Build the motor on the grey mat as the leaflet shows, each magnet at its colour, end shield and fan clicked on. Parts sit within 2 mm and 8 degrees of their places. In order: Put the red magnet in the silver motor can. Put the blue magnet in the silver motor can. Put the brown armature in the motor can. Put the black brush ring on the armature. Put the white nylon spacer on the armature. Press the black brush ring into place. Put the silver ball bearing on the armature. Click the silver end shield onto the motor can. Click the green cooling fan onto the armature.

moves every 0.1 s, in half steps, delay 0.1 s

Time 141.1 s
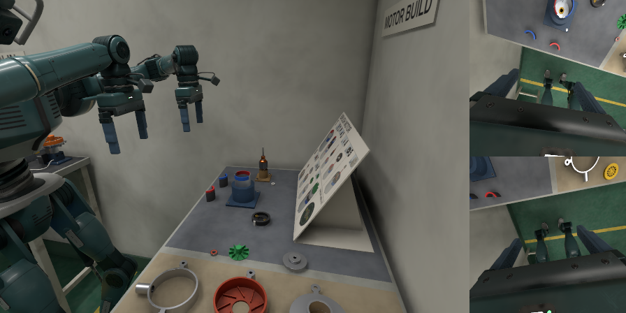C520 R433550403500600499478499402110e401510337 L464552458500600501479501402110e423506520

hold
B503498499
B511494495
B522487489
B533480484
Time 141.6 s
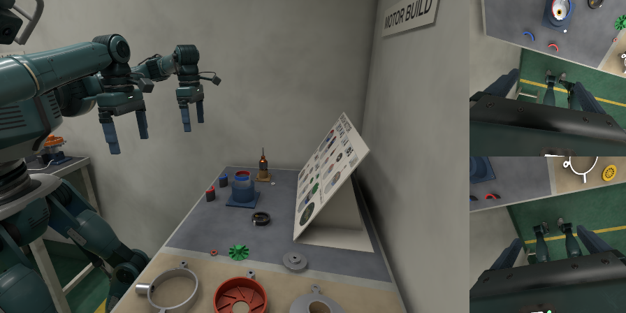C520 R435549399500600499477499403110e403510333 L468552454500600500477500403110e428506516

B543474479
B550470476
B555466474
B556465473
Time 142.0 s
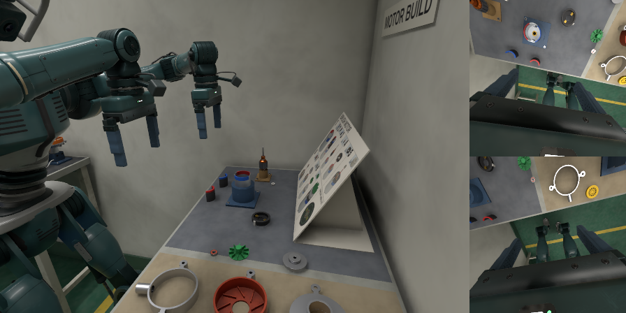C520 R450550375500600499471499404110e414510312 L486552428500600500471500404110e450506493

B555466473
B553467474
B549470476
B541475479
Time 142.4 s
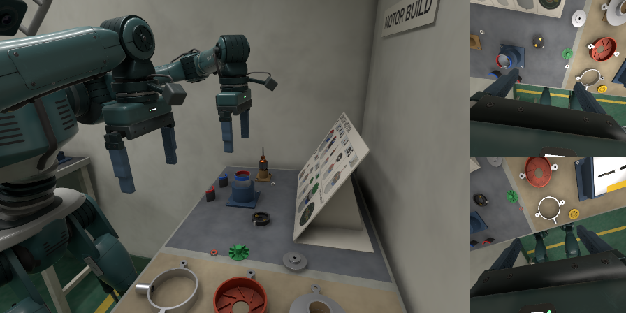C520 R465550347499600499463499407110e423510287 L504552397500600501464501407110e473506465

B532481484
B522487489
B512493495
hold
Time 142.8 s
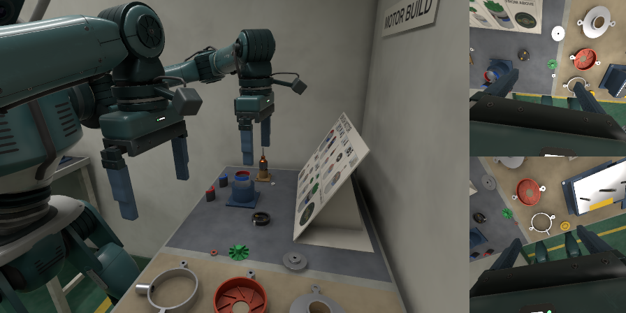C520 R470550334499600500460499408110e427510276 L512552383500600501460501408110e483506452

hold
hold
hold
hold
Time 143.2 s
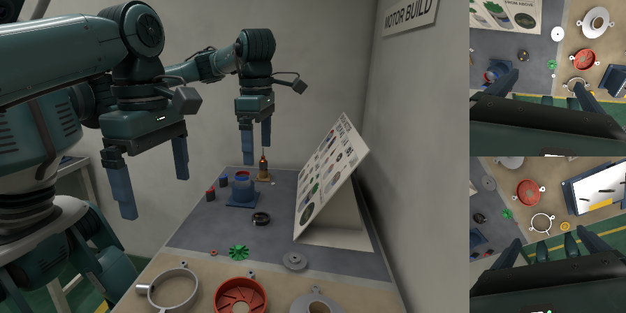C520 R470550335499600499460499408110e427510276 L511552383500600501460501408110e482506452

hold
hold
L489498519500492500500
L479498540500482500494
L467512567500470500500
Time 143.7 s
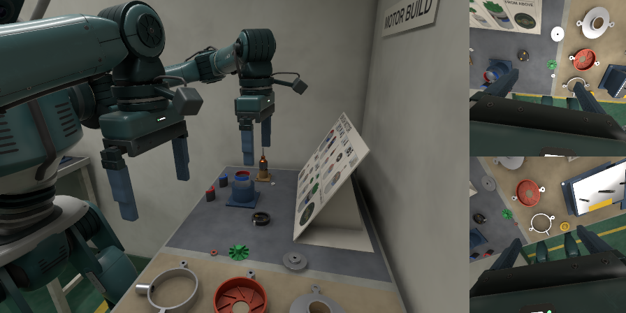C520 R470550335499600499460499408110e427510276 L510552386500600501464501407110e481506456

L456532586500458500479
L453548592500448500500
L453552592500442500478
L453554590500440502500
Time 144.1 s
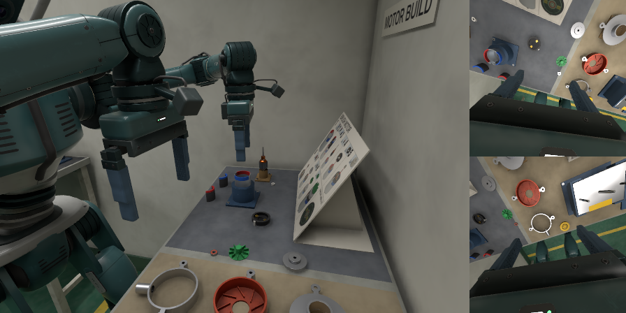C520 R470550335499600499460499408110e427510276 L501559403501600500495500400085e471511474

L455556590500438502477
L454558588500436502500
L454560586500434500477
L456562586500434500500
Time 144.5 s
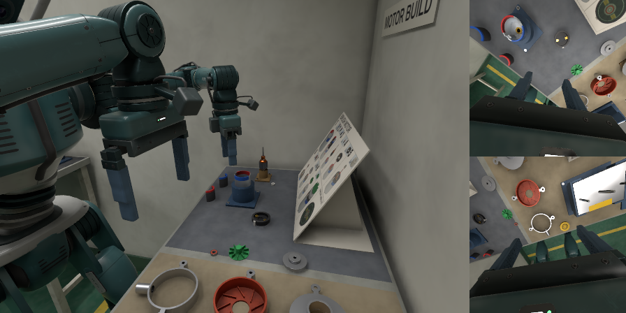C520 R470550335499600499460499408110e427510276 L491571421500600500539500408053e455516490

L456564586500436500478
L458566583500440500500
L460568579500444500500
Re500498500 L463572571500452500500e426506528
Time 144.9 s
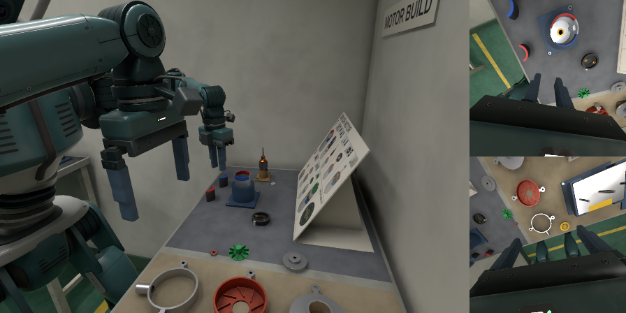C520 R470550335499600499460499408110e427510276 L482584438501600500576499435027e436518500

L469574563502458502500
L479564540500472500500
L489548519500486500500
L498528504
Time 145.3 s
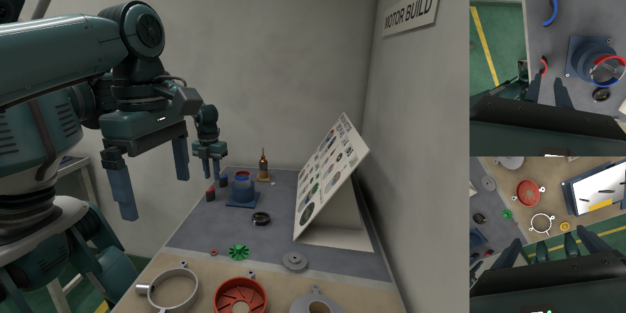C520 R470550335499600499460499408110e427510276 L476599449500600500590500456027e429518502

hold
L500502500500500500500
hold
hold
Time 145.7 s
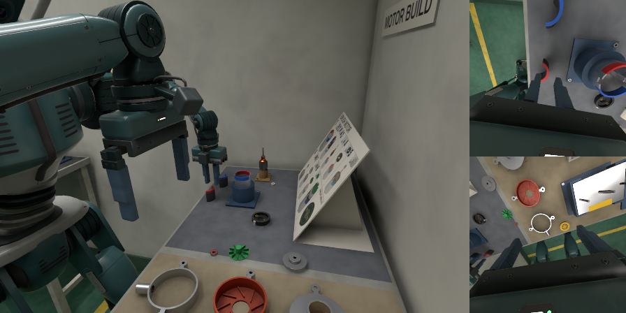C520 R470550335499600499460499408110e427510276 L476601449500600500590500457027e429518502

L500514500
L498528500500500500493
L498534500
L498528500
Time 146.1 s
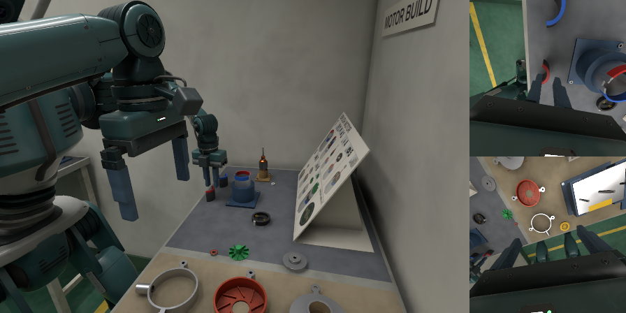C520 R470550335499600499460499408110e427510276 L475605450500600500590500457020e431518501

L500516500
hold
hold
L498500500500500500481
hold
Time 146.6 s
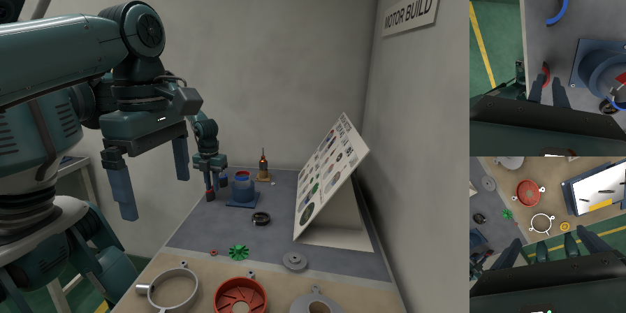C520 R470550335499600499460499408110e427510276 L475608450500600500590500457020e432519501

hold
hold
hold
hold
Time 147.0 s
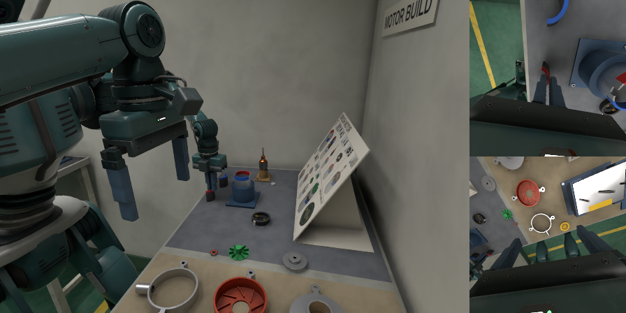C520 R470550335499600499460499408110e427510276 L475608449500600500590500457007e432519501

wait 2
L502476500500488500500
L504448500500470500500
L510422501500446500500
L518414501500426500500e476508504
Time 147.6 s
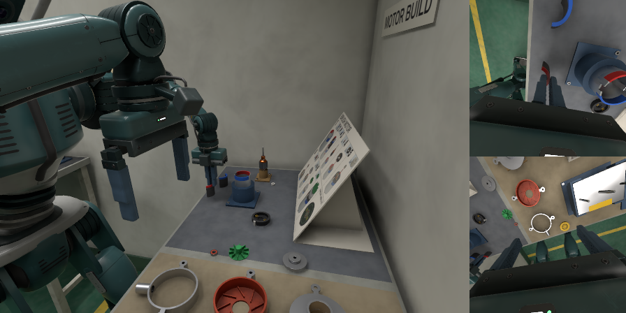C520 R470550335499600499460499408110e427510276 L476598450500600500597500477007e429518502

L526416502500416500500e492512501
L532424502500414500500e508508497
L542434501500414500500e524500494
L550442502500414500500e533500489
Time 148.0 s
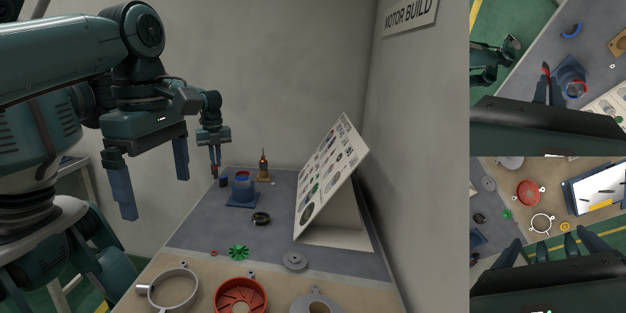C520 R470550335499600499460499408110e427510276 L483582450501600500593499537007e429520502

L560450503500412500500
L571460505500414500500
L579486504500416500500
L578512502500422500500
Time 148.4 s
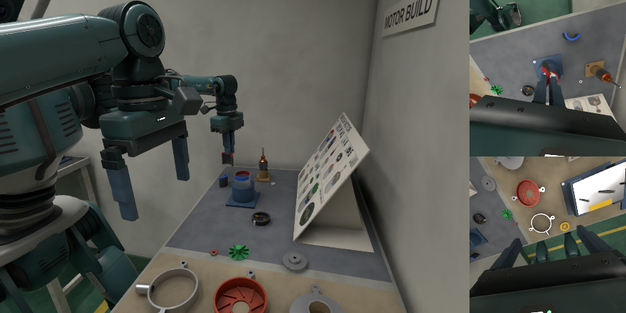C520 R470550335500600499460499408110e427510276 L497574451500600500554500584007e439518499

L552532502500444500500
L522538502500468498500
L506526502
L500512500
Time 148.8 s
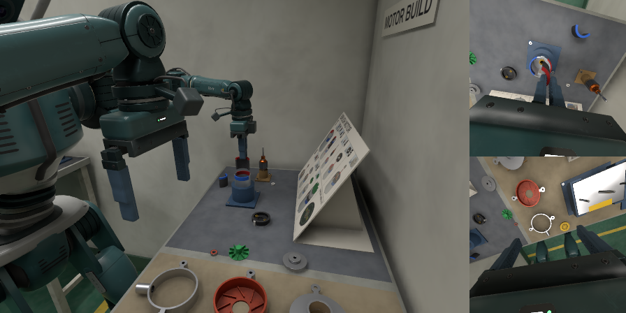C520 R470550335500600499460499408110e427510276 L504581452500600500528500596007e444518497

L500502500500500500500
hold
hold
L500500500
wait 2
L498510500500504500500
L498518502500506500500
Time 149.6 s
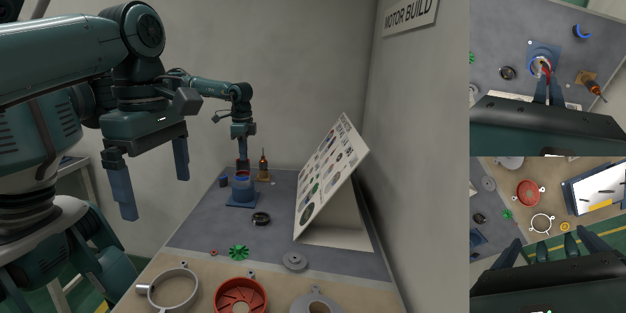C520 R470550335499600499460499408110e427510276 L504581452500600500528500596007e444518497

L498526502
L500528502
L500530500
L500530500
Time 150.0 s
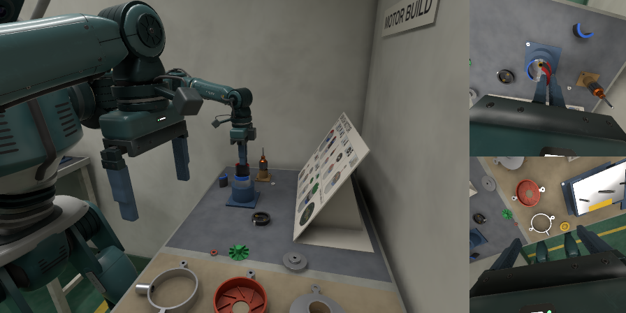C520 R470550335499600499460499408110e427510276 L504587452500600500531499595007e445518496

L500528500
L500524500
L500516500
hold
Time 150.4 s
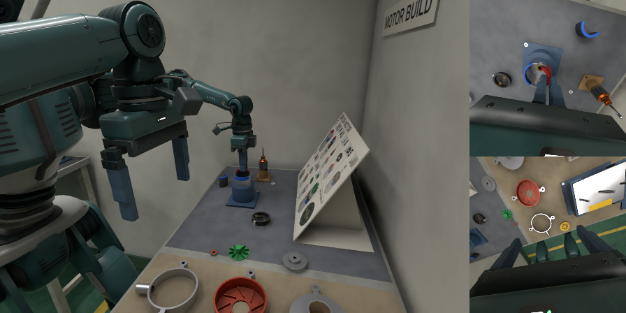C520 R470550335499600499460499408110e427510276 L504592452500600501531499595007e446519496

hold
L500500500500500500510
hold
hold
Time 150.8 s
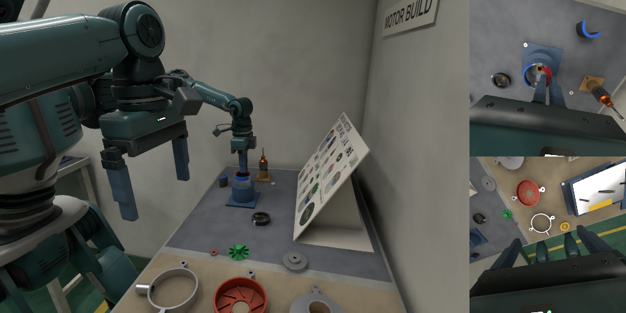C520 R470550335499600499460499408110e427510276 L504592452500600501531499595017e446519496

hold
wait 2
L496480506500488500500
L489460515500472500503
L474460532500448500500
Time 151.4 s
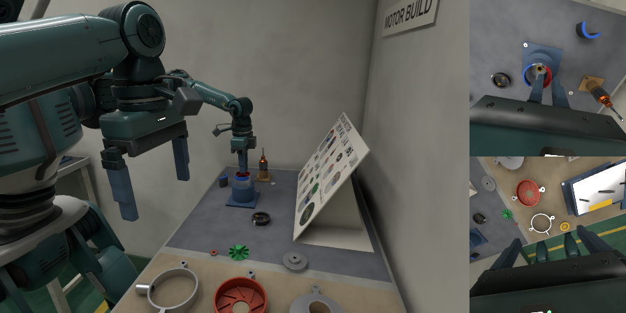C520 R470550335499600499460499408110e427510276 L503590453500600500525499597018e443518497

L462474551500428500500
Re500500498 L456494559500418500500e432508527
L456508557500418500504
L460522553500418500500
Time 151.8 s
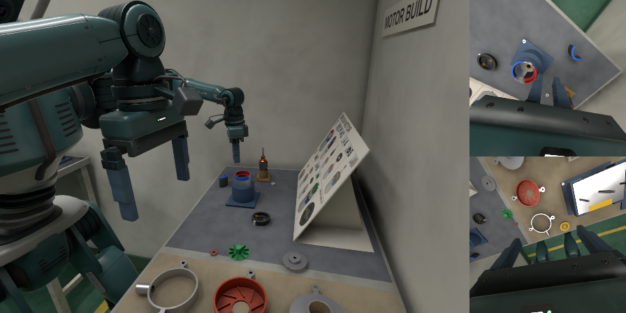C520 R470550335499600499460499408110e427510276 L495586463501600501475500597024e430519502

L462532551500420502500
L465546545498422500500
L471556538500430500500e470504504
L482554525500452500500
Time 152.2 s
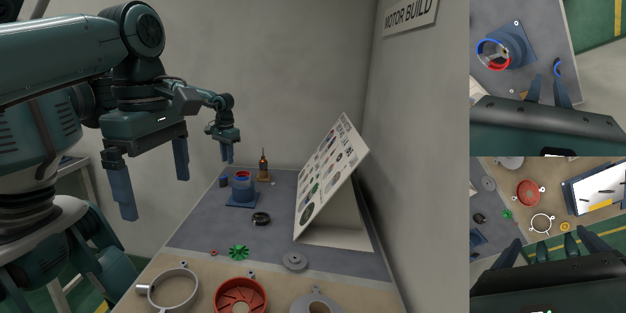C520 R470550335499600499460499408110e427510276 L487594473500600500426500567024e421519504

L495540508500476500500
L500524502
L500510500500498500500
hold
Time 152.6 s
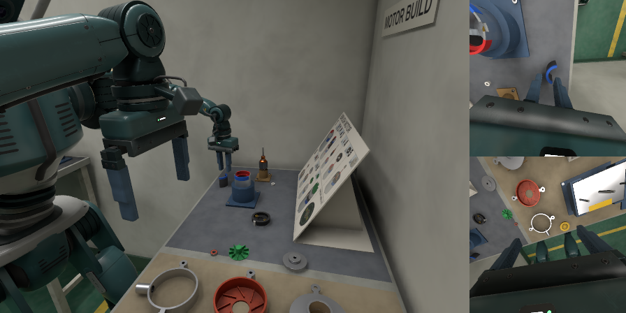C520 R470550335499600499460499408110e427510276 L486601475500600501416500554024e422519504

hold
hold
L500514500
L498528500500500500495
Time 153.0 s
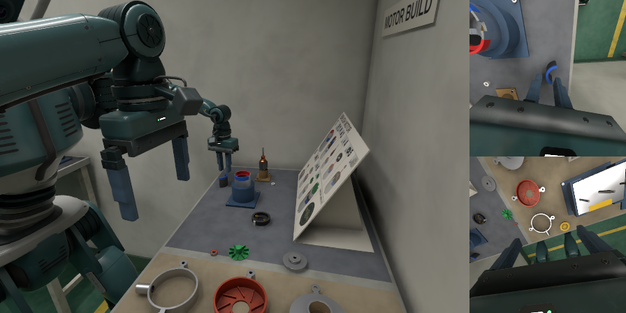C520 R470550335499600499460499408110e427510276 L486602475500600500416500554024e422519504

L498534498
L500528500
L500516500
L500506500
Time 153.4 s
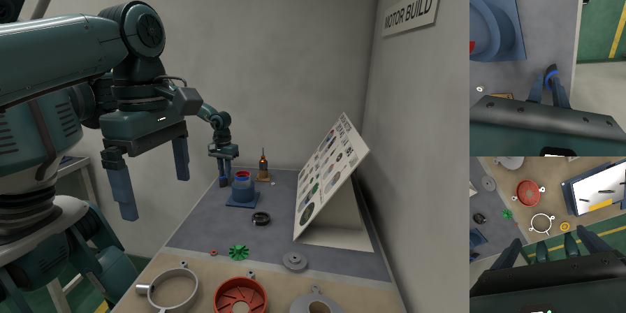C520 R470550335499600499460499408110e427510276 L485608475500600500416500554019e424519503

hold
L500500500500500500481
hold
hold
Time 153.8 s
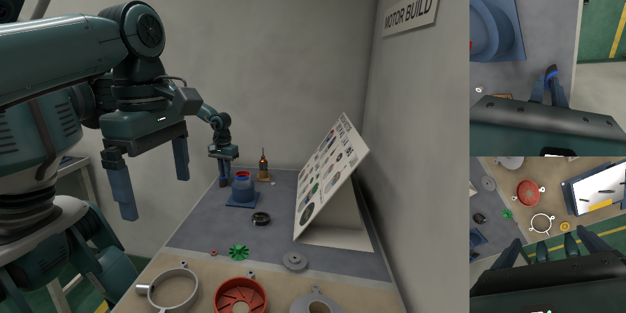C520 R470550335499600499460499408110e427510276 L485608475500600500416500554008e424519503

hold
hold
hold
L500472498500510500500
L502444496500524500500
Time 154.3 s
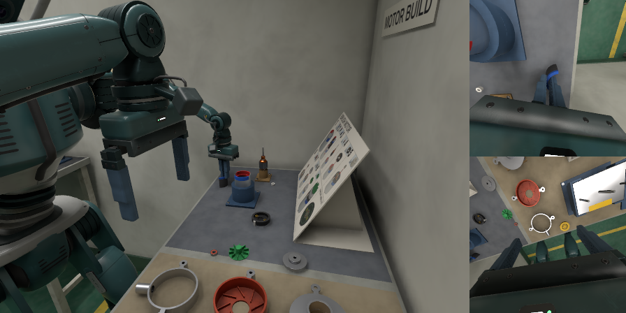C520 R470550335499600499460499408110e427510276 L486606475500600500417500556007e424519503

L507416485500544500500e480504503
L512402471500564500500e494508500
L520402452502578500500e520504497
L527414438502586500500e545498491
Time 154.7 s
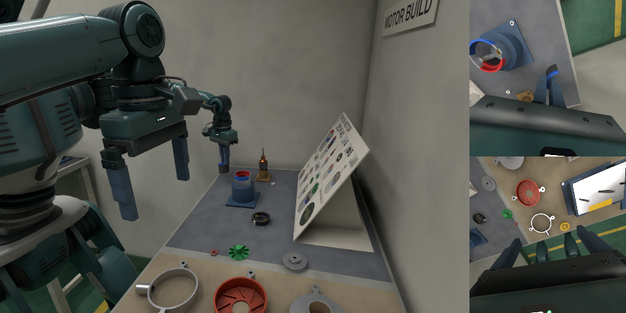C520 R470549335499600499460499408110e427510276 L488587469501600501447500585007e422520504

L536432421500588502500e569496485
L541450411500586502500
L543476405500580500500
L541498409500568500500
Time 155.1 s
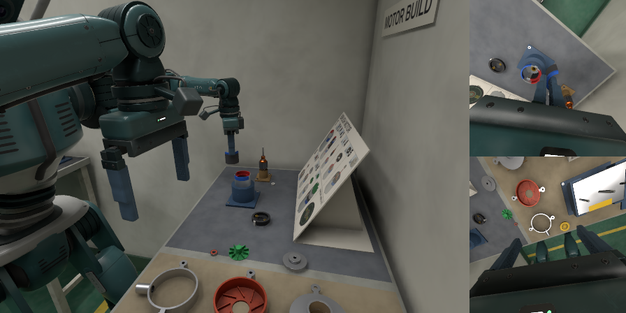C520 R470550335499600499460499408110e427510276 L497576452500600501506499600007e439518499

L527518434498546500500
L514530467498524500500
L505524490
L502510498500502498500
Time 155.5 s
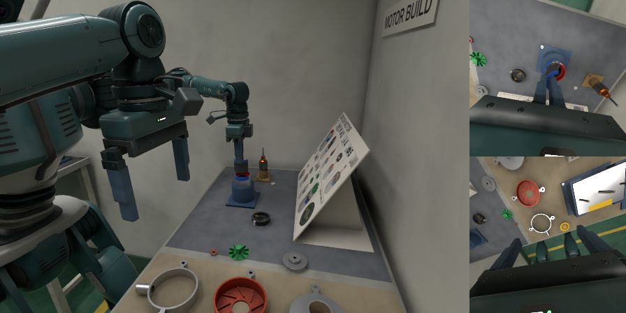C520 R470550335499600499460499408110e427510276 L501581442500600500528500596007e448518495

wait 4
L500500500
hold
hold
L500512500
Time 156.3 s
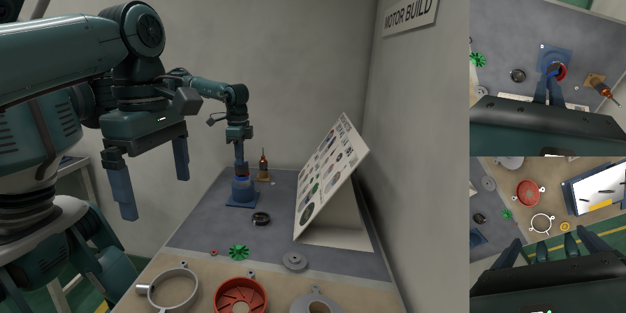C520 R470550335499600499460499408110e427510276 L501581442500600501528499596007e447518495

L500526500500502500500
L500536500
L500538498
L500538498
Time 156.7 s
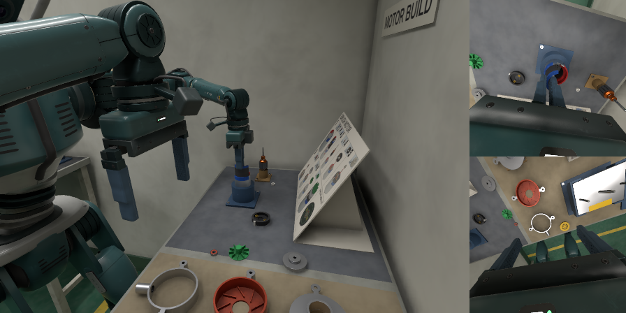C520 R470550335499600499460499408110e427510276 L501587442500600501529499596007e448518494

L500534500
L500522500
hold
hold
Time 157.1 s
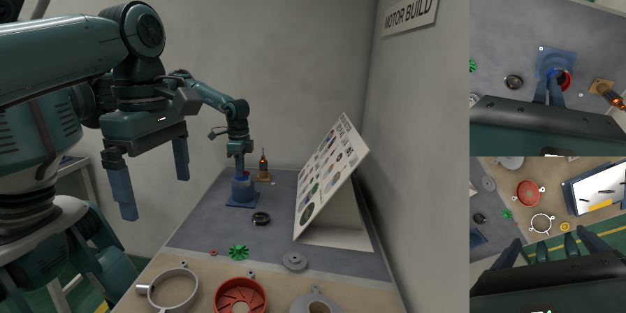C520 R470550335499600499460499408110e427510276 L501593442500600501529499596007e449519494

hold
L500500500500500500510
hold
hold
hold
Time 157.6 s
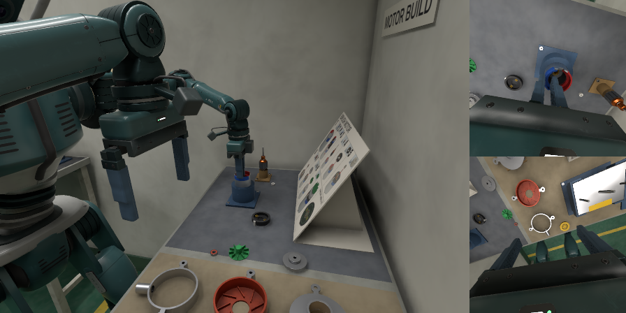C520 R470550335499600499460499408110e427510276 L501593442500600501529499596017e449519494

hold
hold
L507480514
L516460531500500500503
L530450558
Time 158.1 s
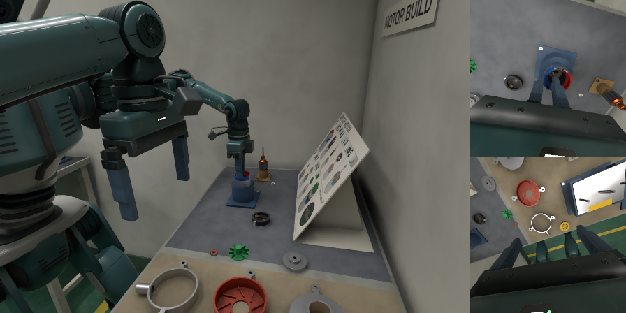C520 R470550335499600499460499408110e427510276 L502590444501600501529499596017e448519495

L544452581500498500503
L551458592
L551464596500498500503
L554470598500496500500
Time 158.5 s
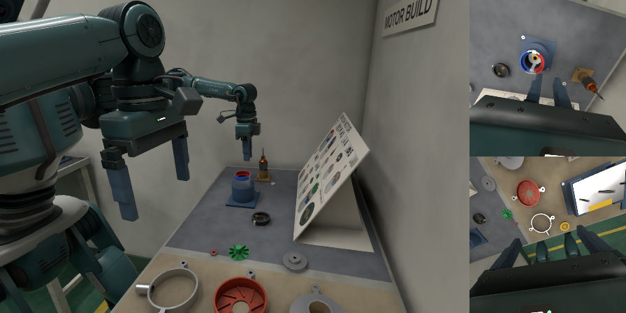C520 R470550335499600499460499408110e427510276 L510580461500600500528500596026e444518496

L554474598
L553484596
L549496591502498500500
L535514564
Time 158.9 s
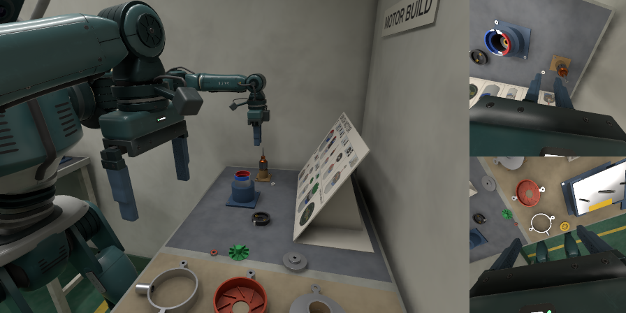C520 R470550335500600499460499408110e427510276 L521576481500600500526500596026e448518495

L518528531502500498503
L507524510502500498500
hold
L500502500
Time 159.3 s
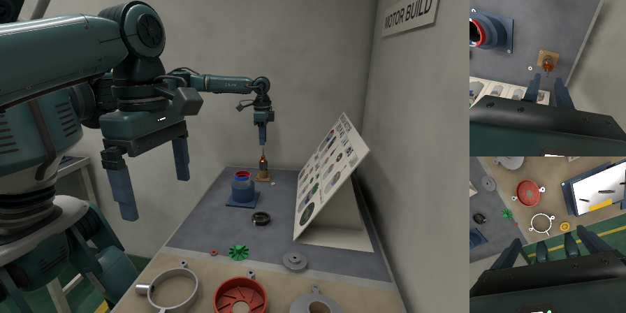C520 R470550335499600499460499408110e427510276 L524580488500600500526500597029e449518494

L500502500
hold
hold
hold
L498518500500500500497
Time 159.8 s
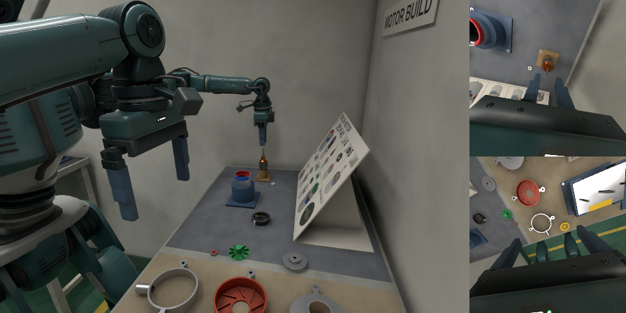C520 R470550335499600499460499408110e427510276 L524580488500600501526499597029e449518494

L498534498500500500493
L500542498
L500538500500500500495
L500536500
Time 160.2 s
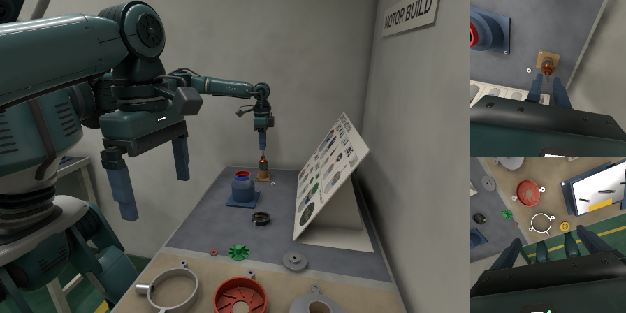C520 R470550335499600499460499408110e427510276 L524587488500600501526499597018e450519493

L500532500
L500520500
hold
hold
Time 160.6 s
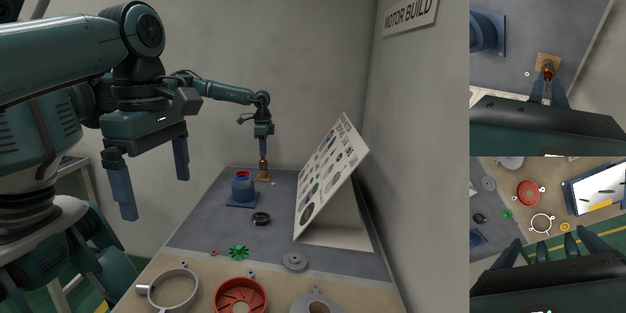C520 R470550335499600499460499408110e427510276 L524592488500600501526499597017e451520493

L500500500500500500483
hold
hold
hold
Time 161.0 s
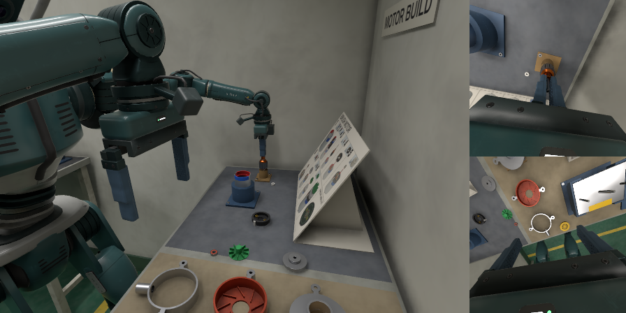C520 R470550335499600499460499408110e427510276 L524592488500600501526499597006e451520493

hold
hold
L500472500
L500444498
L493424486
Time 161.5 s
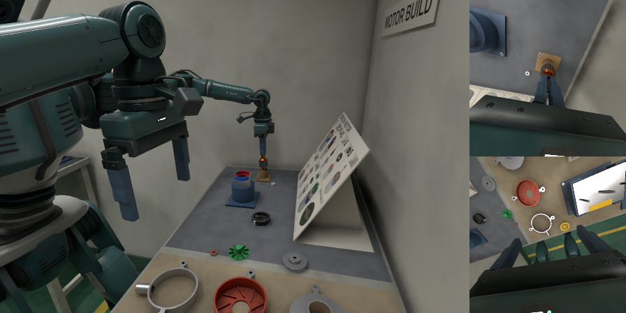C520 R470550335499600499460499408110e427510276 L524587488500600501526499597006e450519494

L484422471
L470430448
L459442431
L454454419
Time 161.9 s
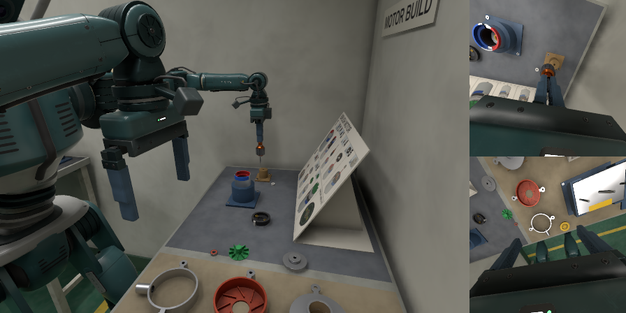C520 R470550335499600499460499408110e427510276 L518573478501600501526499597006e445517496

L452462415
L451468411
L451472409
L451480411
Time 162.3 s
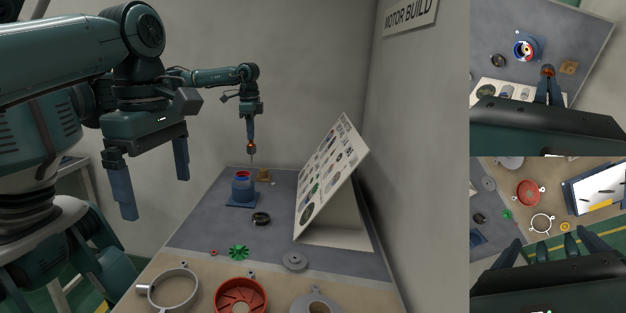C520 R470550335499600499460499408110e427510276 L509566460501600501525499597006e444517497

L454492417
L468508442
L484522469
L493520490
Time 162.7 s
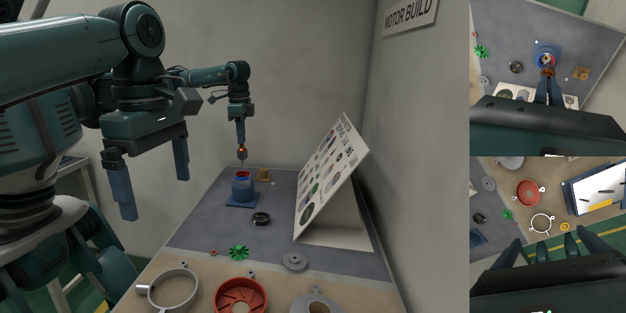C520 R470550335499600499460499408110e427510276 L502567447500600501525499597006e445517496

hold
L500500500
hold
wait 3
L500522498
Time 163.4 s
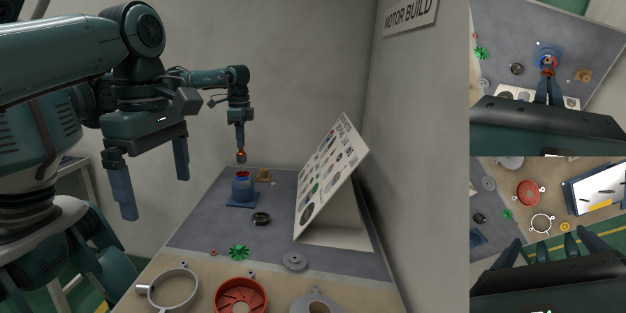C520 R470550335499600499460499408110e427510276 L502568447500600501525499597006e445517496

L500546498
L500564498
L500566500
L500558500
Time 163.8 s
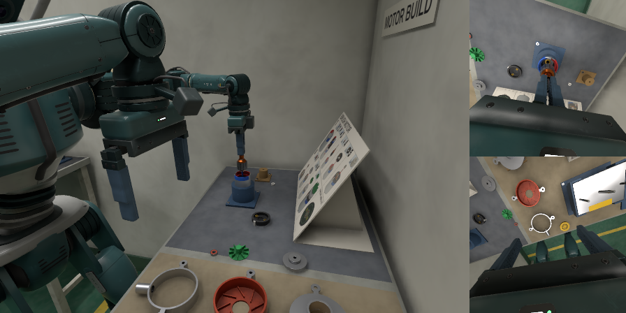C520 R470550335499600499460499408110e427510276 L502578447500600501526499597006e446518496

L500544500
L500536500
L500532500
L500520500
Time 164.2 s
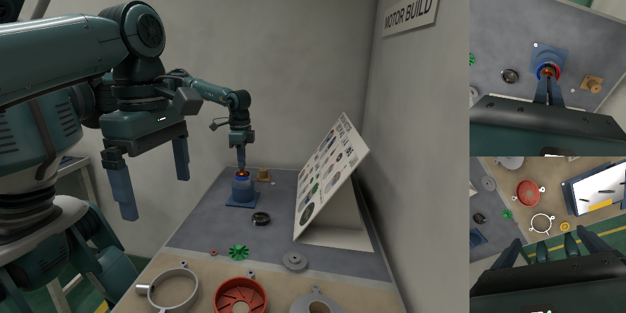C520 R470550335499600499460499408110e427510276 L502588447500600501526499597006e447519495

hold
hold
L500502500500500500510
hold
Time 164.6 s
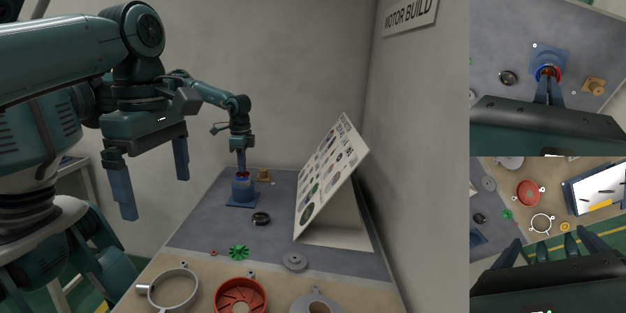C520 R470550335499600499460499408110e427510276 L502590447500600501525499597006e447519495

hold
hold
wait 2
L498472500
L500446496
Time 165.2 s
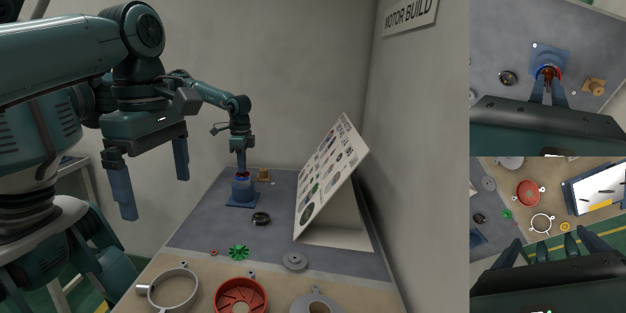C520 R470550335499600499460499408110e427510276 L502590447500600501526499597016e446519495

L506436479500496500500
L515450459500494500518
L523484436500492500500
L526520424500488502529
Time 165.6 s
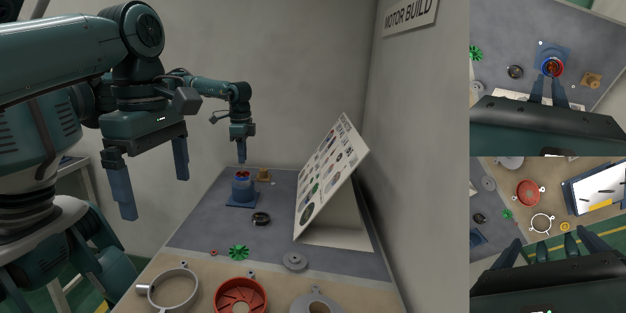C520 R470550335499600499460499408110e427510276 L504578441501600501523499597026e452519492

L526546420500486502500
L526556424500486500529
L525562428500488498500
L521568432500488498518
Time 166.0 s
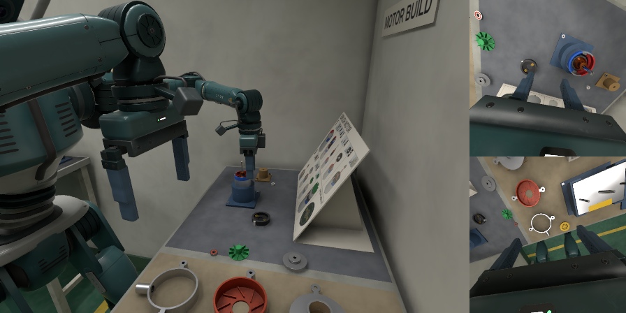C520 R470550335500600499460499408110e427510276 L510588425500600501513499599062e465524481

L518574443498488500500
L517574455498490500500e531526456
L510564473e520516470
L503546490500498498500e509510485
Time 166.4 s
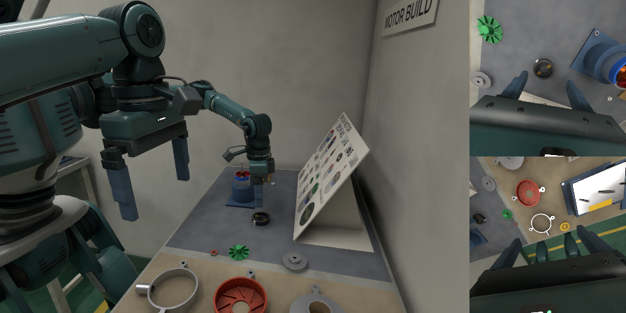C520 R470550335500600499460499408110e427510276 L514603414499600501506499600076e472530472

L500524500e500508498
hold
hold
hold
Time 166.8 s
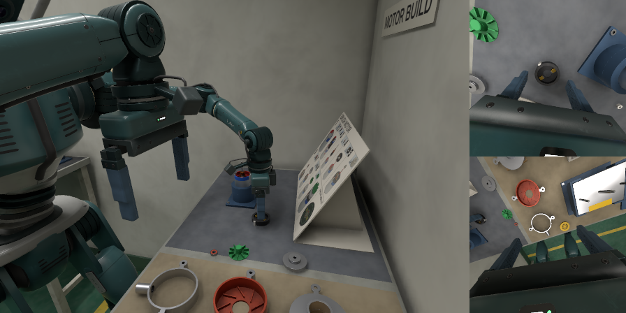C520 R470550335499600499460499408110e427510276 L514607414500600501505499600076e472531472

L500500500
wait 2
L502518498
L502534498500500500491
L500540500
L500534500
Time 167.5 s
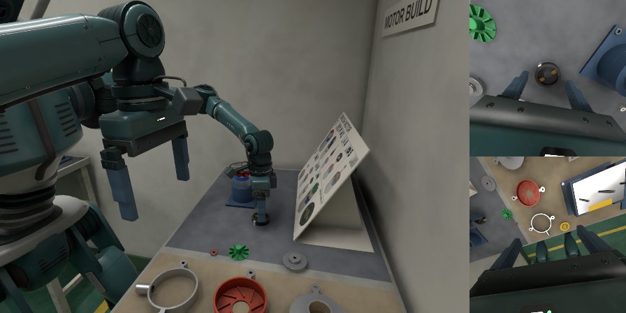C520 R470550335499600499460499408110e427510276 L514612413500600501505499600067e472533470

L500520500
L500508500
hold
L500500500500500500460
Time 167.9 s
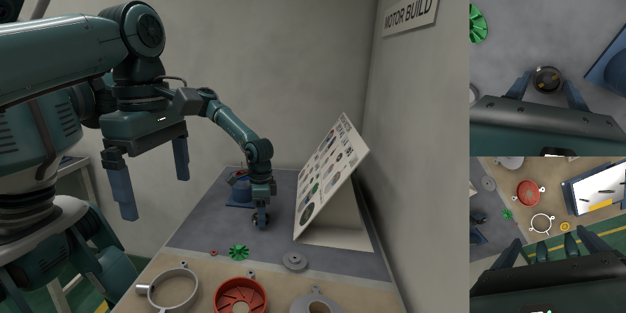C520 R470550335499600499460499408110e427510276 L514616413500600501506499600067e473534470

L500500500500500500460
L500500500500500500460
L500500500500500500460
L500500500500500500490
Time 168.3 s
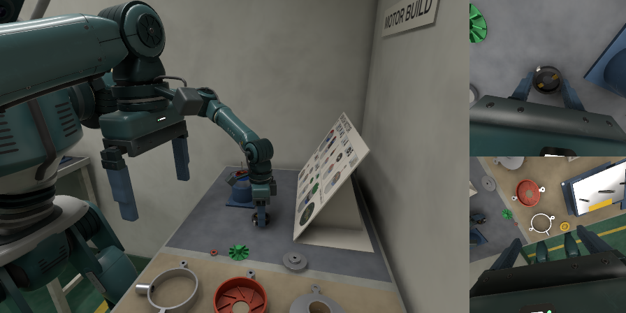C520 R470550335499600499460499408110e427510276 L514616413500600501505499600054e473534470

L500500500500500500490
L500500500500500500490
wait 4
L500476500500506500500
L498450502500514500500
L497422510500528500500
L494410521500540500500
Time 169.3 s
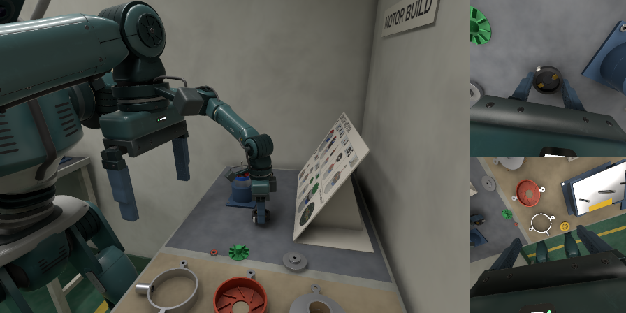C520 R470550335499600499460499408110e427510276 L514609414500600501512499599054e471530473

L488406533500550500500
L485408543500556500500
L480416556500558502500
L479422564502560502500
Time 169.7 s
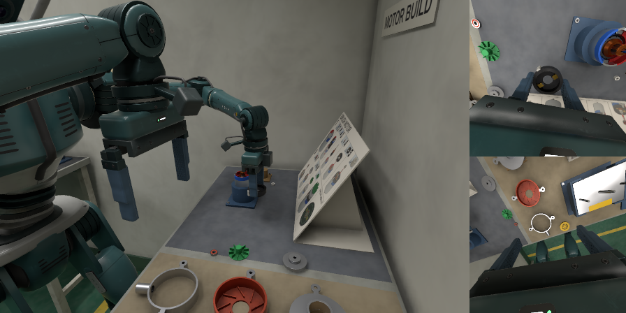C520 R470550335499600499460499408110e427510276 L511589421501600500547499588054e465523482

L475432574502560500500
L474442580500558500500
L472458584500550502500
L474476582502542502500
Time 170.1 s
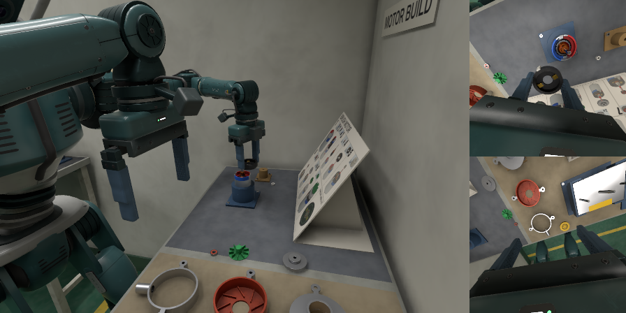C520 R470550335499600499460499408110e427510276 L506576437501600500579499561053e452519492

L480502558502528500500
L490520529500516500500
L499520508
L500510502
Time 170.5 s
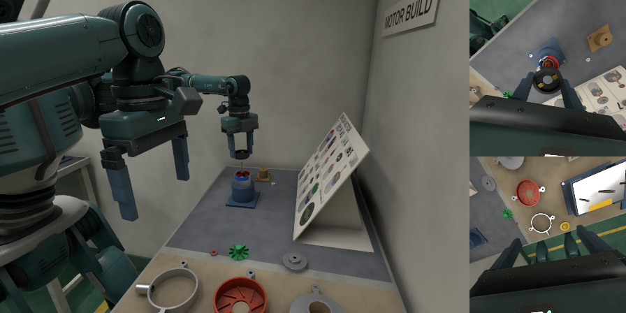C520 R470550335499600499460499408110e427510276 L502577447500600500589500546054e445518496

hold
hold
hold
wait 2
L500518500
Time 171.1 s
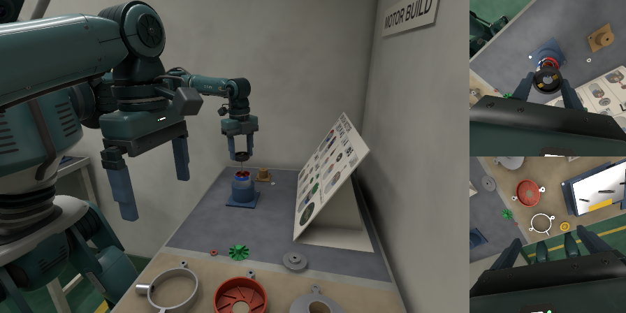C520 R470550335499600499460499408110e427510276 L502577447500600500589500546054e445518496

L500538500
L500550502
L500550502
L500542500
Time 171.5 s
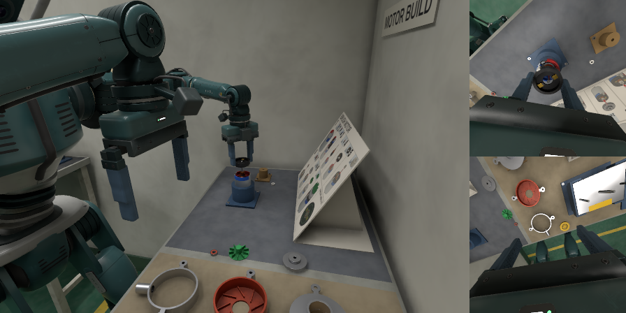C520 R470550335499600499460499408110e427510276 L502585447500600501589500546054e446519496

L500532500
L500522500
L498520500
L498512500
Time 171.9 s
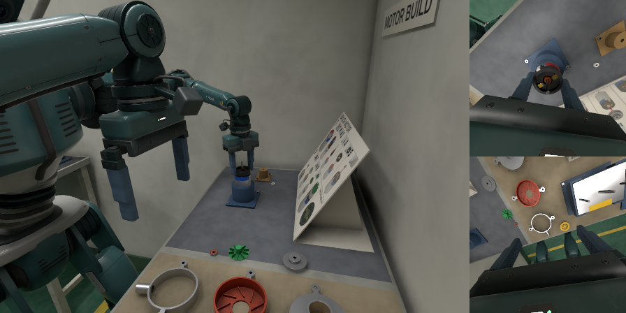C520 R470550335499600499460499408110e427510276 L502591447500600500589500546054e447519495

hold
hold
L500502500500500500512
hold
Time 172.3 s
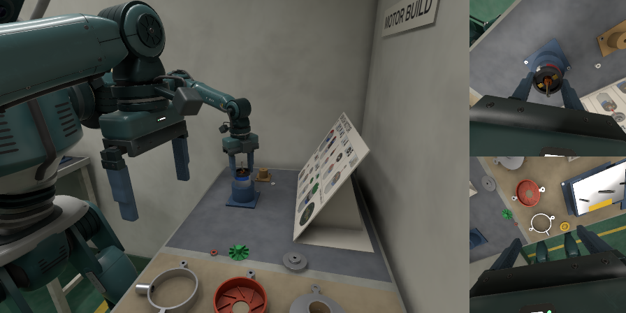C520 R470550335499600499460499408110e427510276 L502592447500600500589500546056e447519495

hold
hold
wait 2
L500468500
L502438502
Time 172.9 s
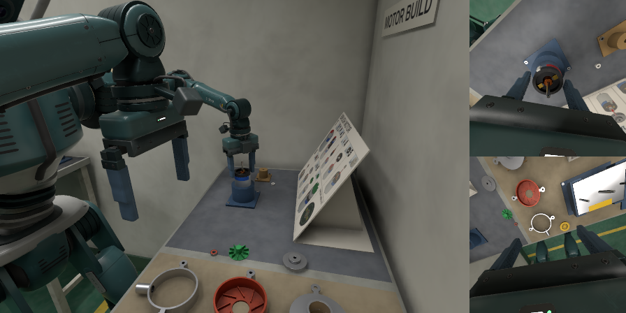C520 R470550335499600499460499408110e427510276 L502592447500600501589500546066e447519495

L511420511500502500500
L528426522500502500491
L555460542500502500500
L577502558500504500487
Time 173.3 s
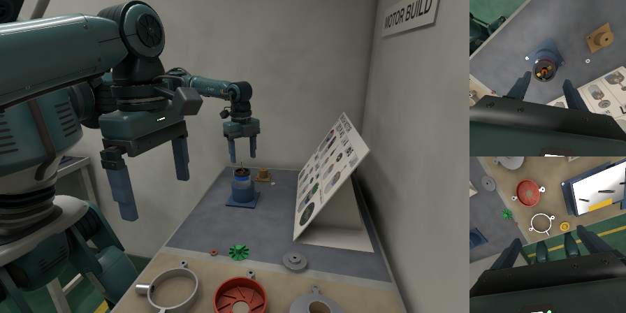C520 R470550335500600499460499408110e427510276 L506577450501600500589499545057e446518495

L583536566
L581556564500506500489
L572574557502506500500e542514473
L564584549502504500494e544516467
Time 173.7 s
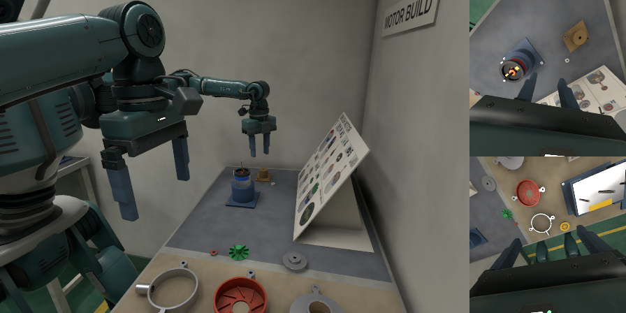C520 R470550335500600499460499408110e427510276 L522585464500600500591501542037e454521491

L549594538502504498500e542522467
L532598528e534528469
L517584515
L508560505500502498500
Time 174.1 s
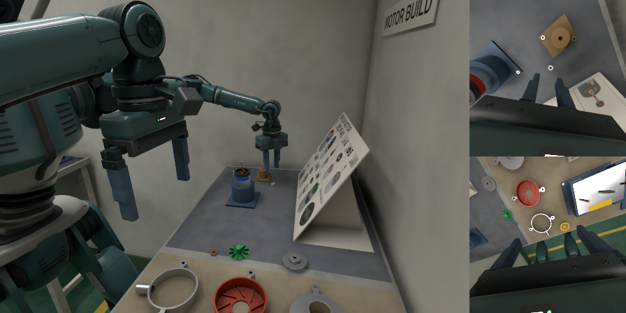C520 R470550335500600499460499408110e427510276 L531603471499600500592500540032e462526484

L502532502
L500512500
hold
L500502500
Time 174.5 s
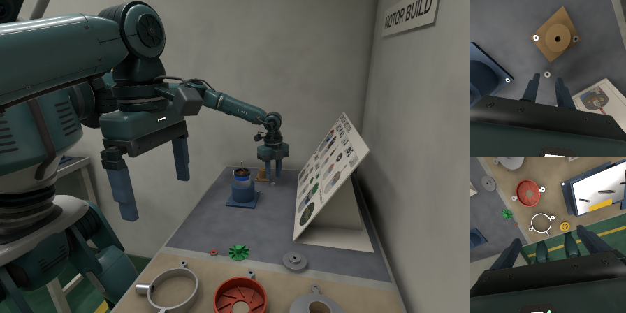C520 R470550335499600499460499408110e427510276 L532609471500600500592500539032e462527483

hold
hold
hold
L498514500
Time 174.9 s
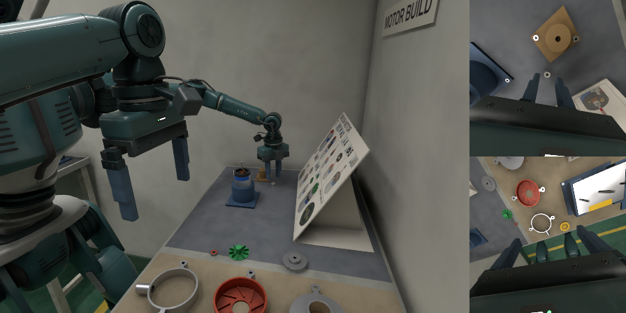C520 R470550335499600499460499408110e427510276 L532610471500600500592500539032e462527483

L498528500500500500493
L500534500
L500530500
L500518500
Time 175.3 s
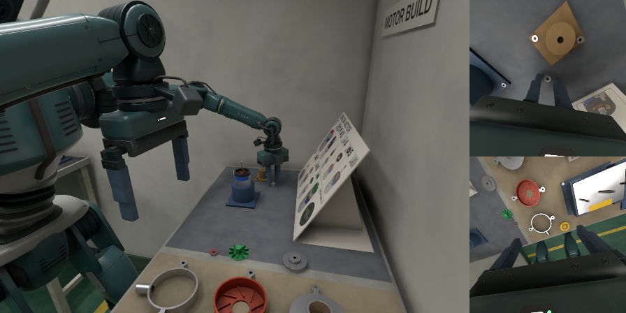C520 R470550335499600499460499408110e427510276 L531616471500600500592500539025e464530482

hold
hold
L500500500500500500475
hold
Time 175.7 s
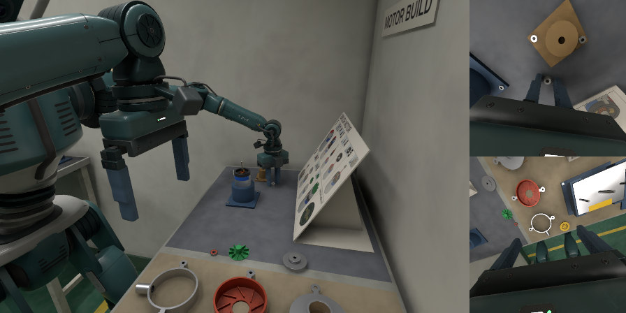C520 R470550335499600499460499408110e427510276 L531616471500600500592500539019e464530481

hold
hold
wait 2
L498476498500508500500
L494450494500520500500
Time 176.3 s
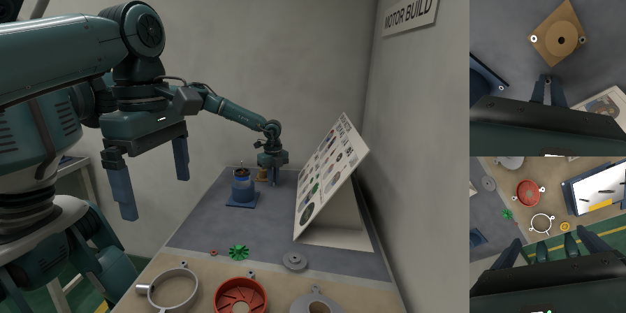C520 R470550335499600499460499408110e427510276 L531616471500600500592500539013e463529482

L483424487500542500500
L470412476500562500500
L460410469500574500500
L453414463500582500500
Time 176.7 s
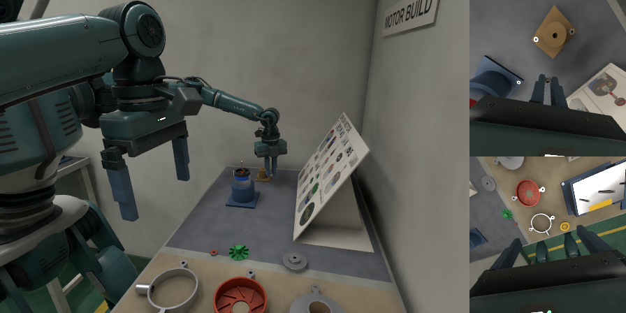C520 R470550335499600499460499408110e427510276 L527600468501600500600499506013e456523489

L449420460500584502500
L445426456502586502500
L440430452500584502500
L436436449500582502500
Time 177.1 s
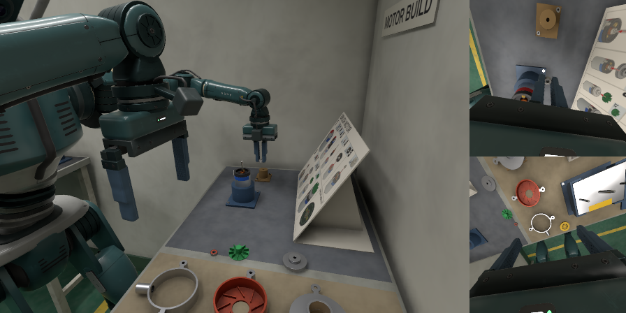C520 R470550335499600499460499408110e427510276 L516584459501600501585500448013e449519494

L432450447500574502500
L432468447500564502500
L453498461500544502500
L479522482500524502500
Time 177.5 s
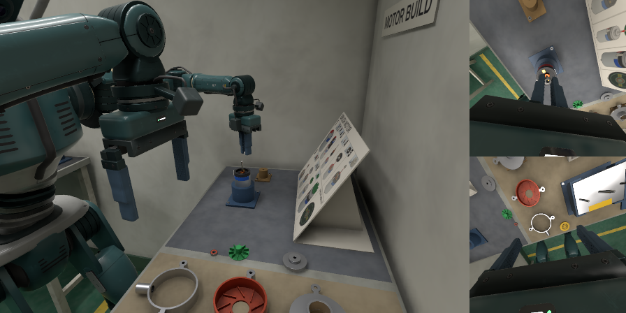C520 R470550335499600499460499408110e427510276 L503575448501600501550500413013e445517496

L494524494
L498512498498502500500
L500504498
hold
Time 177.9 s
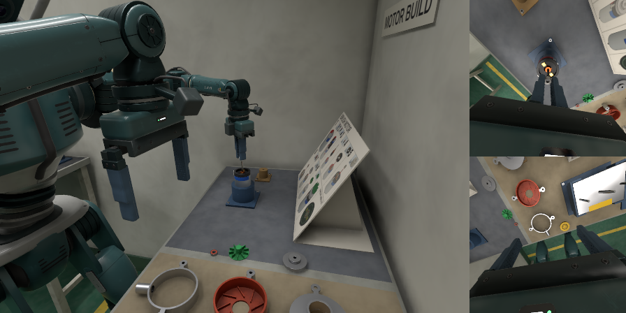C520 R470550335499600499460499408110e427510276 L502578447500600500544500410013e445517496

hold
hold
hold
L500502500
L502506500
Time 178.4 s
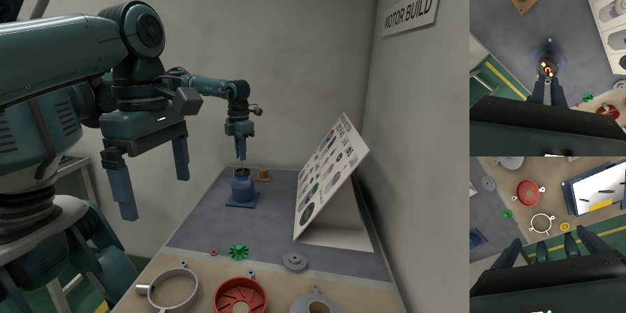C520 R470550335499600499460499408110e427510276 L502579447500600500544500410013e445517496

L504510502
L504512504
L502510502
L500508500
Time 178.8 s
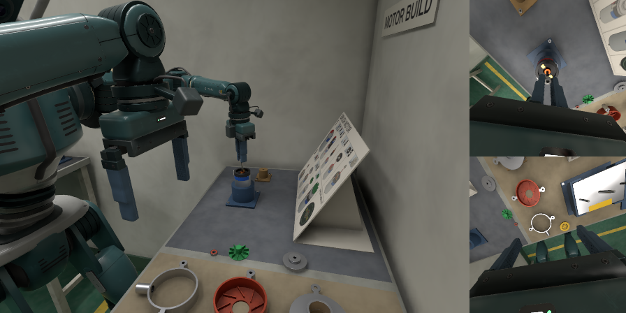C520 R470550335499600499460499408110e427510276 L502581447500600500544500410013e446518496

L500506500
hold
hold
hold
L500518500
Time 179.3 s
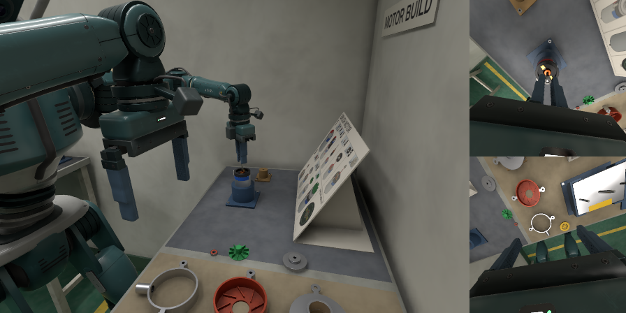C520 R470550335499600499460499408110e427510276 L502582447500600500544500410013e446518496

L500536500
L500542500
L500534500500500500510
L500520500
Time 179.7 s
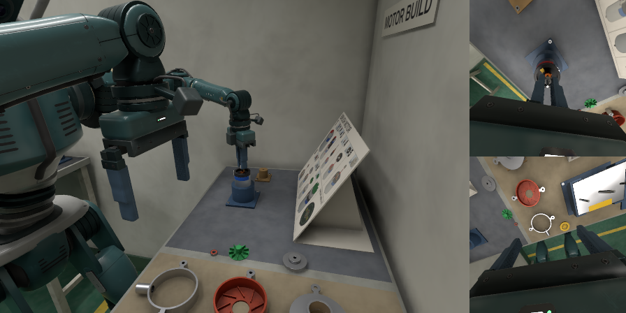C520 R470550335499600499460499408110e427510276 L502588447500600500544500410013e447519495

hold
hold
hold
hold
L500474500
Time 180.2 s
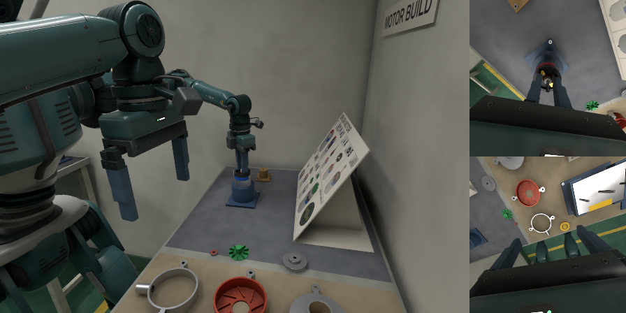C520 R470550335500600499460499408110e427510276 L502590447500600501544500410023e447519495

L498446494
L490438473
L480450445500502500503
L472478420
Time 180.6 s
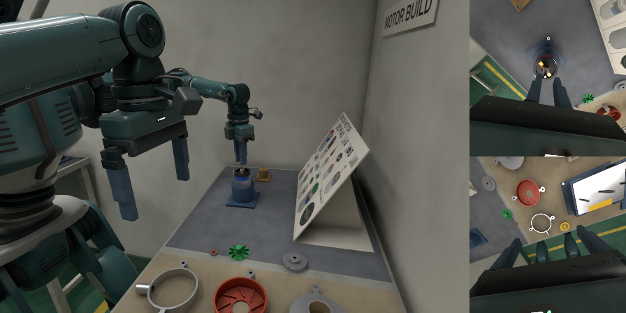C520 R470550335499600499460499408110e427510276 L500579441501600500544500410024e448518495

L467506406500500500503
L464524400500500502500e557512462
L464532400500502502503e563510451
L466536400
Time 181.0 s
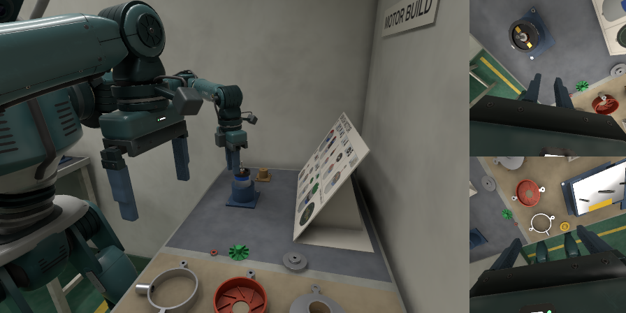C520 R470550335499600499460499408110e427510276 L494582421500600501543501410030e459521487

L464540400500500500503
L465544402
L465548406498502500500
L467552408
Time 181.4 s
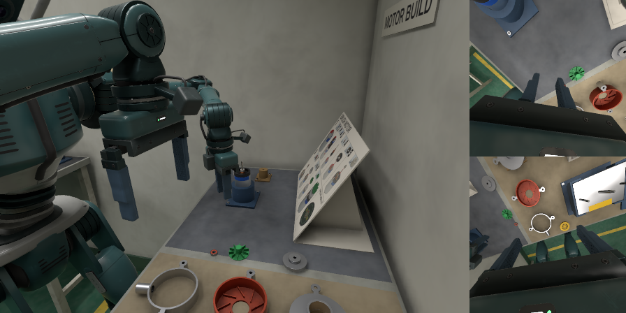C520 R470550335499600499460499408110e427510276 L487591401500600501543501410033e472527473

L469554410
L472560418
L475566430500500500503
L485560457e513530455
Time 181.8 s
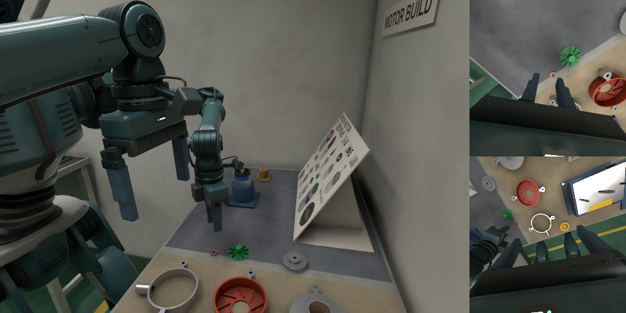C520 R470550335499600499460499408110e427510276 L481604384500600501542501409036e479535457

L493546483e504516478
L500526498
hold
hold
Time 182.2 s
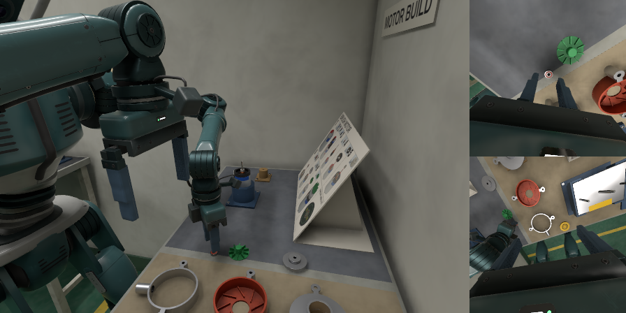C520 R470550335499600499460499408110e427510276 L481610381500600501542501409036e480538454

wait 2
L500500498
L500502498
L502514500
L504528500500500500494
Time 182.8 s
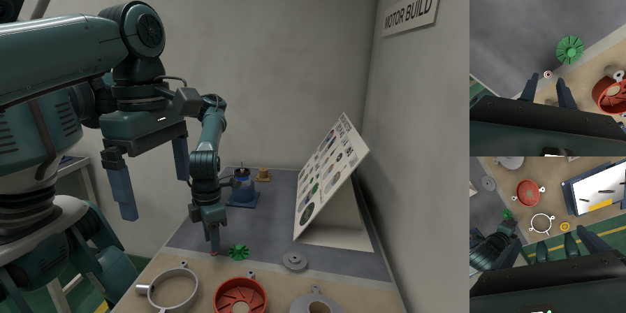C520 R470550335499600499460499408110e427510276 L481611381500600501542500409036e480538454

L504534500
L502530500
L500518500
hold
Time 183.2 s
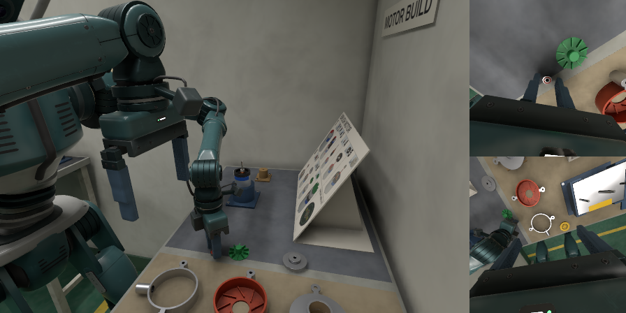C520 R470550335499600499460499408110e427510276 L481617381500600501542501409030e479541453

hold
L500500500500500500470
hold
hold
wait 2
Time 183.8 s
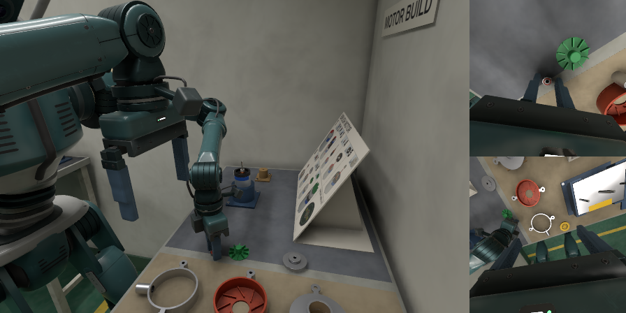C520 R470550335499600499460499408110e427510276 L481617381500600501542500409021e479541453

hold
hold
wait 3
L503476510
L508450521500502500500
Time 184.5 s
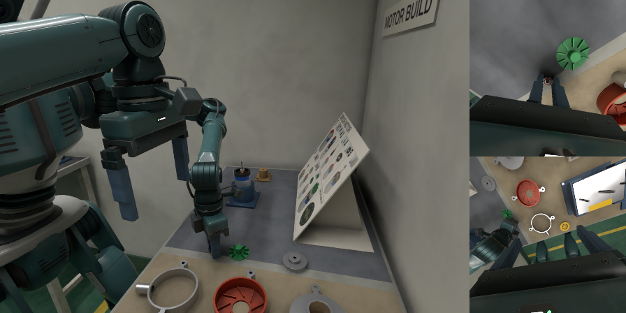C520 R470550335499600499460499408110e427510276 L481617381500600501542501409018e479540454

L516430547
L523426570500502500500
L529428586500502500500
L531434592500504502500
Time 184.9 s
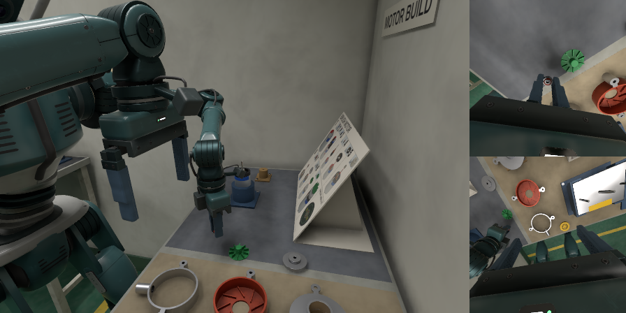C520 R470550335499600499460499408110e427510276 L485602393501600500541500409018e475531468

L531440594
L533442596502504500500
L531446596502504500500
L533446596500504500500
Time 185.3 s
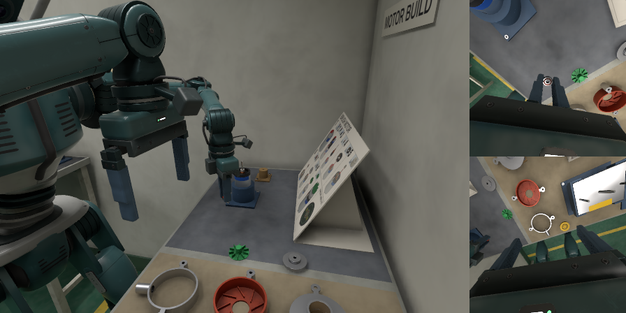C520 R470550335499600499460499408110e427510276 L491590412500600500539500408018e463523483

L534450600
L534454600502502500500
L534460604502504500500
L533470596
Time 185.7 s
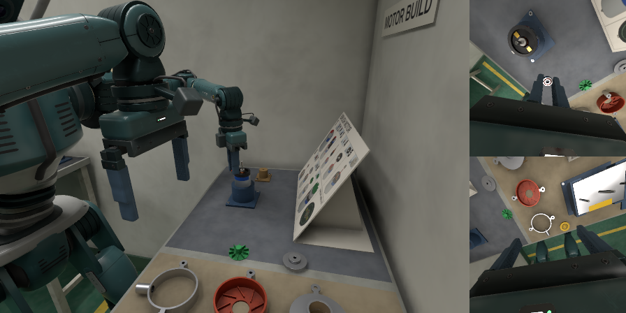C520 R470550335499600499460499408110e427510276 L498579433500600500537500407018e450519493

L523492570
L513512541
L507516517
hold
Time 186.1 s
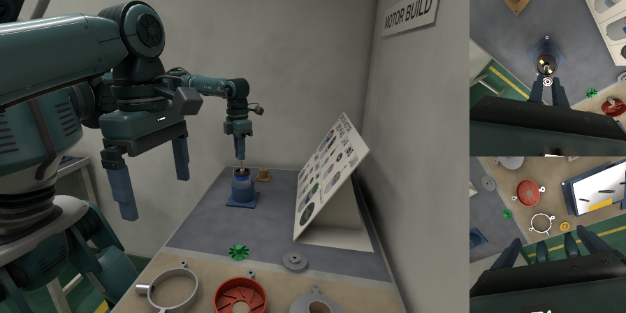C520 R470550335499600499460499408110e427510276 L501578446500600501536500407018e445518496

hold
hold
hold
L500502500
hold
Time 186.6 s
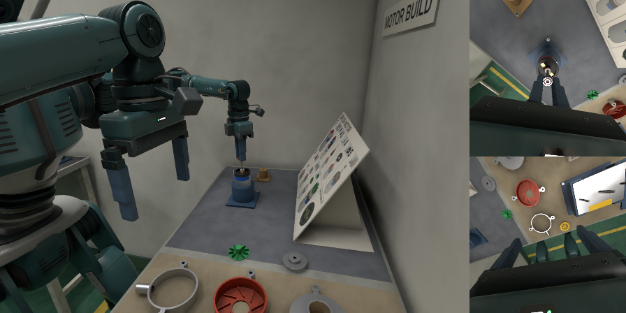C520 R470550335499600499460499408110e427510276 L502579447500600501536501407018e446518496

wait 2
L500502500
L502506500
L504510502
L504512504
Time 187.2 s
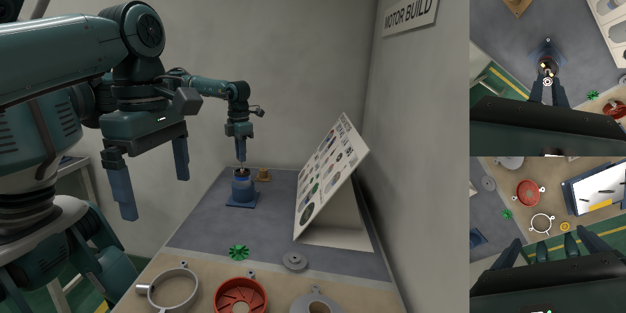C520 R470550335499600499460499408110e427510276 L502580447500600501536501407018e446518496

L502510504
L500510502
L500512502
hold
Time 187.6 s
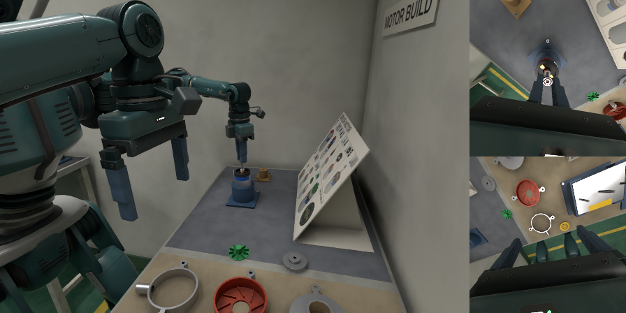C520 R470550335500600499460499408110e427510276 L502581447501600501536500407018e446518496

hold
L500502502
L498494502
L500492502
L500492500
hold
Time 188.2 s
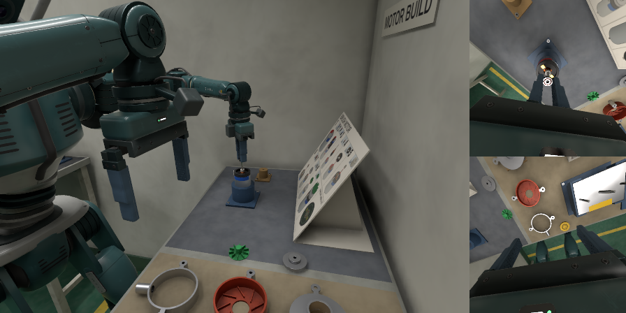C520 R470550335499600499460499408110e427510276 L502580447500600501536501407018e446518496

hold
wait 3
L498500498
L498502498
L500506500
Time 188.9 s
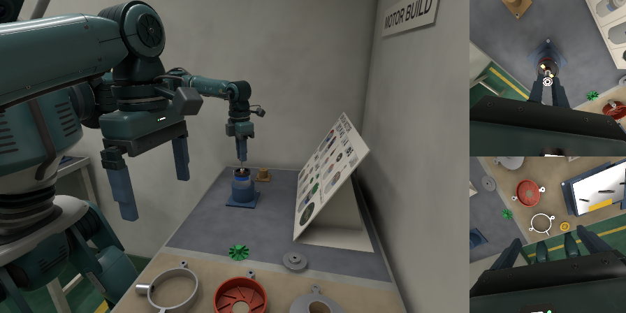C520 R470550335499600499460499408110e427510276 L502579447500600501536501407018e446518496

L502510504
L502512502
L500510500
hold
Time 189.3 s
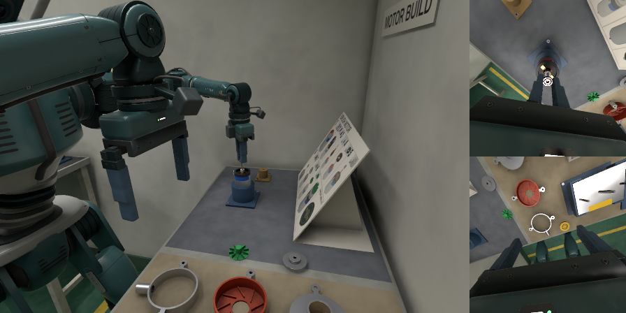C520 R470550335499600499460499408110e427510276 L502581447500600501536501407018e446518496

hold
hold
L500514500
L500528500
L500532500
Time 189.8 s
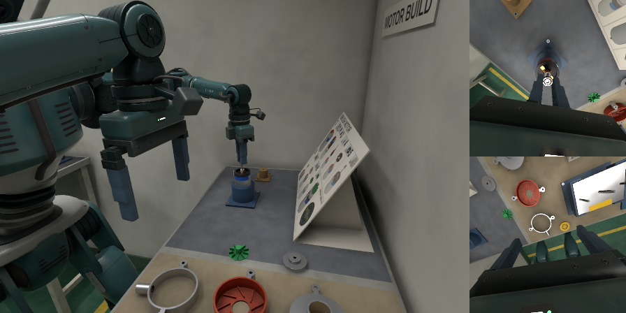C520 R470550335499600499460499408110e427510276 L502584447500600501536501407018e446518495

L500526500500500500510
L500514500
hold
L500500500
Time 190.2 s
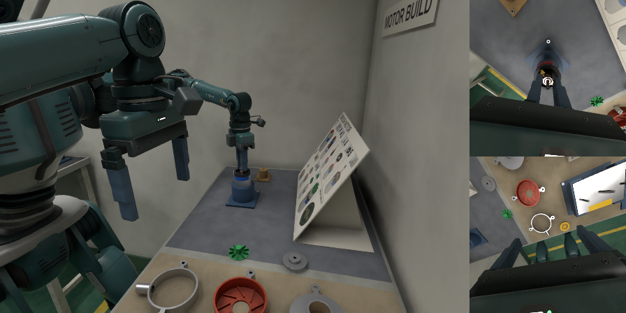C520 R470550335499600499460499408110e427510276 L502588447500600501536501407028e447519495

hold
hold
L500474500
L502448494
L510442469
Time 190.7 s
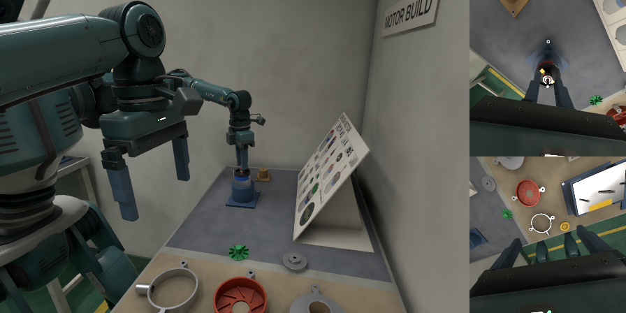C520 R470550335499600499460499408110e427510276 L503583447500600501536501407028e446518495

L519456438500500500503
L530480414e569508455
L533500401500500500503e578508442
L534514397e577508434
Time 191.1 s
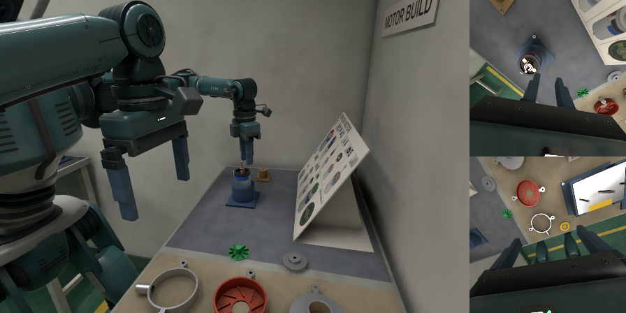C520 R470550335500600499460499408110e427510276 L508578431500600501536501407034e459520487

L535522399500500500503
L533524399
L533530399498500500503
L531532401
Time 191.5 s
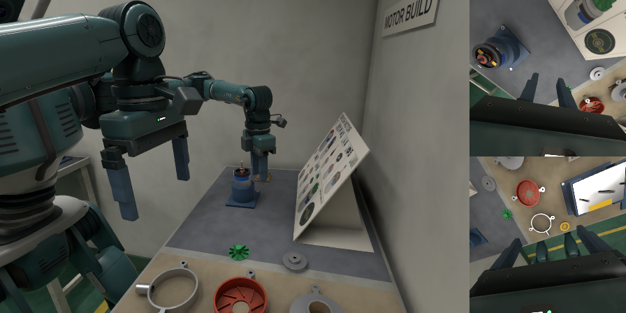C520 R470550335500600499460499408110e427510276 L515583410500600501536501407040e473523472

L533534401500500500504
L533536403
L531538405
L531542405498500498500
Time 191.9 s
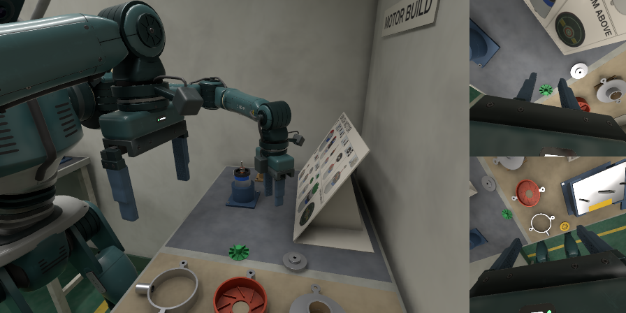C520 R470550335499600499460499408110e427510276 L523590390499600501536502407044e483527452

L531546409
L528554416
L525558428500500498503
L517554455
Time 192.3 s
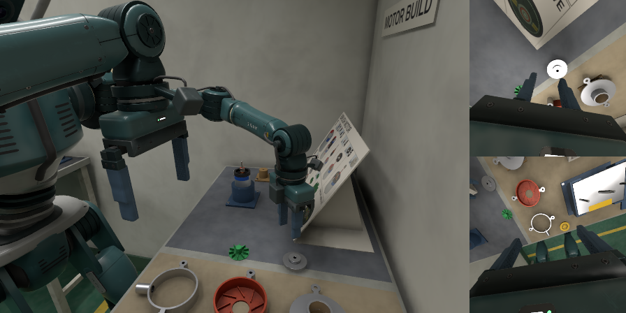C520 R470550335499600499460499408110e427510276 L529601372500600501536501407047e486533432

L509544481
L504528498
hold
hold
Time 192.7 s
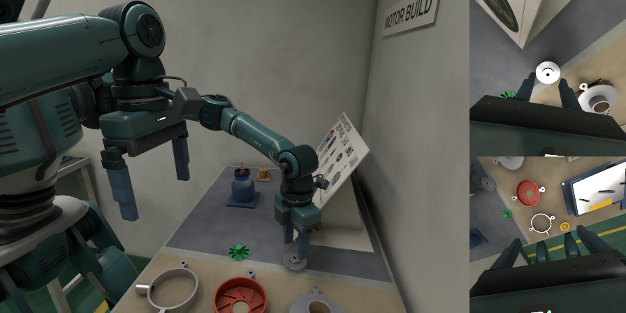C520 R470550335499600499460499408110e427510276 L530607370500600501536501407047e485536428

L500500500
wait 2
L500514500
L502530500500500500492
L500536500
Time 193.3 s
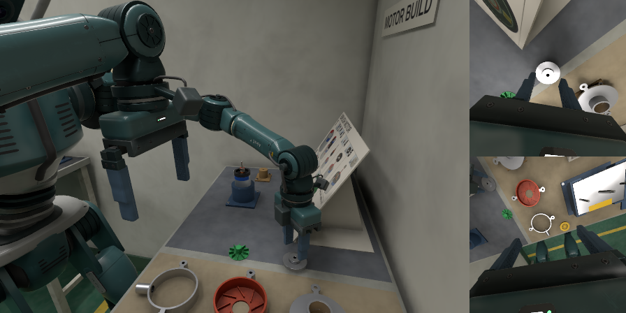C520 R470550335499600499460499408110e427510276 L530609370501600501536501407046e485537428

L500532500
L500518500
hold
L500500500
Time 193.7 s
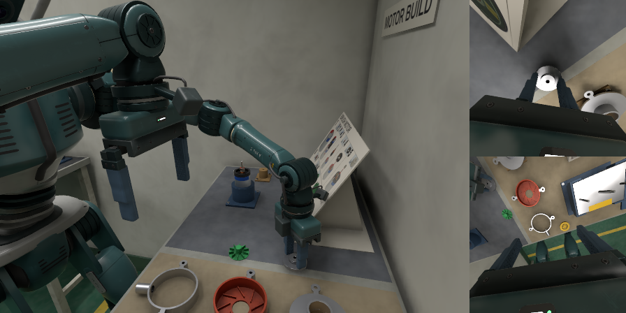C520 R470550335499600499460499408110e427510276 L530614370501600501536501407039e485539426

L500500500500500500461
hold
hold
hold
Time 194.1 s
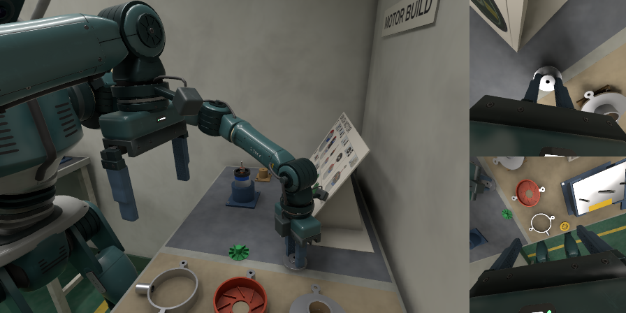C520 R470550335499600499460499408110e427510276 L530614370501600501536501407028e485539426

hold
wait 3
L496478504
L491452513
L480434534
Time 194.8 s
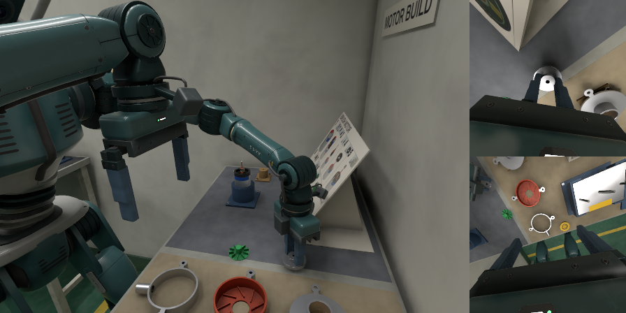C520 R470550335499600499460499408110e427510276 L529610371501600501536501407027e485537429

L466428553
L457432567
L456438576
L456446580
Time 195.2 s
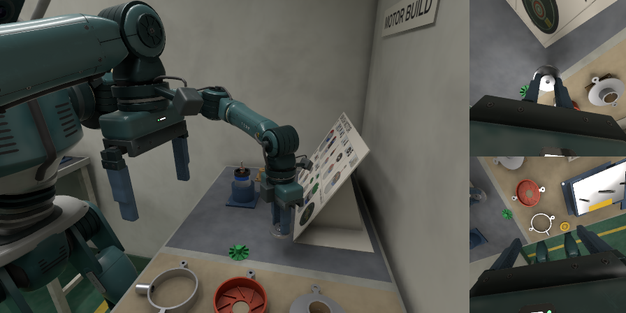C520 R470550335499600499460499408110e427510276 L521596384501600500536500407027e484530448

L456450584
L458454587
L461454593
L463458595
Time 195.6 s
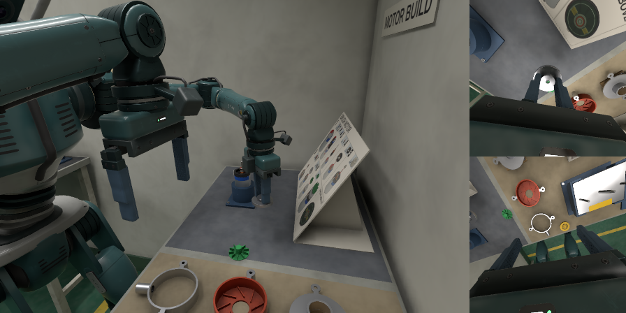C520 R470550335499600499460499408110e427510276 L512586401501600500536500407027e476525467

L469462595
L473464596
L475466598
L478468602
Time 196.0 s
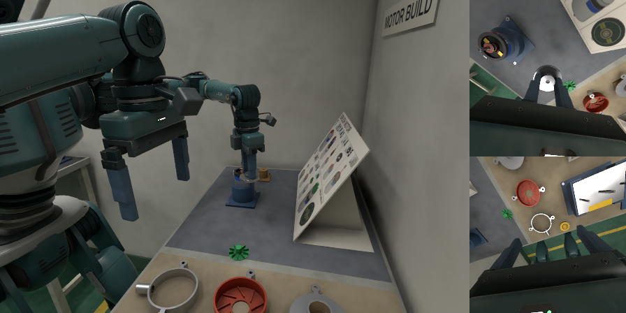C520 R470550335499600499460499408110e427510276 L506578421501600500536500407027e463521483

L482472602
L488478601
L491486595
L495504567
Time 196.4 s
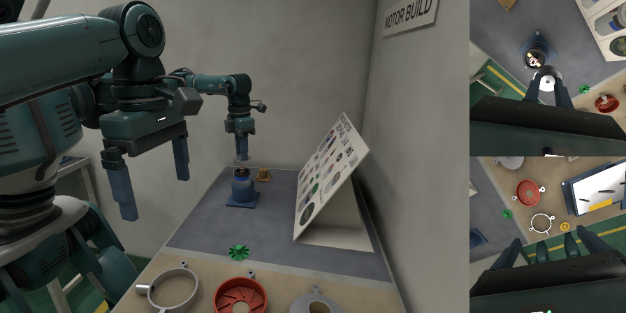C520 R470550335499600499460499408110e427510276 L502573442500600500536500407027e448518494

L499520536
L501518514
hold
L500500500
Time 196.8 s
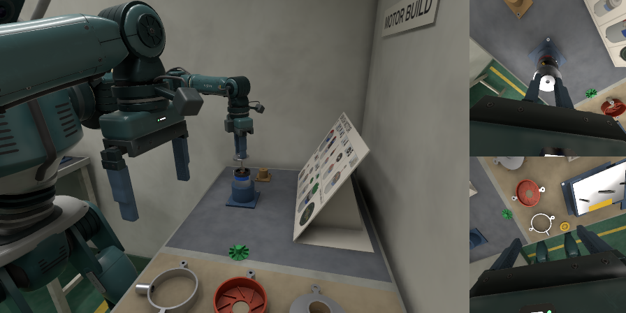C520 R470550335499600499460499408110e427510276 L502576447500600500536500407027e445518496

hold
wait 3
L500510500
L502518500
L502524500
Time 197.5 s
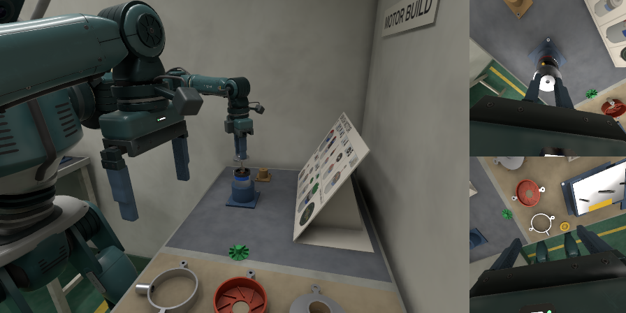C520 R470550335499600499460499408110e427510276 L502578447500600501536501407027e445518496

L502522500
L502518502
L504514504
L504510504
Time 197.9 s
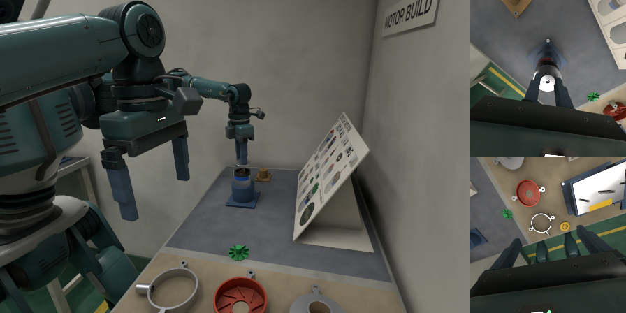C520 R470550335499600499460499408110e427510276 L502582447500600501536501407027e446518496

L502508500
hold
hold
hold
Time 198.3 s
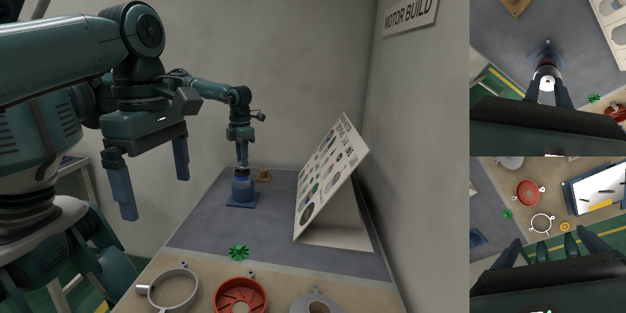C520 R470550335499600499460499408110e427510276 L503583447500600501536501407027e446519496

L498512500
L496524500
L496530500
L498528500
L500526500
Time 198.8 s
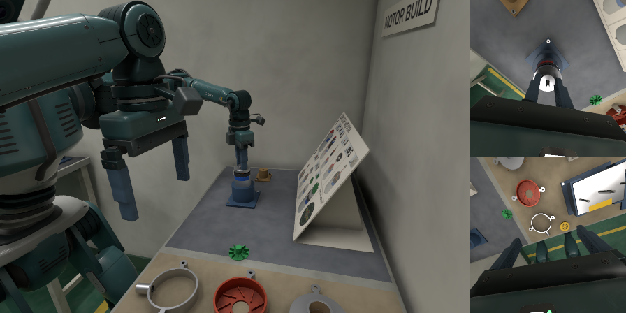C520 R470550335500600499460499408110e427510276 L502587447500600501536500407027e446519495

L500534500
L500534500
hold
L498522500
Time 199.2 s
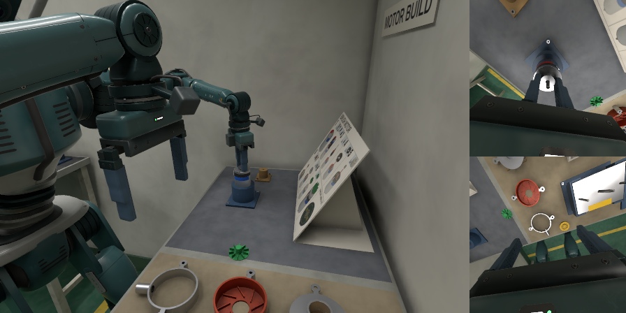C520 R469549334500600499460499408110e427510276 L502587447501600501536500407027e447519495

L498512500
L498502500
L500494500
L500492500
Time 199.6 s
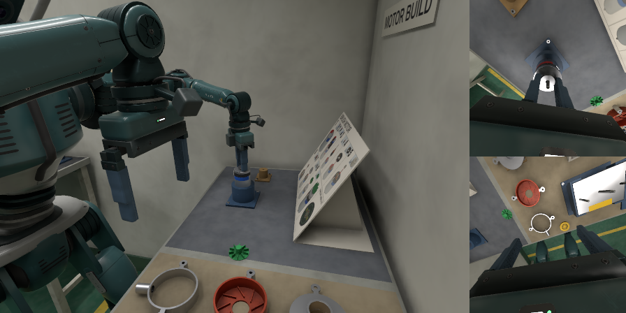C520 R470550335499600499460499408110e427510276 L502587447500600501536501407027e446519495

hold
hold
hold
L500500500
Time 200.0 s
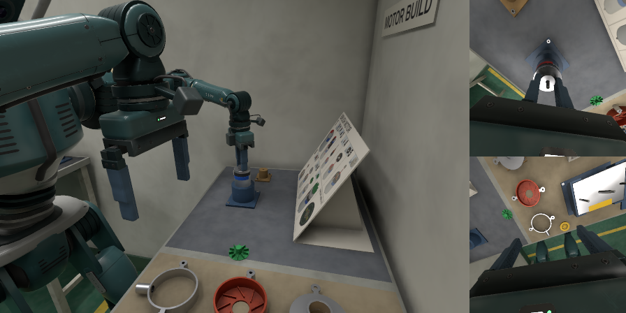C520 R470549335499600499460499408110e427510276 L502587447500600501536501407027e446519495

L500504500500500500510
hold
L500502500
hold
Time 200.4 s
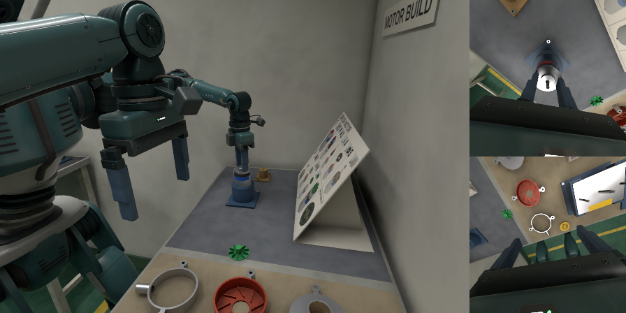C520 R470550335499600499460499408110e427510276 L502587447500600501536500407037e446519495

hold
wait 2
L498472500
L497446492
L495444456
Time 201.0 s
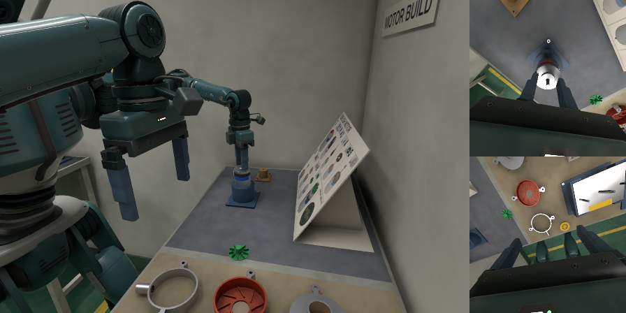C520 R470550335499600499460499408110e427510276 L502582447500600500536500407037e446518496

L492466418
L490494392e565506459
L489514386e570506451
L489528386
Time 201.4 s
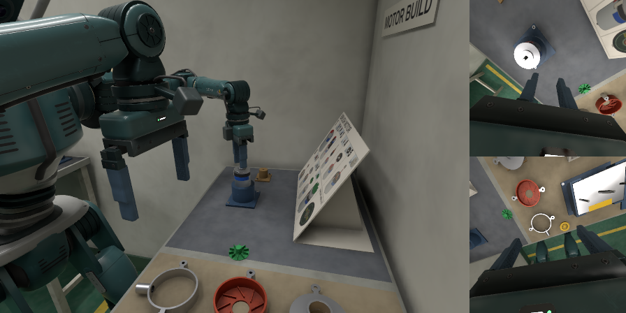C520 R470550335499600499460499408110e427510276 L501579427500600501536501407037e458520488

L490534388500500500497
L488538391
L488544391
L488550393
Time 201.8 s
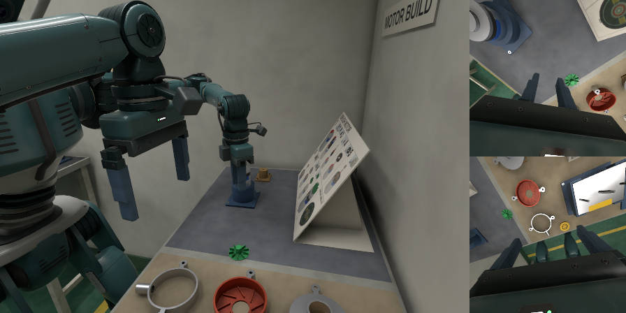C520 R470550335500600499460499408110e427510276 L499587404500600501536501407034e472525473

L490554398
L491562404
L492566418e528530424
L494562446
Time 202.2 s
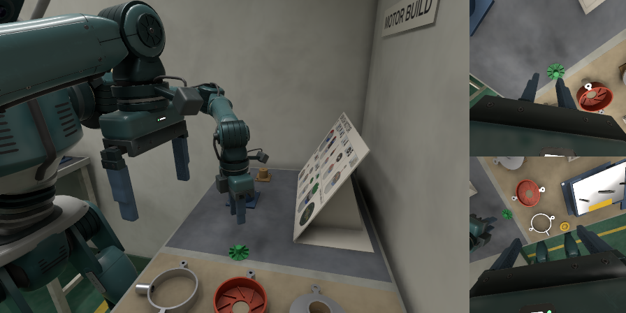C520 R470550335499600499460499408110e427510276 L497600384500600501536501407034e481532455

L498550476
L500530496
L500512500498500500500
hold
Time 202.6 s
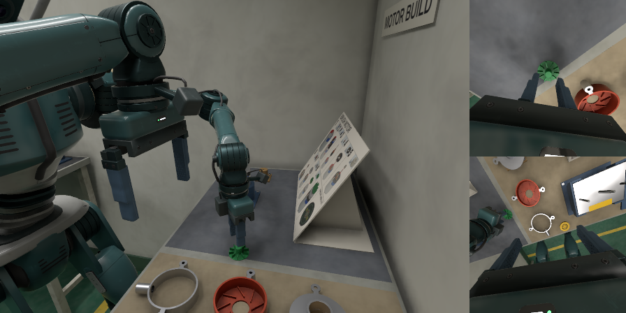C520 R470550335499600499460499408110e427510276 L497607381500600501536501407034e481535452

hold
hold
L502516500
L504532498500500500493
L502540498
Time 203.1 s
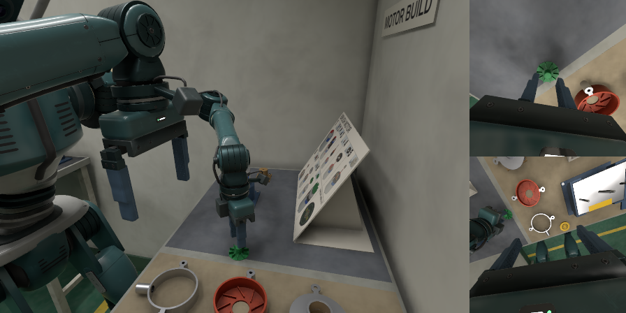C520 R470550335499600499460499408110e427510276 L497610381500600500536500407032e481536451

L500534500
L500520502
hold
hold
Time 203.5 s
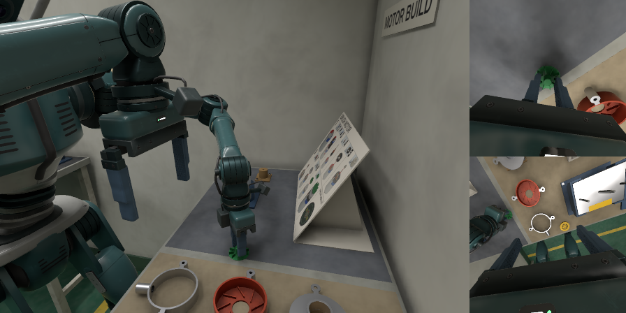C520 R470550335499600499460499408110e427510276 L497615381500600501536500407027e481538451

L500500500500500500473
hold
hold
hold
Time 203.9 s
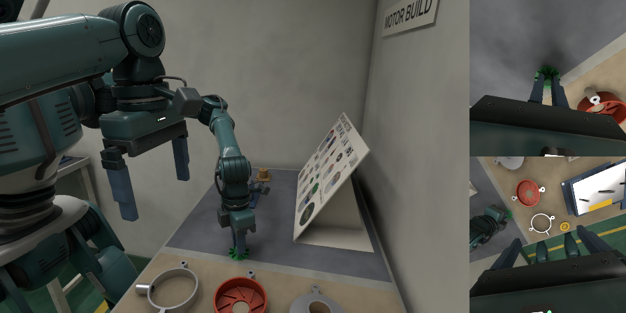C520 R470550335499600499460499408110e427510276 L497615381500600501536500407015e481538451

hold
hold
L501474508
L502448522
L506428548
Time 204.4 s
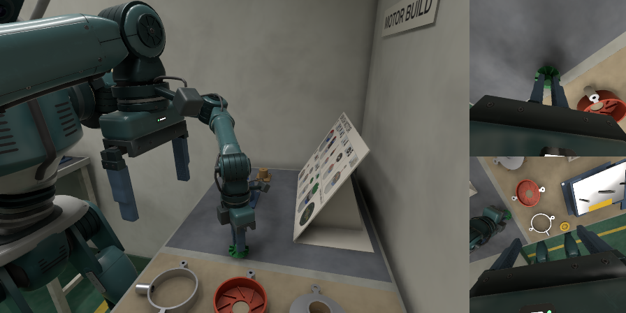C520 R470550335499600499460499408110e427510276 L497609383500600500536500407015e481535453

L505424570
L508424586
L507428592
L509432596
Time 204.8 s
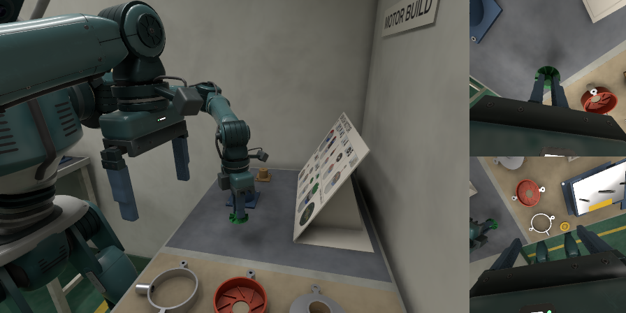C520 R470550335499600499460499408110e427510276 L499594399500600500536500407015e474527469

L509438598
L510442600
L510446600
L510448604
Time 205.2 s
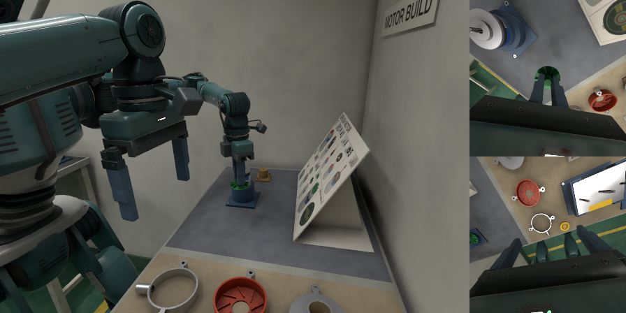C520 R470550335499600499460499408110e427510276 L500581420500600500536500407015e462521484

L510452606
L510462608
L510476602502502500500
L507502572
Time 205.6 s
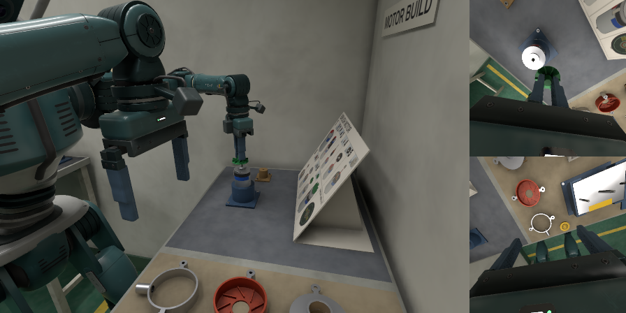C520 R470550335499600499460499408110e427510276 L502573442500600500535500407015e448518494

L505524538
L501524514
L500510504
L500502500
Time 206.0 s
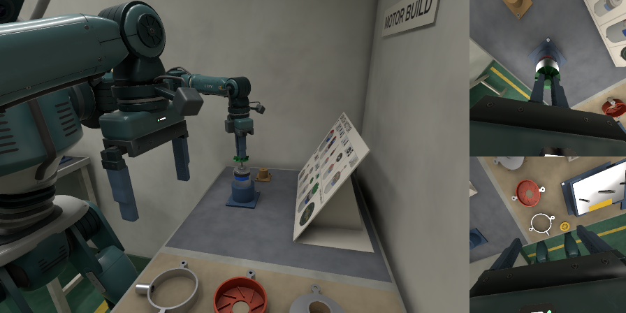C520 R470550335499600499460499408110e427510276 L502577447500600501535501406015e445518496

hold
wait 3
L500502500
L502504500
L504508502
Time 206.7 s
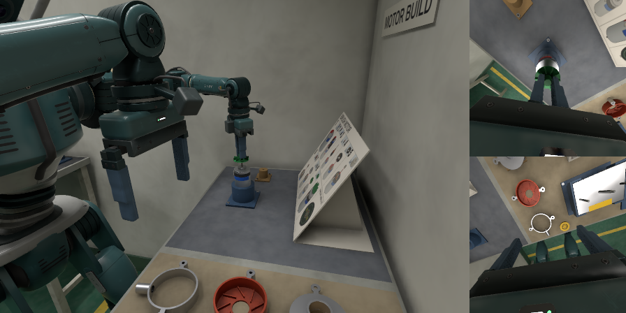C520 R470550335499600499460499408110e427510276 L502577447500600501535501406015e446518496

L504512504
L502512502
L500508500
L500504500
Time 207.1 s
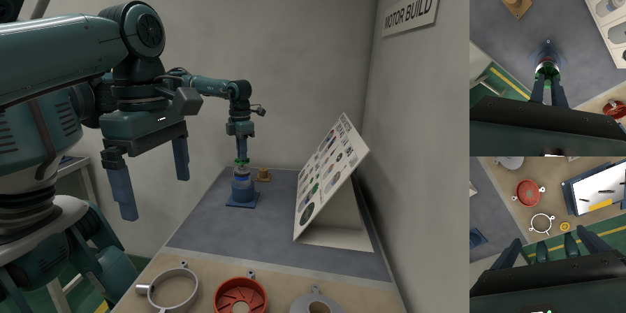C520 R470550335499600499460499408110e427510276 L503579447500600501535501406015e446518496

hold
hold
hold
L500508500
L500516500
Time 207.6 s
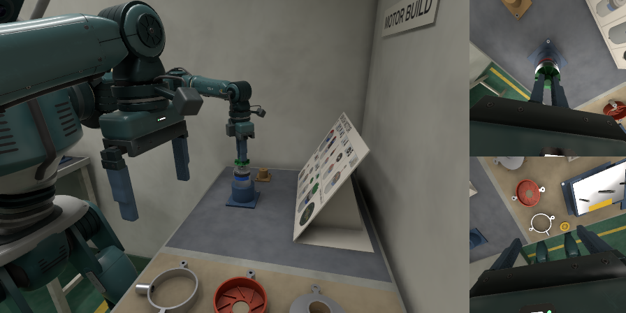C520 R470550335499600499460499408110e427510276 L503580447500600501535501406015e446518496

L500522500
L500520500
L500528500
L498534500
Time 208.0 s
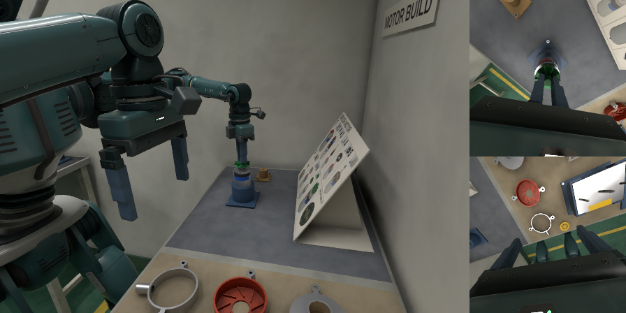C520 R470549335500600499460499408110e427510276 L503581447501600501535501406015e446518496

L500534500
L500532500
L500522500498500502500
L500510500
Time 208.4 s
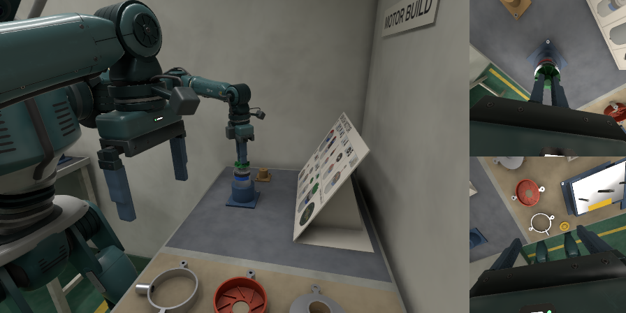C520 R469550334500600499460499408110e427510276 L503582447501600501535501406015e446518496

L500500500
L500492500
hold
L500492500
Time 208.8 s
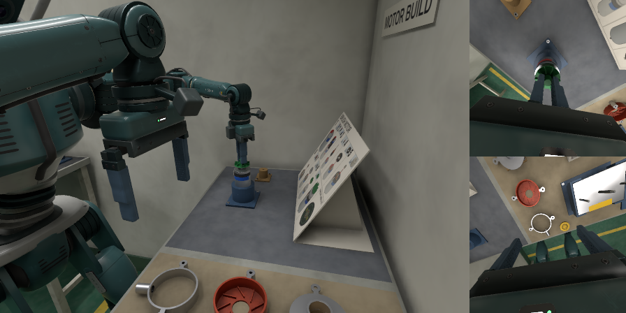C520 R470550335499600499460499408110e427510276 L503581447500600500535500406015e446518496

hold
hold
hold
L500500498
L500506498500500500510
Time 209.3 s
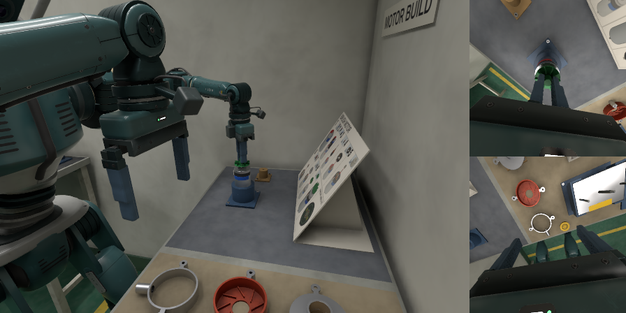C520 R470550335499600499460499408110e427510276 L503581447500600500535500406015e446518496

hold
hold
hold
hold
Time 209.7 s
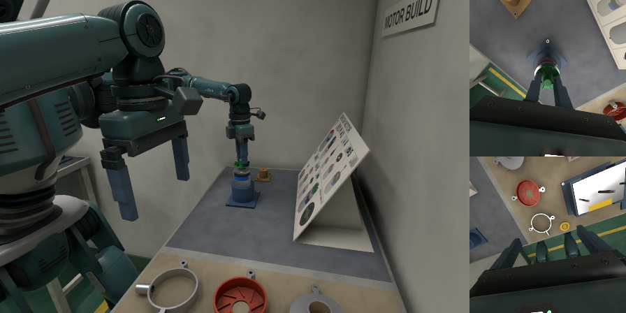C520 R470550335499600499460499408110e427510276 L503581447500600500535500406025e446518496

hold
L498480502
L498456502500500500510
L494434502
L486426503500500500522
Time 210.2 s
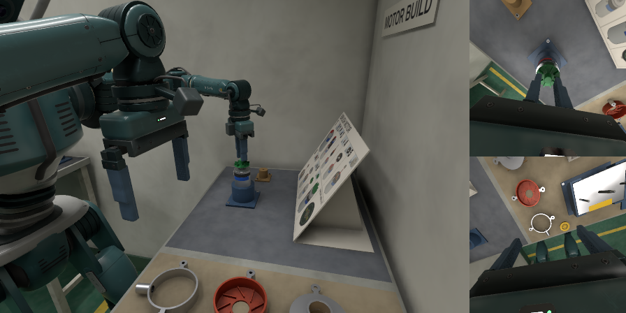C520 R470550335499600499460499408110e427510276 L502576447500600500535500406029e445517496

L467432511
L445446516502500500516e455496521
L427462522e442500526
L422476524500500502510e432502527
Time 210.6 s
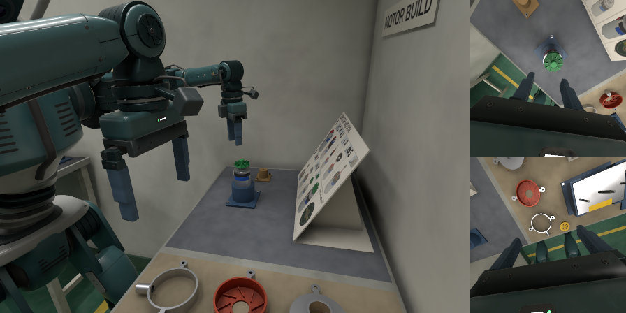C520 R470550335499600499460499408110e427510276 L494563449501600501535500406059e436516500

L431484521e437502521
L449490516e451502516
L473496508
hold
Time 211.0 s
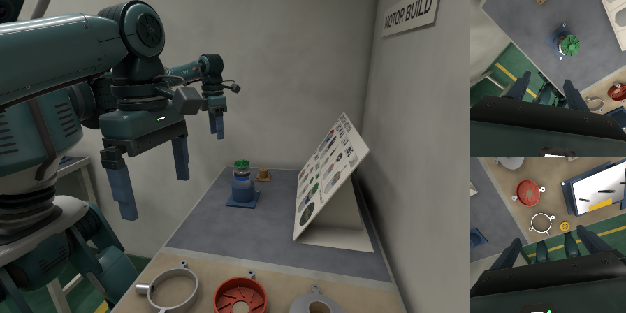C520 R470550335499600499460499408110e427510276 L481559453500600500535500406066e426517503

hold
L500500500
hold
hold
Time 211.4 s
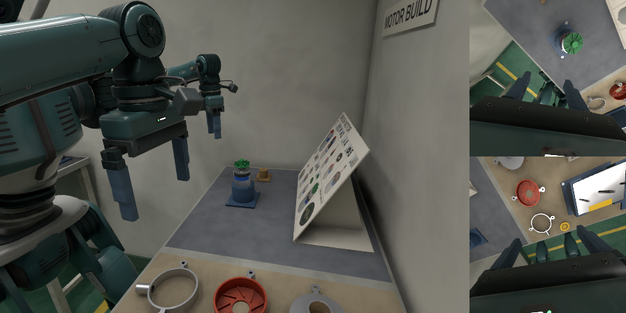C520 R470550335499600499460499408110e427510276 L481559453500600500535500406066e426517503

hold
hold
hold
hold
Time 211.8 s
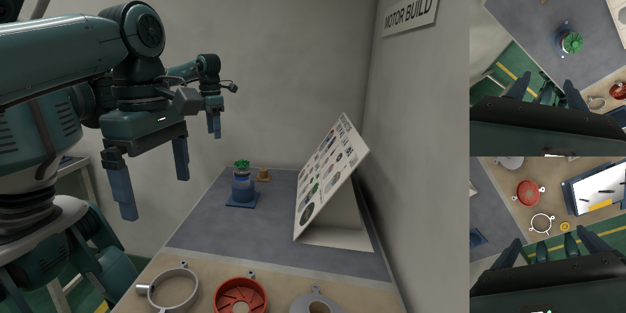C520 R470550335499600499460499408110e427510276 L481559453500600500535500406066e426517503

hold
hold
hold
hold
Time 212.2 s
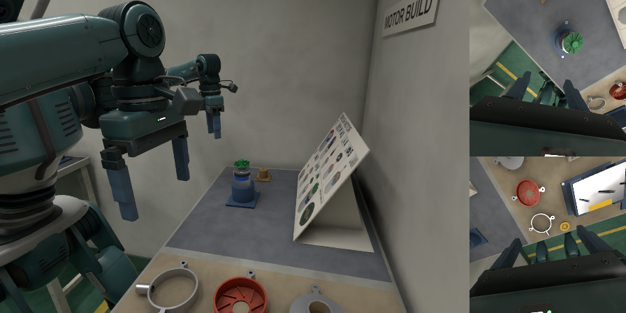C520 R470550335499600499460499408110e427510276 L481559453500600500535500406066e426517503

done
